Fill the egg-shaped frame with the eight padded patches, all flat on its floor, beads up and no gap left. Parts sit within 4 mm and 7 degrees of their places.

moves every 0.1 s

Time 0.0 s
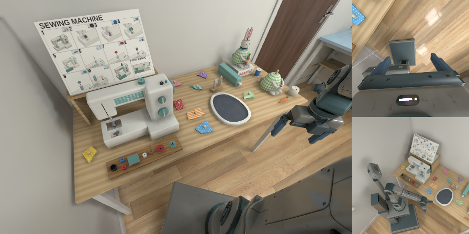C551 R600610316499600500597501475110e547518254 E514551

hold
R500497500
R500491500e500491500
R500482500e500482500
R500475500e500476500
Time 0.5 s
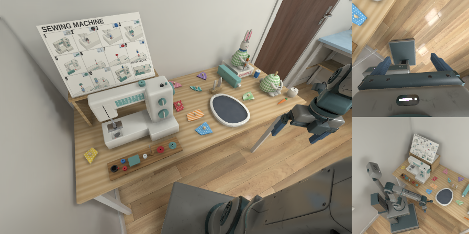C551 R600610316499600500597501475110e547519254 E514551

R500472500e499477498
R500475500e499478499
R500477500e500478500
R500479500e500478501
R500480500e501478501
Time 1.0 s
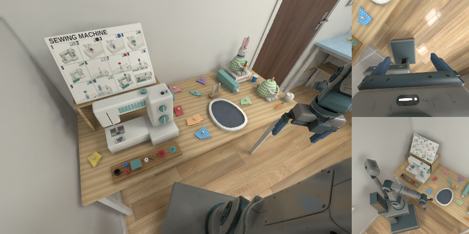C551 R600609316499600500597501475110e546518254 E514551

R500486500e502479502
hold
hold
hold
hold
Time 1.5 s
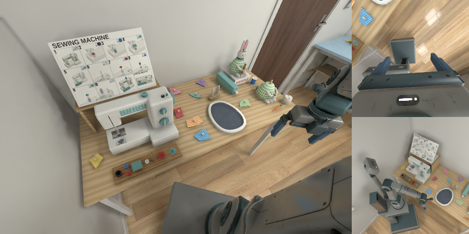C551 R600611316499600500597501475110e547518254 E514551

hold
hold
B505500502
B516500505
B531500510
B545501515
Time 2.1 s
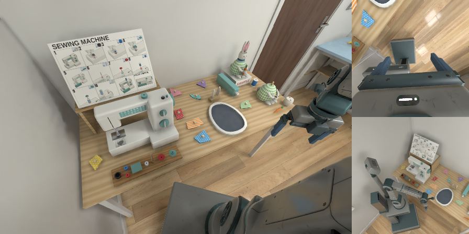C551 R600610316499600500597501475110e547518255 E514551

B555501520
B562501522
B566501521
B568501523
B565501522
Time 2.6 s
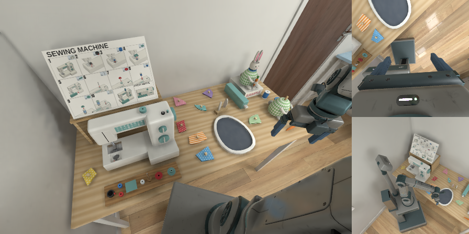C551 R600611316499600500597501475110e547518254 E514551

B559501520
B550501517
B538501513
B524501508
hold
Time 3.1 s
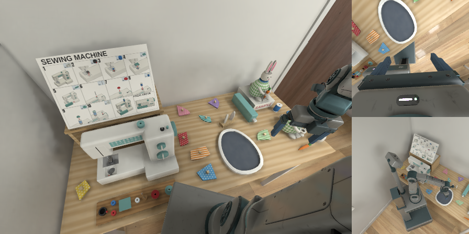C551 R600611316499600500597501475110e547518254 E514551

hold
hold
hold
hold
hold
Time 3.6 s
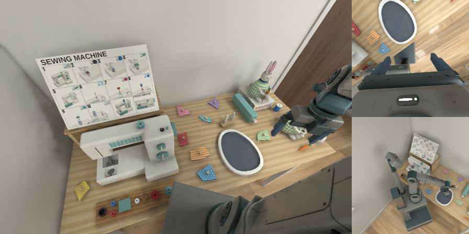C551 R600610316499600500597501475110e547518254 E514551

hold
E490502
E465507
E435514
E413518
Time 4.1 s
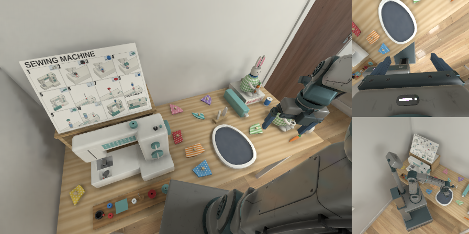C551 R594610322499600500598501481110e545517257 E511551

E411519
E432514
hold
hold
hold
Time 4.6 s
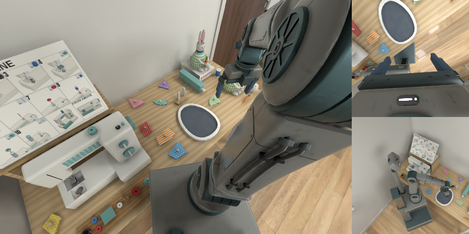C556 R555609351499600500599501517110e532516273 E490556

hold
hold
hold
R501506506500499500460
R502514515500499499460
R504525527500498499460
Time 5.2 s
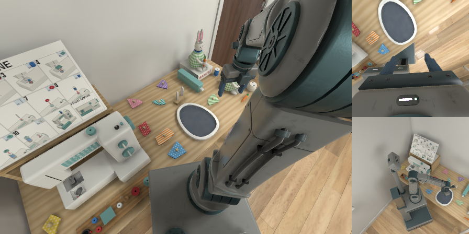C556 R555611354500600500598500518070e532516277 E489556

R505534536500496500465
R506539542500496500500
R506541544500496500500
R505541545501496500500
R506542544501495500500
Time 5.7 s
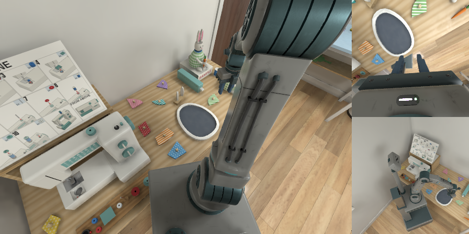C556 R557630373500600499597500525035e537522304 E489556

R506542544501496500500
R506542545501496500500
R505541545501496500500
R506541544501495500500
R506541544501495500500
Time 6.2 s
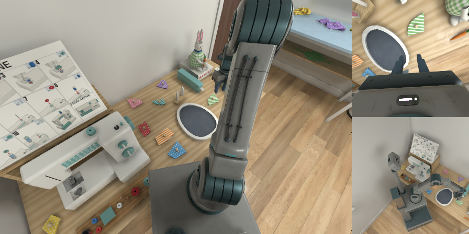C556 R560649393499600499595501531035e542537329 E489556

R506541543501496499500
R505538538501497499500
R504534531501497500500
R503525520
R502516511
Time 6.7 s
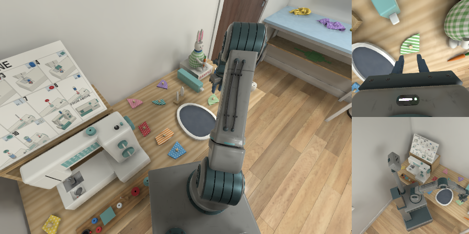C556 R563669412499600499593501537035e545555346 E489556

R500507505
R499503502
hold
hold
hold
R500508500
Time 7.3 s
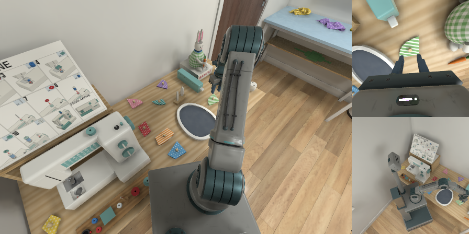C556 R563671413500600500593500537035e546556347 E489556

R500518500
R499531499
R499537499
R499533499
R500522500500499500500
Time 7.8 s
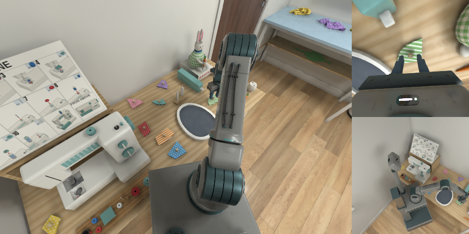C556 R562685413500600500593500537035e547564352 E489556

R500511500
R500505500
hold
R500500500
hold
hold
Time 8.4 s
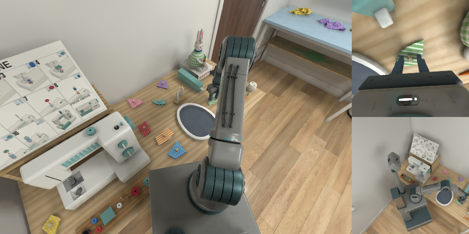C556 R562688413500600500593500538035e547566353 E489556

R500500500500500500465
hold
hold
hold
R499496499500501500500
R498488499500502499500
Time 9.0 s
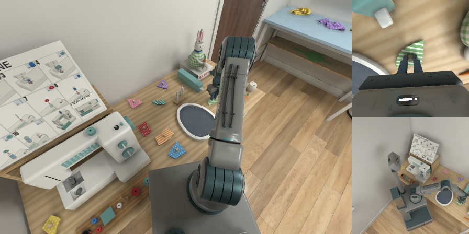C556 R562688413500600500593500538014e547566353 E489556

R489479495500508499500
R477473488500517500500
R465476481500525500500
R459483478500530500500
R456492478500532500500
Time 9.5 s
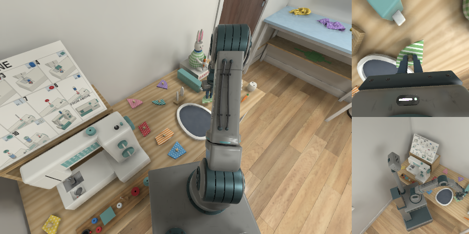C556 R552678408500600500599500512014e535555348 E489556

R456497477500532500500
R457500477500532500500
R458502477500532500500
R461504479500529501500
R467506482500525501500
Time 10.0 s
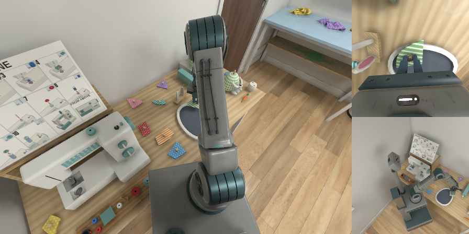C556 R529677395500600500589500454014e518549342 E489556

R477508488500517500500
R488511494500509500500
R496510498
R500506499
R500502500
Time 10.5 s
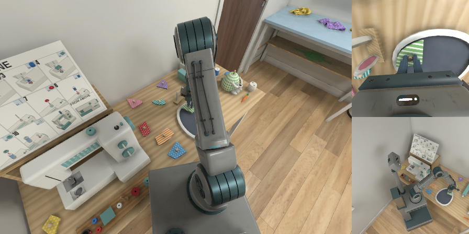C556 R522681392500600500580500440014e512551342 E489556

hold
hold
hold
R501501499
R501502498500501500500
R501504498
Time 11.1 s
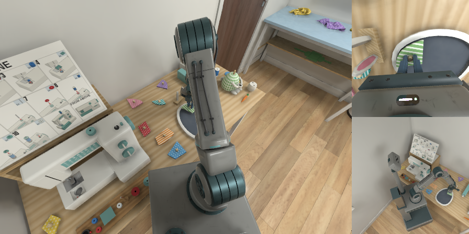C556 R523682392500600500580500439014e513551343 E489556

R501505499
R500506500
R500506502
R499505502
R499504502
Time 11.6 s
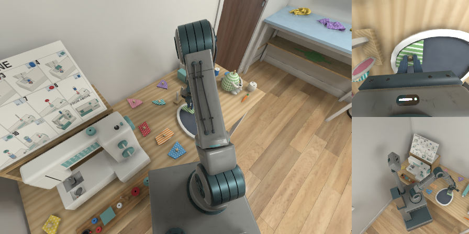C556 R523685392500600500579500439014e513553344 E489556

hold
R500501500
hold
hold
R500500500500500500521
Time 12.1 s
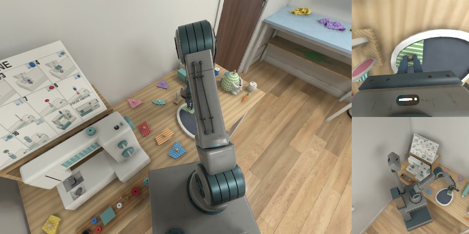C556 R523685392500600500579500439014e513553344 E489556

hold
hold
hold
R499498500
R496490500500499500500
R489482498500498500500
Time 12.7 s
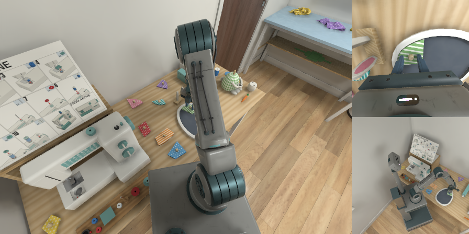C556 R522683392500600500580500440035e512552344 E489556

R472477496500494500500
R456479493500491500500
R445485492500489500500
R442491492500488500500
R440495495500488500500
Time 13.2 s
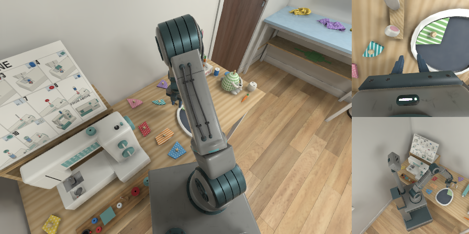C556 R498675389500600500589500454035e502547335 E489556

R439496499500488500500
R439496504500488500500
R440496508500487500500
R441496512500487500500
R441497515500488500500
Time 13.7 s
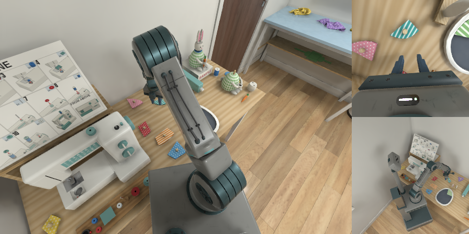C556 R468673392500600500597500474035e488552332 E489556

R442497519500488500500
R443497521500488501500
R444496523501488501500
R447496523501488500500
R452497521500489500500
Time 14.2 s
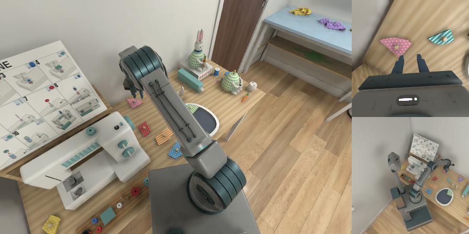C556 R443671402500600500600500493035e477566336 E489556

R461498518500491500500
R473498513501494501500
R484499508
R492499504500498501500
R497500503500499500500
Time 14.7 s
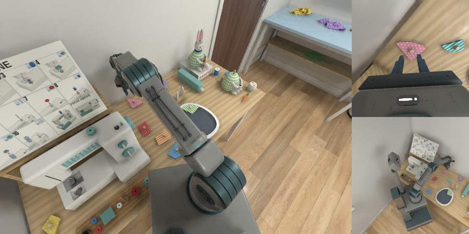C556 R430671408500600500600500503035e473578339 E489556

hold
R500500500
hold
hold
R501508498
R502518497500500501500
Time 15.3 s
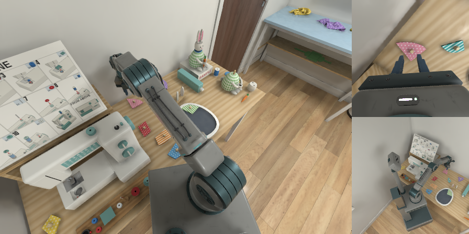C556 R430671408500600500600500503035e473578339 E489556

R503531496
R503537497
R502533497
R501523499
R500511500
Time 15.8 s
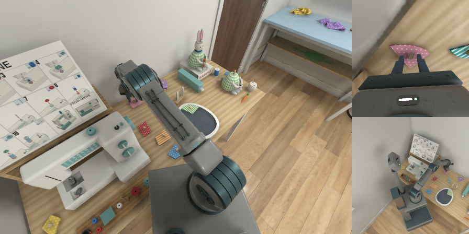C556 R431687407499600500600501503035e472585341 E489556

R500505500
hold
hold
R500500500
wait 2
R500500500500500500465
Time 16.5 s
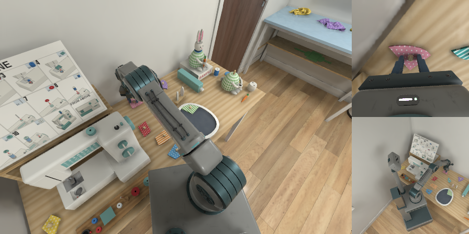C556 R431688407499600500600501503035e472586342 E489556

hold
hold
hold
R502495500500499500500
R504485499500498499500
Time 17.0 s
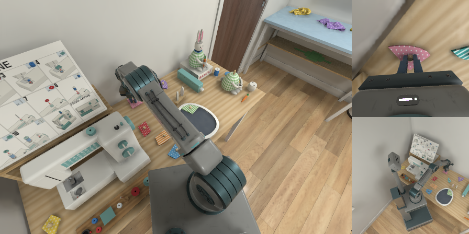C556 R431688407499600500600501503014e472585341 E489556

R515476495500491499500e505473493
R531472489500480499500
R545477485500471500500
R551485483499467500500
R553494482499466499500
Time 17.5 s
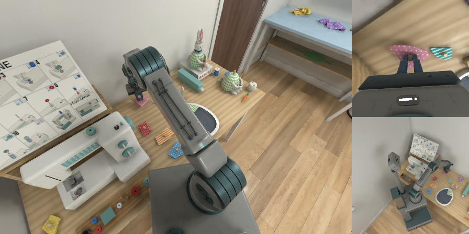C556 R444677402499600501595500533014e481566339 E489556

R553498482499465499500
R554499481499465500500
R554500482499465500500
R553500482500465500500
R552500482500465499500
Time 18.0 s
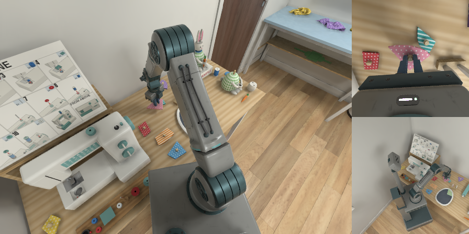C556 R470676393499600500559500581014e500552339 E489556

R553500481500465499500
R553500482499465500500
R553500482499466500500
R553501482499466500500
R549503483500468500500
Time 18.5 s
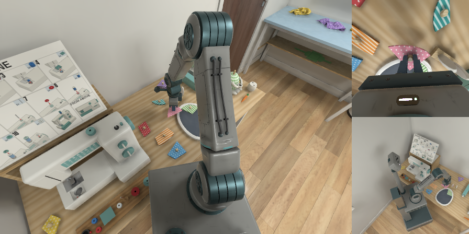C556 R497677384499600500503500600014e521545338 E489556

R543505485500472500500
R531507489500479499500
R517510494499488499500
R506511498
R502507500500499500500
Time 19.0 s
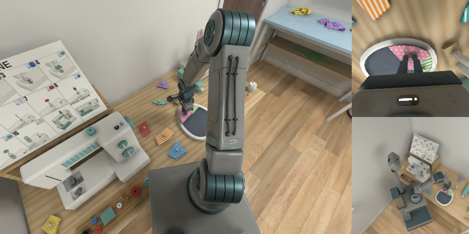C556 R513681378499600499466501594014e531545339 E489556

R501503500
hold
hold
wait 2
R500500499
R502502499
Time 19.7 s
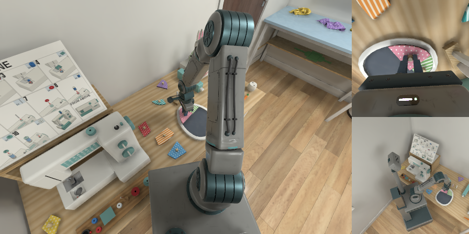C556 R513681378499600500466500594014e531545340 E489556

R503504499500500501500
R503506499
R501506500
R499505501
R497504503500501500500
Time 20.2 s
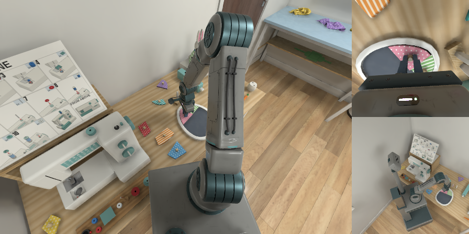C556 R514684378498600500466500594014e532547341 E489556

R498504503
R499503502
R500502501
hold
hold
R500500500500500500521
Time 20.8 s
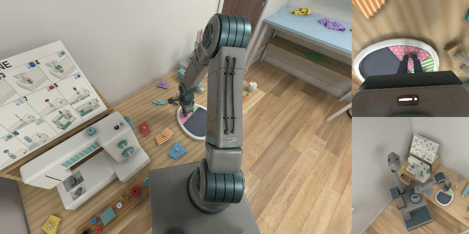C556 R513685379498600500467500594014e532548342 E489556

hold
hold
hold
R499495499
R499484497
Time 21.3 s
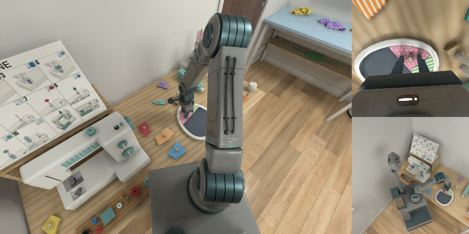C556 R513685379498600500467500594035e531548342 E489556

R495469491
R490455481
R483448469500499500500
R478449459
R474455452500498500500
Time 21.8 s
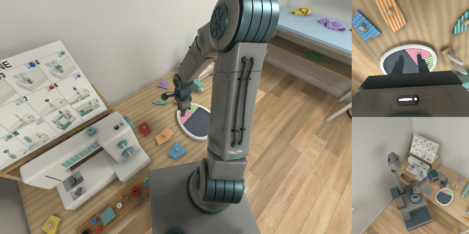C556 R506662365498600500466499594035e531532324 E489556

R471460448499498500500
R469463446499498500500
R469465444499498500500
R469467444499498500500
R469467444499498500500
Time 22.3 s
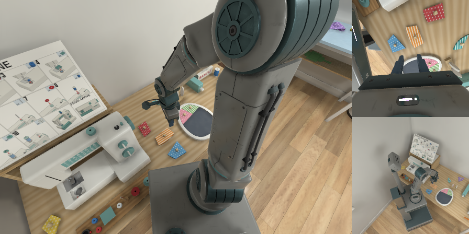C556 R491643338499600500462499593035e526519294 E489556

R468468445
R467469445500498500500
R465471447
R463473448499498500500
R461474450499498501500
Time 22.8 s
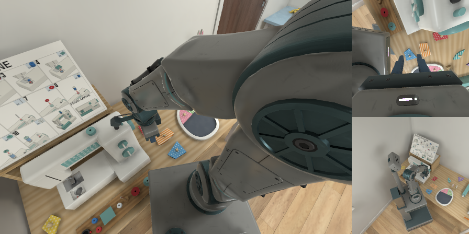C556 R476630314500600501460499592035e525516266 E489556

R459476451499498501500
R457477452499498500500
R454480454499498500500
R450482455499498500500
R447484456499498501500
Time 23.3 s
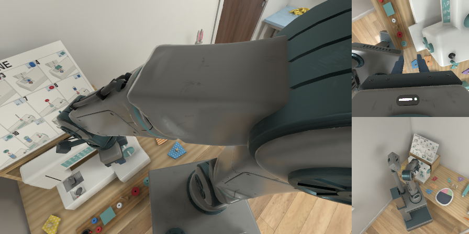C556 R451618288500600501456499590035e525516262 E489556

R445486457499497501500
R442488459
R439491461499498500500
R437494463499498500500
R436497464500498501500
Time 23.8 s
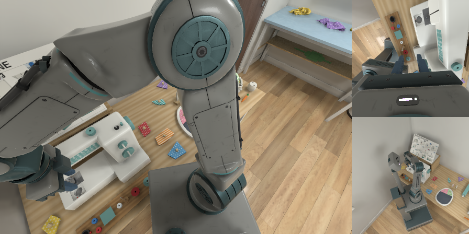C556 R422613268501600500453500588035e504522292 E489556

R435499466500498501500
R435500468500498501500
R434502470500498501500
R435506470500498501500
R437513471500498501500
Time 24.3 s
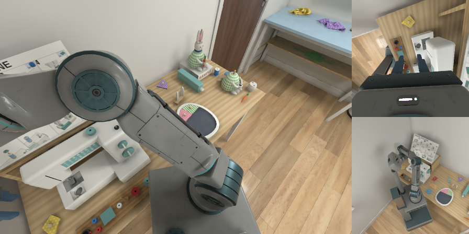C556 R390615253501600500450500586035e471540292 E489556

R441524473500498501500
R448538476500498501500
R458550481
R470561488500499501500
R481567494
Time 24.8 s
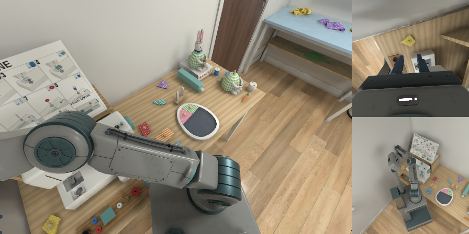C556 R368638243501600501448500585035e448564280 E489556

R491570498
R497567500
R500560501e489527505
R500548501
R500534501
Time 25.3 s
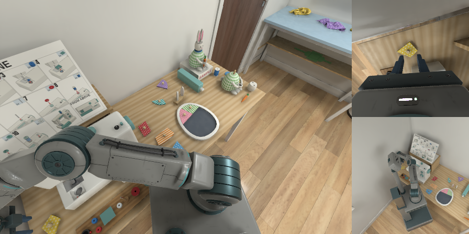C556 R367668242500600500448500585035e441578279 E489556

R500519501
R500509500500499500500
hold
hold
hold
hold
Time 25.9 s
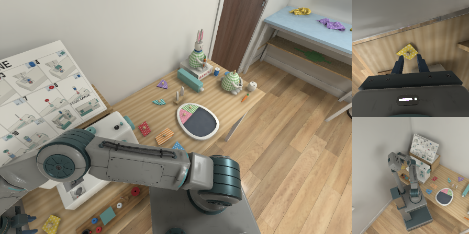C556 R367671242500600501447500585035e440581279 E489556

hold
R506507500
R511515500499500500500
R512528500
R509535499
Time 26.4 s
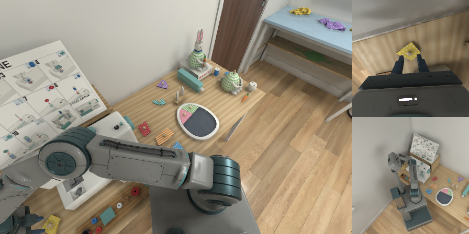C556 R370679242500600500447500585035e440582281 E489556

R506533499
R503522499
R501511500
R500505500
hold
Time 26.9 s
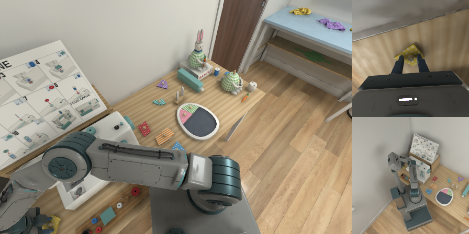C556 R371687242500600500447500585035e439586280 E489556

hold
R500500500
hold
hold
R501500500500500500465
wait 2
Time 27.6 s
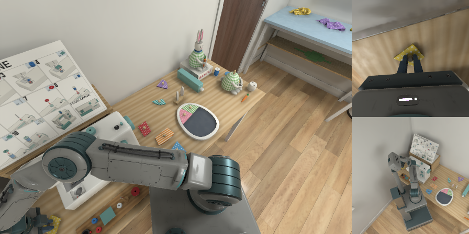C556 R371688242500600500447500585015e439587280 E489556

hold
R501493501
R502482501500501500500
R508467503500506501500
R519453507500512500500
R532446513500519500500e526444518
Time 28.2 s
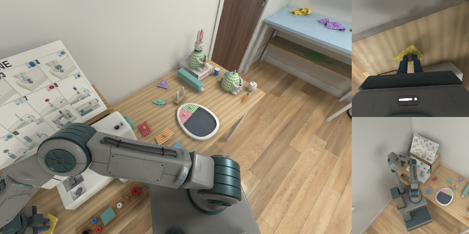C556 R375676243500600500454500589015e443576282 E489556

R543447517500525500500e534439519
R551455520500530500500e540439516
R556461521500532499500
R559466522499534499500
R561468523499536499500
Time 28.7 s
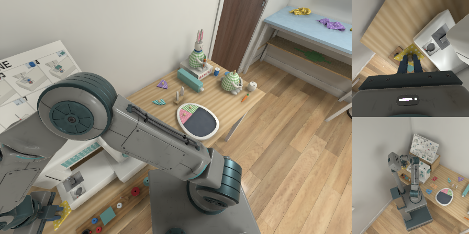C556 R399654253499600500502500600015e463546289 E489556

R562470523499537499500
R562470523500537499500
R562472524500536499500
R560473526500536500500
R559475528499536500500
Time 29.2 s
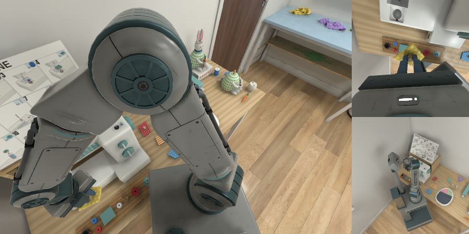C556 R427641263500600500555500583015e494524285 E489556

R557476530499537499500
R555478532500537499500
R553480534500537499500
R551482536500536500500
R550484539500536500500
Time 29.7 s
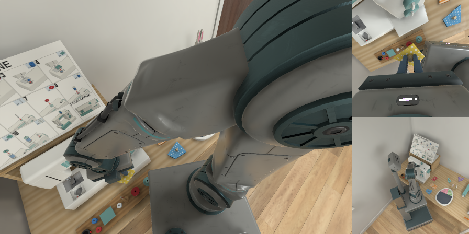C556 R454630279500600500594500534015e525516268 E489556

R548486541500536499500
R546488543500537499500
R544490545500537499500
R543492548500536500500
R541494550500536500500
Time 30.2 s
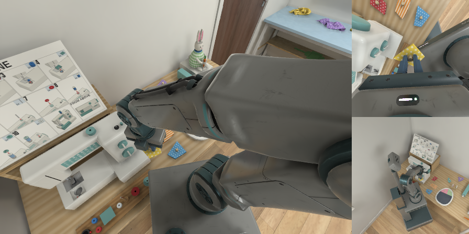C556 R479624302499600500594501467015e537517256 E489556

R539496552500536499500
R537497554500537499500
R536499556501537499500
R536500557501536499500
R535501557501536499500
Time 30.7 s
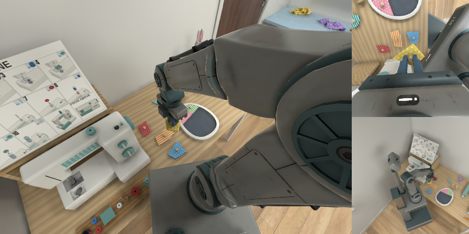C556 R498623328500600499557500418015e531516263 E489556

R535506558501536500500
R535514558501536500500
R534527554501534500500
R530541549501531499500
R524554539501525499500
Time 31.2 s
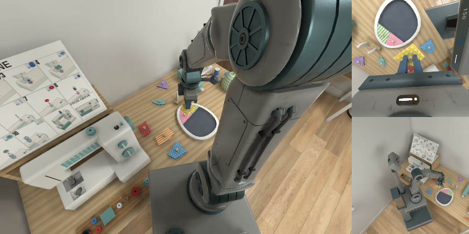C556 R514633354499600500501500400015e527517288 E489556

R516563528501517500500
R509569516501510500500
R505572508
R502569503
R500562501
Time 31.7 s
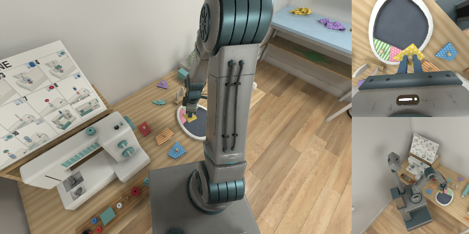C556 R519666362500600500484500401015e524530320 E489556

R499549500
R499534500
R500519500
R500509500
hold
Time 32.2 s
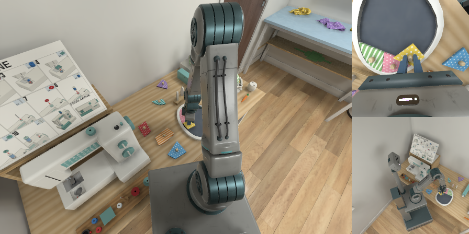C556 R519681362500600501484501401015e522539333 E489556

hold
hold
R500500500
R500502501499500501500
R500505501498499501500
R501506501
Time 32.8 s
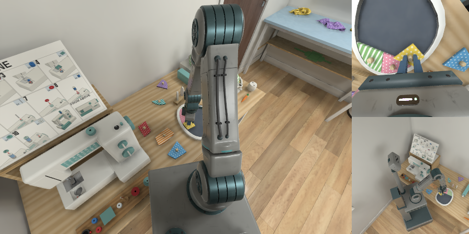C556 R519682363499600499484499401015e523540334 E489556

R501506501
R499506500
R498506500
R497505500
hold
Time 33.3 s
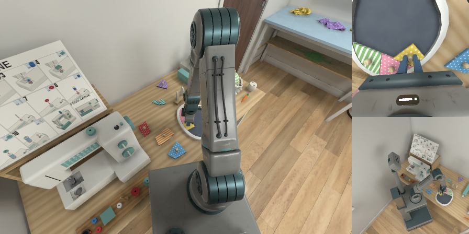C556 R518685363499600499485499401015e522543337 E489556

R499502500
R500500500 B500500500
hold
hold
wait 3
R500500500500500500520
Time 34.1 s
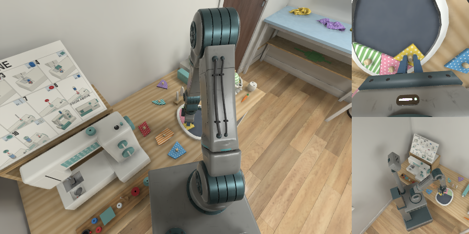C556 R518685363499600499485499401015e522543337 E489556

hold
hold
hold
R500495500
R499486501501499500500
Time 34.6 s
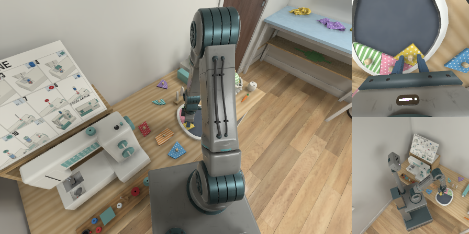C556 R518685363499600499485499401035e522542336 E489556

R494473506501496500500
R485461516501490499500
R474460528500482497500
R463470539500474496500
R457484547500468496500
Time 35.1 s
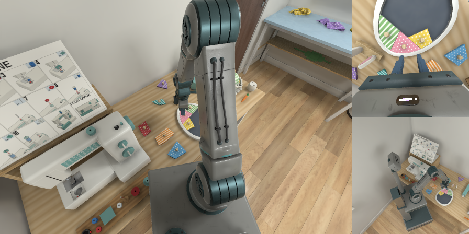C556 R507668375503600500513500401035e517535327 E489556

R455494552501466496500
R457498553502466496500
R459500554502466496500e487527525
R465500556503467496500e492529527
R471500559503467497500e495531527
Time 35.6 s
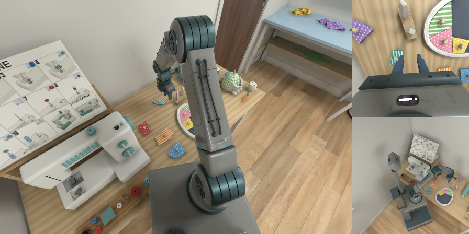C556 R488667399508600505562499422035e510547339 E489556

R476500561503467498500e497534527
R480501562504467498500e500537528
R483501565504467498500
R487500567504467498500
R489502564504468499500
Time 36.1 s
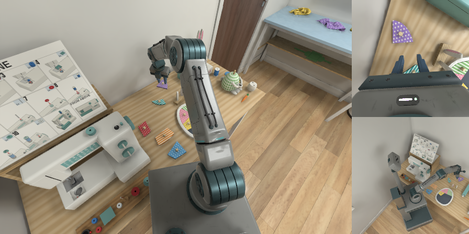C556 R478667435505599515596499474035e509568353 E489556

R491504557504471500500
R493505544504478500500
R495506529503486500500
R497506516502492500500
R499504507
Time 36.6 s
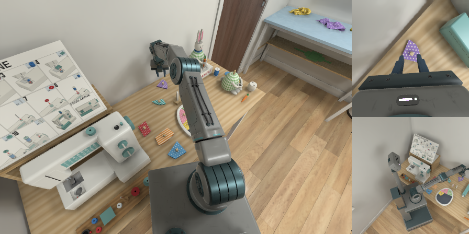C556 R476670451500598520600500503035e509589361 E489556

hold
R499500501
hold
hold
hold
R501508499
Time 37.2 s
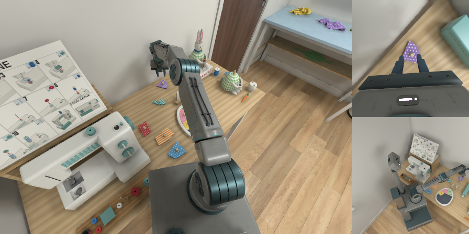C556 R475670452499598521600500503035e508590361 E489556

R502518498
R503532498
R503537498
R502534498
R501522499
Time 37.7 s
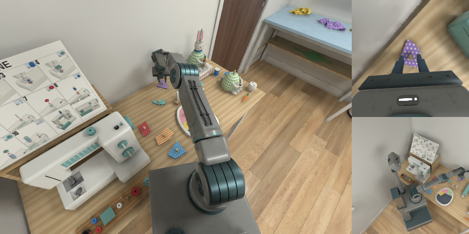C556 R476684451499598520600500502035e508596362 E489556

R500511500
R500505500
R500502500
hold
hold
R500500500500499500465
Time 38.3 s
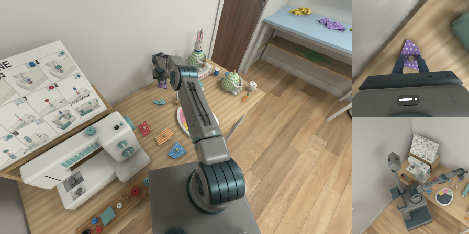C556 R476687451499598521600500502035e508598363 E489556

hold
hold
hold
R500495498500501500500
R500486496500503500500
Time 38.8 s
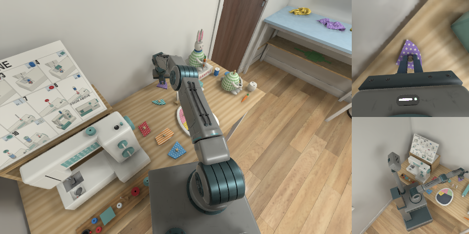C556 R476687450499598521600500503015e508598362 E489556

R500477484500508500500
R499472466500517500500
R499476448500526500500e495432476
R500485437500531501500
R501495433500533501500
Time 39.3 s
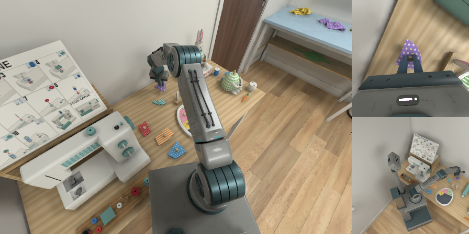C556 R476677436505598521597500476015e506572354 E489556

R502498432500534500500
R503499433499535500500
R507500436499535500500
R514500440499535500500
R519500442499534500500
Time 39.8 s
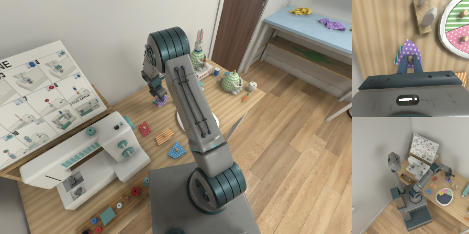C556 R478676402515598515567501426015e495553338 E489556

R525500446500534500500
R531501449500534500500
R537501453499534500500e505483485
R543500456499534500500e511484490
R550500460499534500500e515486493
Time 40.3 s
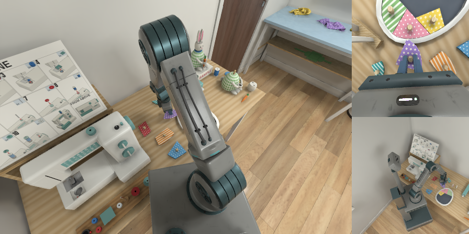C556 R495676374520598502508500400015e494544328 E489556

R554500462500534500500e518487495
R556501464500534500500
R558500465499534500500
R554502468499531500500
R546503472500527500500
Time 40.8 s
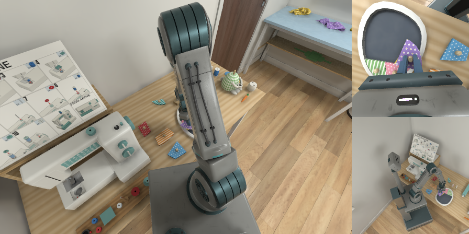C556 R522677356518598490452500412015e505538327 E489556

R533507479500519499500
R518510488500511499500
R507510496499504500500
R502506500
R501502500500500500500
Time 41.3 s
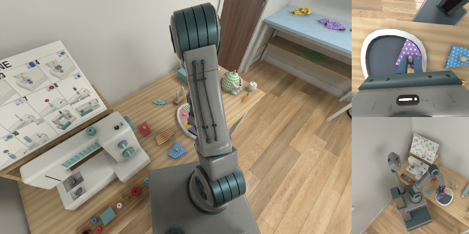C556 R532681351516598486436500423015e510540331 E489556

hold
hold
hold
hold
R499501500
R499503501
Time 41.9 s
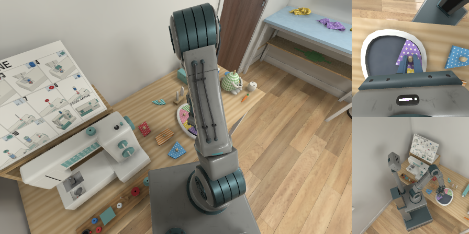C556 R532681350516598487436500423015e510540331 E489556

R498505501499499500500
R499506500
R499506500
R499506499500501501500
R498506499501502501500
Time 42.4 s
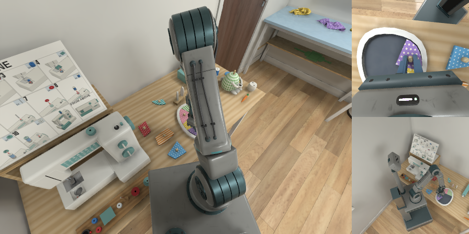C556 R531684351516598486437499423015e510543334 E489556

R499504498
R499503499
hold
R500501500499500500500
hold
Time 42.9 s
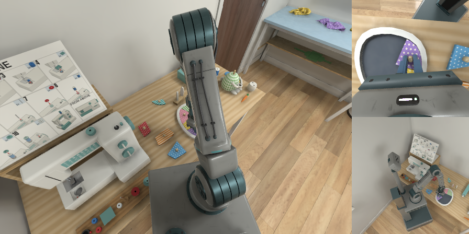C556 R530685350515598486435499424015e510543335 E489556

hold
R500500500500500500520
hold
hold
R500500500
hold
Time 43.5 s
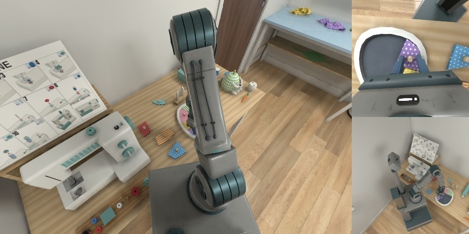C556 R530685350515598485435499424035e510544335 E489556

R498494500501499500500
R495486501502498500500
R482480502503494503500
R467479503504489506500
R456483504505486508500
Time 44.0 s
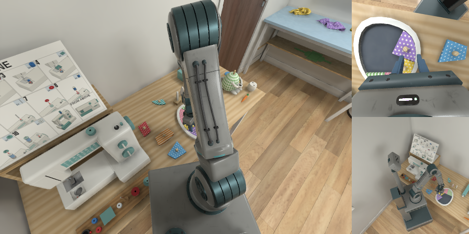C556 R521677351511599492444500417035e509538327 E489556

R451488504506484509500
R450492504505484509500
R449495504504483510500
R449496504504483510500e509498500
R449496504503484511500e511500504
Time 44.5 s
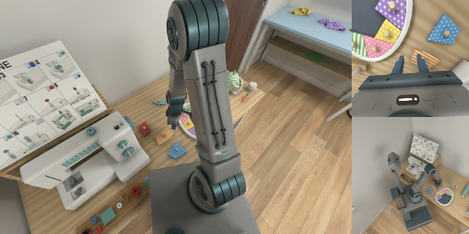C556 R496674353497600501470500405035e510533322 E489556

R450496505503484511500e510502506
R449496504502484511500
R449496504501484511500
R449496504501484512500
R450496504500483512500
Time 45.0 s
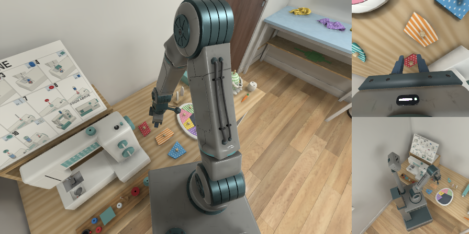C556 R471672355477597501497500400035e513536326 E489556

R451497504500484511500
R456497504499486510500
R462497502499488509500
R473497502499491506500
R483499501499494504500
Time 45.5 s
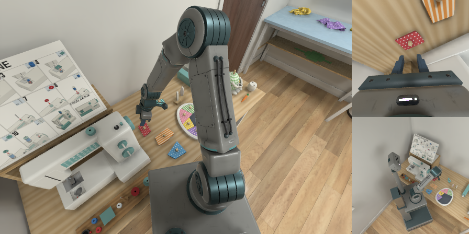C556 R452670357465593493519500402035e515542334 E489556

R491500501
R496500501500499502500
hold
hold
R501508499
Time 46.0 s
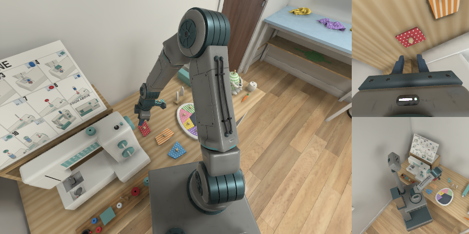C556 R450670357463593493520500402035e516543336 E489556

R502518498
R503530498
R502536499
R502532499
R501522499
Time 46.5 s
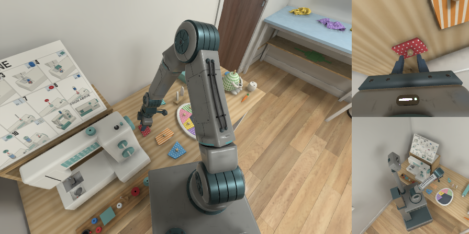C556 R451684356463593492520500402035e514553344 E489556

R501511500500500500500
R500506500
hold
hold
hold
R500500500500500500465
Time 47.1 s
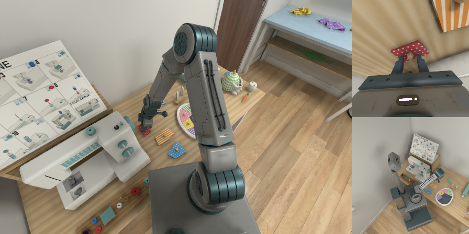C556 R451687356463593492520500402035e513555346 E489556

hold
hold
hold
R501495500
R503487500
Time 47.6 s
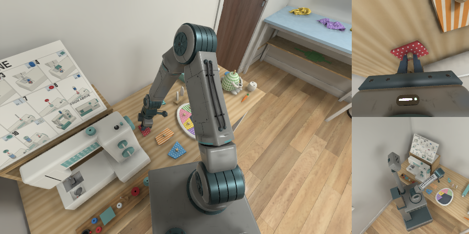C556 R451686356463593492520500402015e513555346 E489556

R512478500500501500500
R527473500500502500500
R543477501500504500500e541479488
R554487501500505500500
R559496501499505500500
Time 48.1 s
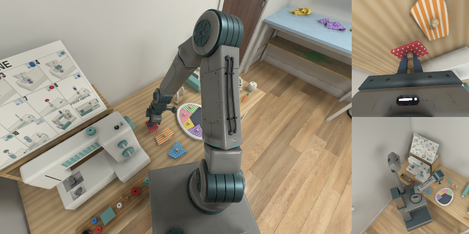C556 R467676357463593495515500401015e528546340 E489556

R560500500499505500500
R560501500500505500500
R560500500500505500500
R560500500500505499500
R560500501499505499500
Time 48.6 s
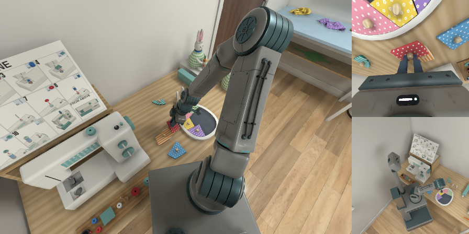C556 R497676357462593498507500400015e552543334 E489556

R560500500499505500500
R561500501500505500500
R560500500500505500500e542501476
R559500500500505499500e538502476
R555501500500505499500e533503477
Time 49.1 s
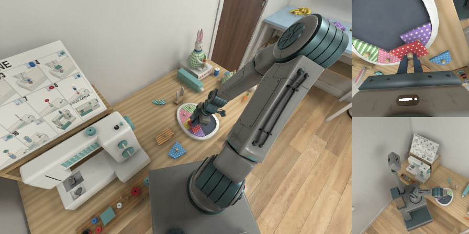C556 R527676357462593501498500400015e573544323 E489556

R549503500500504500500e526504482
R535507500500503500500e519507490
R519510501
R506510501
R501506500
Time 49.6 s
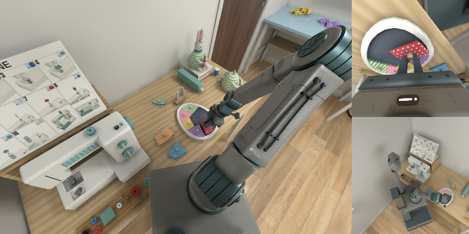C556 R542679357462593502494500400015e582547319 E489556

R500502500
hold
hold
R500501500
R500502501
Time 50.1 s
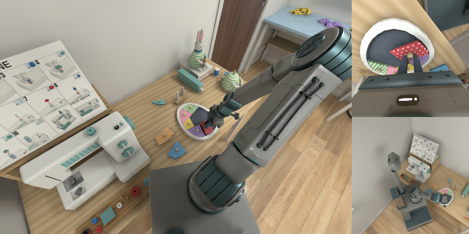C556 R542680357463593503494500400015e582547319 E489556

R499504501499500500500
R499506501
R500506500
R500506499500501500500
R500505498
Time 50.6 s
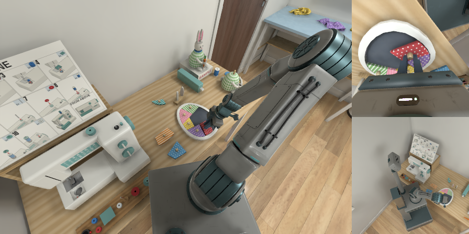C556 R542683357462593502493499400015e582549322 E489556

R499504497
R500503499
hold
R500501500
hold
hold
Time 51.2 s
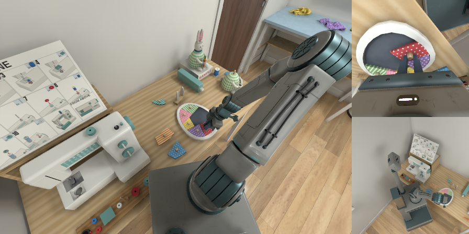C556 R542684357463593502493499400015e583550322 E489556

R500500500500500500520
hold
hold
hold
R498496501
R495489502501499499500
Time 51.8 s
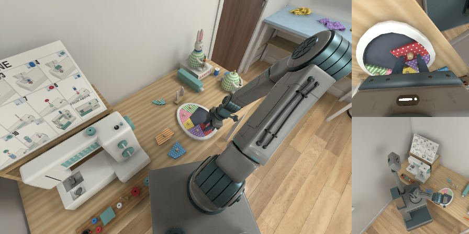C556 R541684357462593502493499400035e582550322 E489556

R485482505501497498500
R470480509500494496500
R457483514500491495500
R449488516500490494500
R447493518500489493500
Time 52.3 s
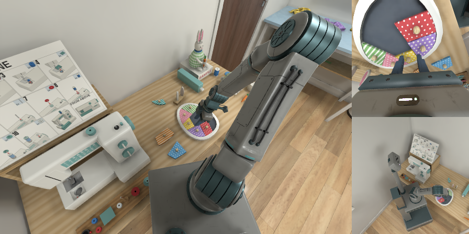C556 R529676361468595499502500400035e564542327 E489556

R447495521501489493500
R449496525501489493500e448501519
R452496529502489493500
R455496533502488493500
R456496537502488493500
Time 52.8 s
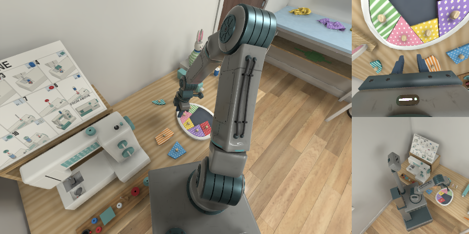C556 R501674375481598496524500403035e538542336 E489556

R459497539502488493500
R461497541503489493500
R462497542503489494500
R463496544503489494500e470524516
R467497542503489494500e474525516
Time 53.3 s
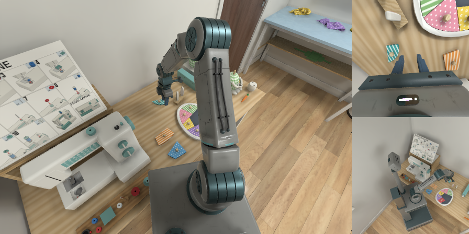C556 R481672395494600496542500409035e519552345 E489556

R472497537503491495500
R479498528503493496500
R486498519502495498500
R493499511
R497499506501499500500
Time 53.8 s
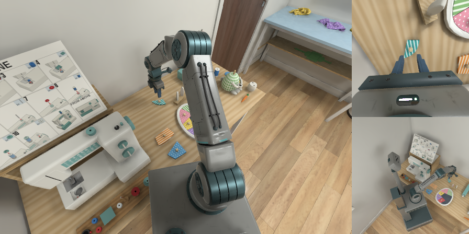C556 R472671408500600499552499415035e511561349 E489556

R499500502
hold
hold
R501508499
R502518498500500499500
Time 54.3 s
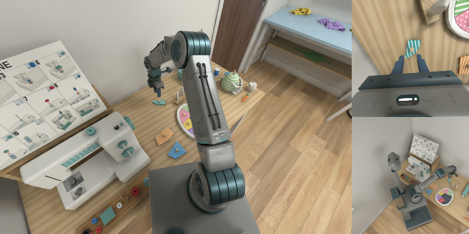C556 R471672409500600500553500415035e511561350 E489556

R502531497
R501537498
R501532499
R501522500
R500511500
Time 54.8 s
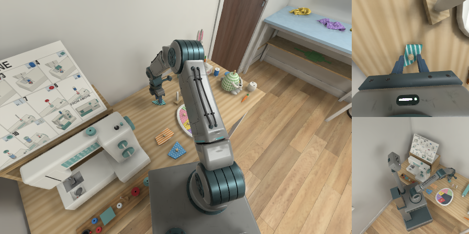C556 R472687408501600500552499415035e508569353 E489556

hold
R500501500
hold
hold
R500500500500500500465
hold
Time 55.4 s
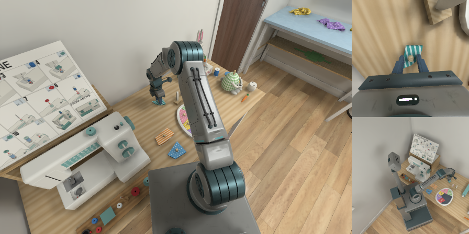C556 R472688408501600500552499415020e508570354 E489556

hold
hold
R501495499500499500500
R504486498500498501500
R515476493500492501500e519478492
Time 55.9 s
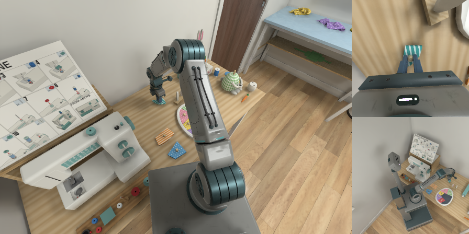C556 R473685407500600500554500416015e509568353 E489556

R532472484500483500500e532468488
R549476475500474499500
R557485470500469499500
R560495468499466500500
R561499468499466500500
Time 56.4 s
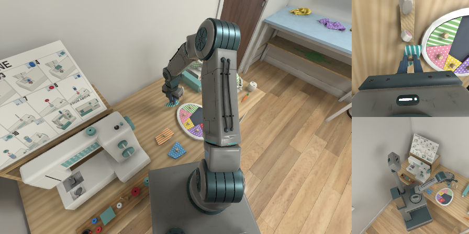C556 R498677394500600501587500452015e527552346 E489556

R562500467499466500500
R562500467499466499500e548485482
R562500467499466499500e549488480
R562500467500466500500e548489478
R562500466500465500500e547491475
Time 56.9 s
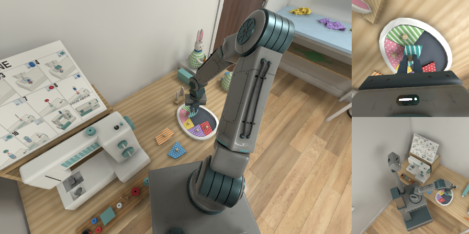C556 R526677379500600501600500503015e551545336 E489556

R562501467500465500500e547493473
R557503470499468499500e544498474
R550505473499472499500e538500477
R536508480499480500500e527503486
R520511490500489500500e513505497
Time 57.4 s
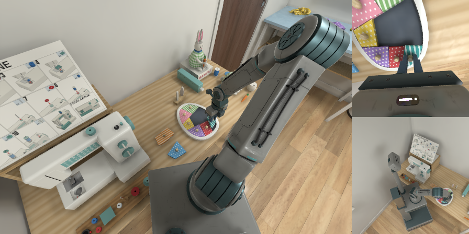C556 R553679365499600501585501553015e571544324 E489556

R507511497e504506505
R501507499500499499500e500504505
Re499501502
R500501500
hold
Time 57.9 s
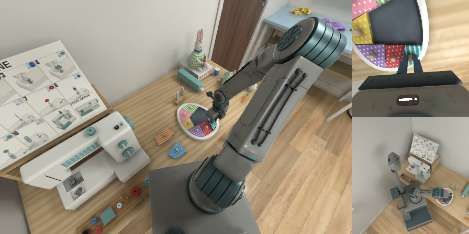C556 R554681364500600501584500555015e572545326 E489556

hold
hold
hold
R501501501500500501500
R501503501
R501505501
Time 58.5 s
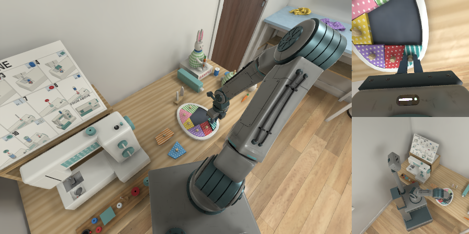C556 R554682364499600501584501555015e573546326 E489556

R500506500
R500506499
R501505497
R500504497
R500503499
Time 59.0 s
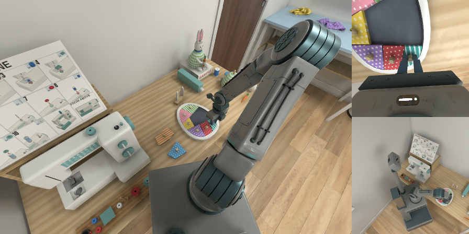C556 R554685364499600501584501555015e573547328 E489556

hold
hold
R500500500
hold
hold
R500500500501500500520
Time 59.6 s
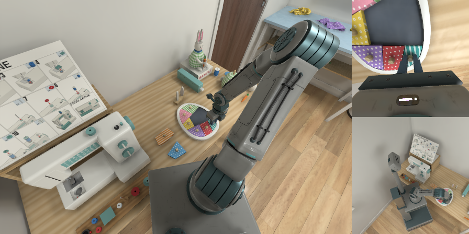C556 R554685364499600501584500555015e573548328 E489556

hold
hold
hold
R499498500
R497491499500501500500
R492484497500503500500
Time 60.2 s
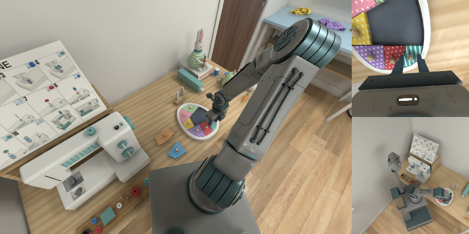C556 R554683363499600502584500554035e572547327 E489556

R479479494500506500500
R464479491500510500500
R453483488499513500500
R448488486499515500500
R447493486499515500500
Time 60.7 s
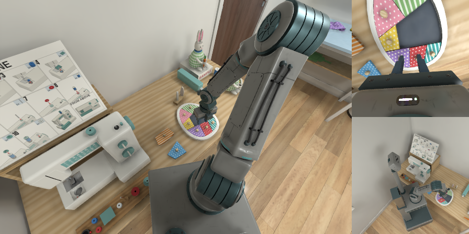C556 R534675358500600501593500536035e557537325 E489556

R446495485500515500500
R446496485500515501500e459493503
R447496485500515501500e461495501
R447496486499515501500
R447496486499515500500
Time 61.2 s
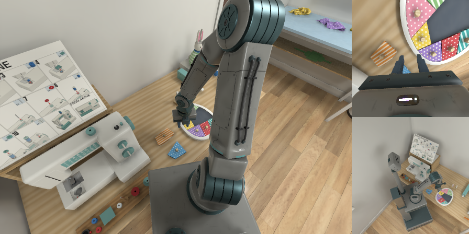C556 R507673351500600501599500510035e535534326 E489556

R447496486500515500500
R450496486500515500500
R456496488500513501500
R465497491500510501500
R476498494500506501500
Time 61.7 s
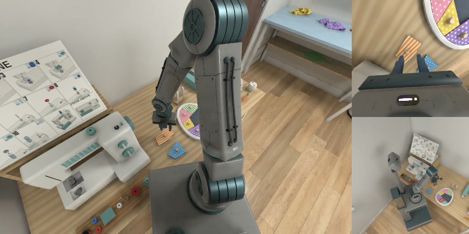C556 R487671346500600501599500489035e518533324 E489556

R486499496500504500500
R494500498
R497500499
R499500500
hold
hold
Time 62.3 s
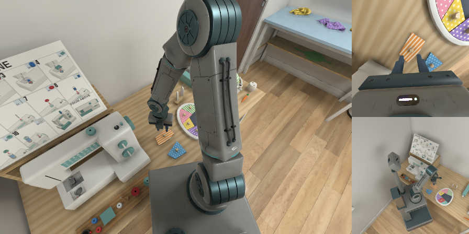C556 R483671344500600501599500486035e515533323 E489556

hold
R501508500
R502518499
R502531499
R502537499
R501532500
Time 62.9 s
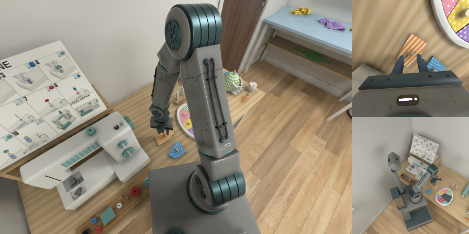C556 R483682344500600500599500486035e507539329 E489556

R501521500500500500500
R500511500
hold
R500502500
hold
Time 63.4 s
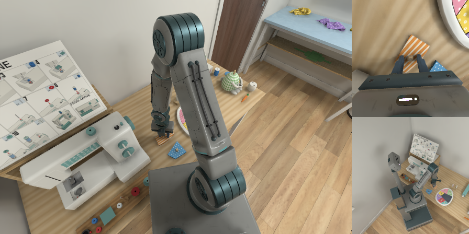C556 R483688344500600500599500486035e501544332 E489556

hold
hold
R500499500500500500465
hold
R500500500
hold
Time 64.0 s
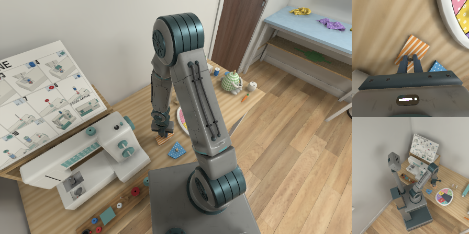C556 R483688344500600500599500486015e501544332 E489556

R501495501500499500500
R503486502500498500500e521491499
R512478508500491500500e539486499
R526474516500480500500e555486501
R537478523500471500500
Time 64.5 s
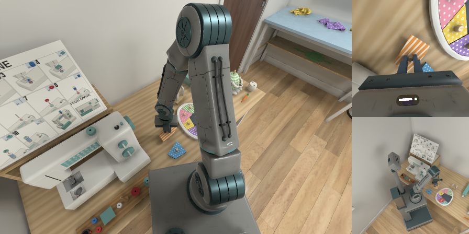C556 R488680347500600501600500499015e515539331 E489556

R543485527500468500500
R544494528499466500500
R544498528500466500500
R544500527500465500500
R544500527500465499500
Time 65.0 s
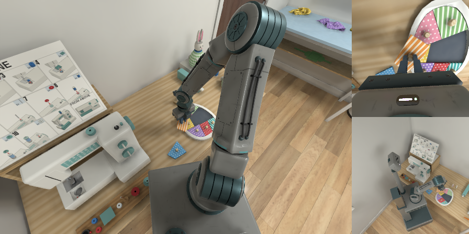C556 R510676361499600500584501554015e543541333 E489556

R544501528500465499500
R544501528500466500500e551517499
R543501528500466500500e550519497
R543501527500466500500e547521496
R540503526501468500500e540521496
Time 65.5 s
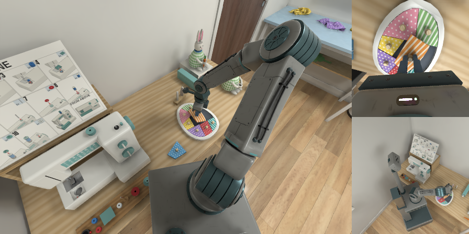C556 R534677376499600499533501594015e568550333 E489556

R535505522501472500500
R525508516500479500500
R513511509500488499500
R505511503
hold
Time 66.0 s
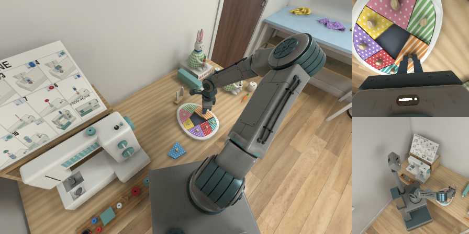C556 R543681381499600500509500600015e578557333 E489556

R501502500500500500500
hold
hold
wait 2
R500501500
R500503501501499501500
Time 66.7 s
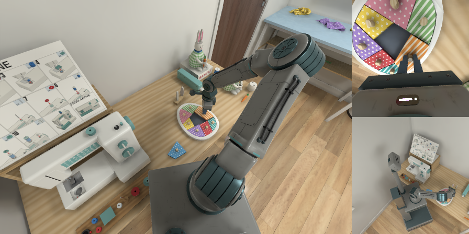C556 R543682382499600500509500600015e578558334 E489556

R500505501
R500506500
R500506501
R501505501
R501504501
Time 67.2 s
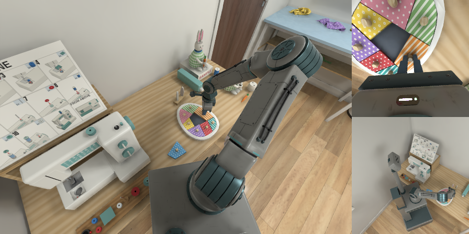C556 R543685382498600501508500600015e578560335 E489556

R501503500
hold
hold
R500500500500500500520
hold
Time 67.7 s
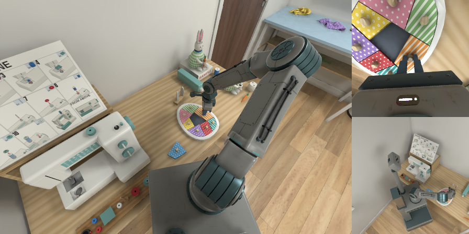C556 R543685382498600500508500600032e579560335 E489556

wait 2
R500500499
R499494498500501500500
R497487495500502499500
R490480485500505498500
R481478474499509496500
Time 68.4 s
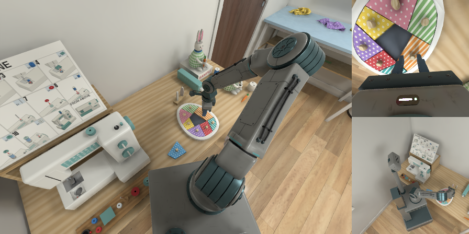C556 R542682381499600500510500600035e576556333 E489556

R474481464499513495500e470469491
R471486459499515494500e465472493
R470492456498516494500
R469494455497516494500
R469495455497516494500
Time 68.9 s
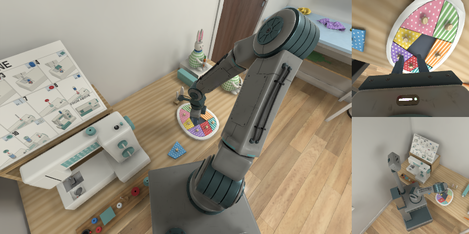C556 R529675362509600497533500594035e558542330 E489556

R469495454497516494500
R469495454497517495500
R469496455496517495500
R469496455496516495500
R470496456496515495500e474498502
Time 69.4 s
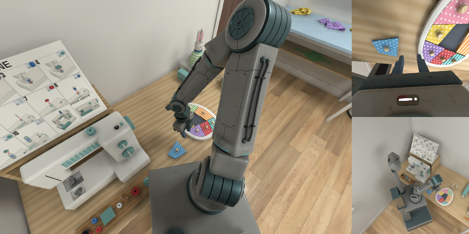C556 R512672337517598487561500580035e540537329 E489556

R473496461496514496500
R478496468496512497500
R485498477497509498500
R490499485498505499500
R495499492498503500500
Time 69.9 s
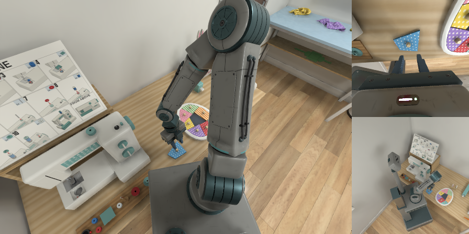C556 R502670322520596479574499567035e532536330 E489556

R497499497499501500500
hold
hold
hold
R501509500
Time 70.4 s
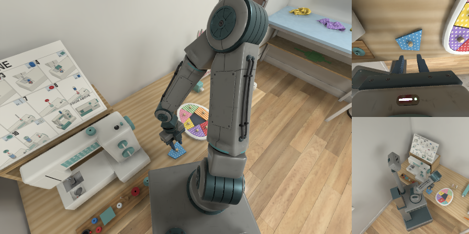C556 R501670321519596478574500567035e531537330 E489556

R502518500
R502530501
R501536501
R500532500
R500522500
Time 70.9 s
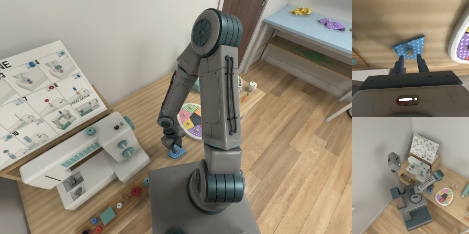C556 R502684321520596478575500567035e524546340 E489556

R501511500
R501505500
hold
R500501500
R500500500
hold
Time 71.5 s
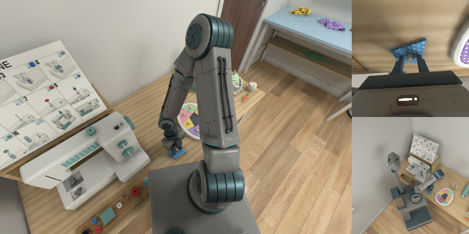C556 R502687321519596478575500567035e521549342 E489556

hold
hold
R500500500500500500465
hold
hold
hold
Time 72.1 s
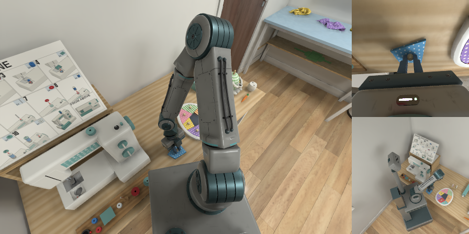C556 R502687321519596478575500567015e521549342 E489556

R501495501500502500500
R503486504500504500500e520490493
R508478512500512500500e534486489
R514477522500523500500
R518481531500531500500
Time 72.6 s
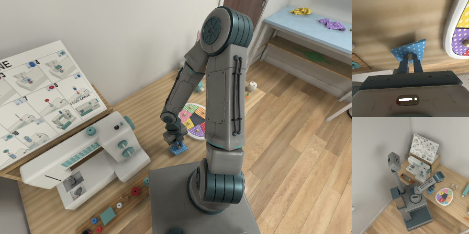C556 R505680326516596476584500553015e532544338 E489556

R520488535500535500500
R520494535500536501500
R520498535500536500500
R521499535500535500500
R521500535500535500500e529506498
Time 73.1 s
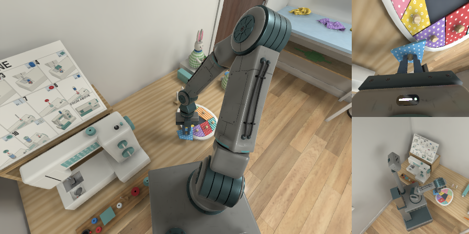C556 R515677343499596471600500495015e550543335 E489556

R521500535501536500500e528507498
R520501535500536500500e523507498
R520501536500536500500e519506498
R520501535500535500500e517507499
R519502533501533500500e515506500
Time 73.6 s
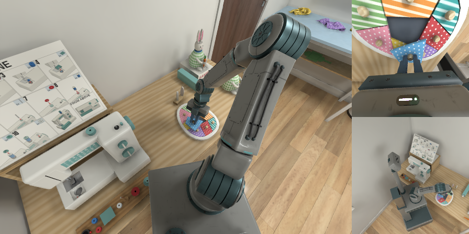C556 R525677361482595477578500437015e561547334 E489556

R517504529501529500500
R513507522501522500500
R507510512500512500500
R502510504500505500500
R500506501
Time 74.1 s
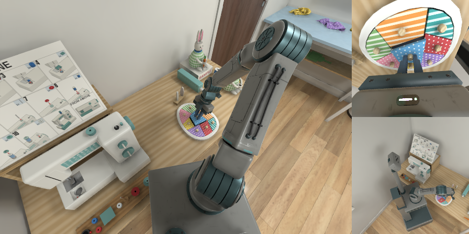C556 R530681370475595484554500416015e565551336 E489556

R500503500
hold
hold
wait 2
R499501501
R499503501
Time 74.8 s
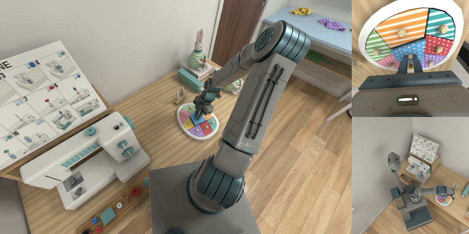C556 R530682371475596484554500416015e565551337 E489556

R499505501
R500505500
R500505500
R500505500500499500500
R500505500
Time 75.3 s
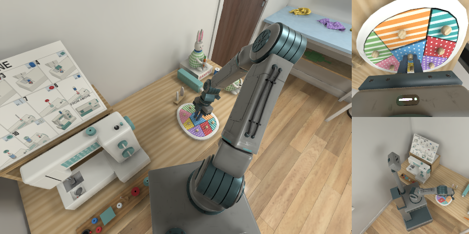C556 R530684371475596484554500416015e565553338 E489556

hold
R500501500
R500501500
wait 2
R500501500500500500520
hold
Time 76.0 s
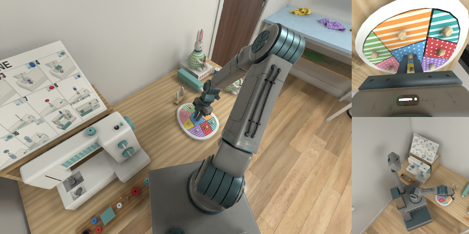C556 R530685371475596484554500416029e565554339 E489556

hold
hold
R500495500
R501486500
R503471502500500500540
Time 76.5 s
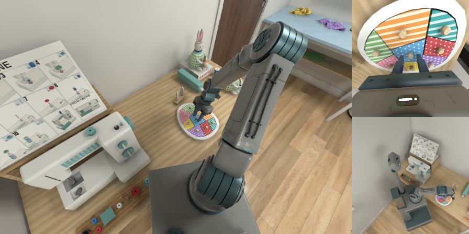C556 R530682371475596484554500416035e565552337 E489556

R505457505500501500540
R509447510500501500534e500473470
R513444513e501475470
R516448516e501481475
R516455516
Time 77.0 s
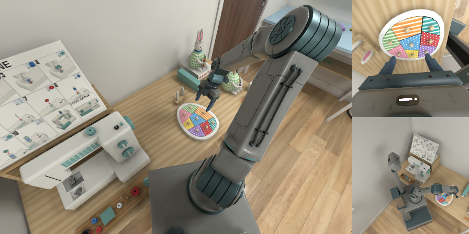C556 R536656377475596484554500416080e564540324 E489556

R514467514
R510478510
R506489506
R502495503
R501498501
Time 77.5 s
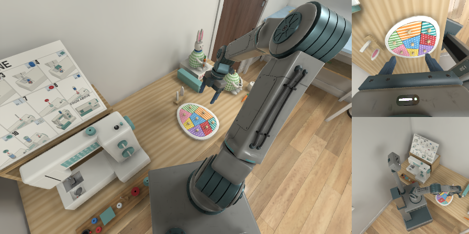C556 R540648380475595484554500416080e564537321 E489556

hold
hold
hold
hold
hold
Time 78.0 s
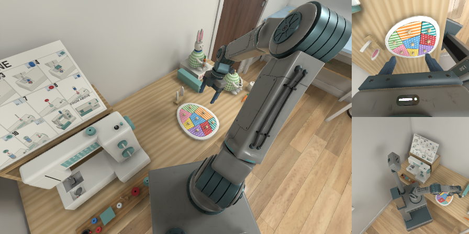C556 R540647380475596484554500416080e564537321 E489556

hold
hold
hold
hold
hold
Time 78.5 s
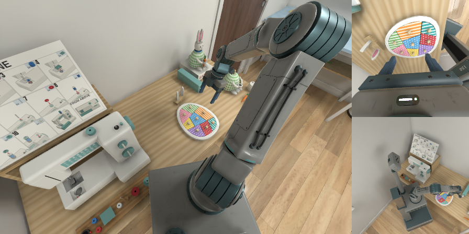C556 R540647380475596484554500416080e564537321 E489556

done
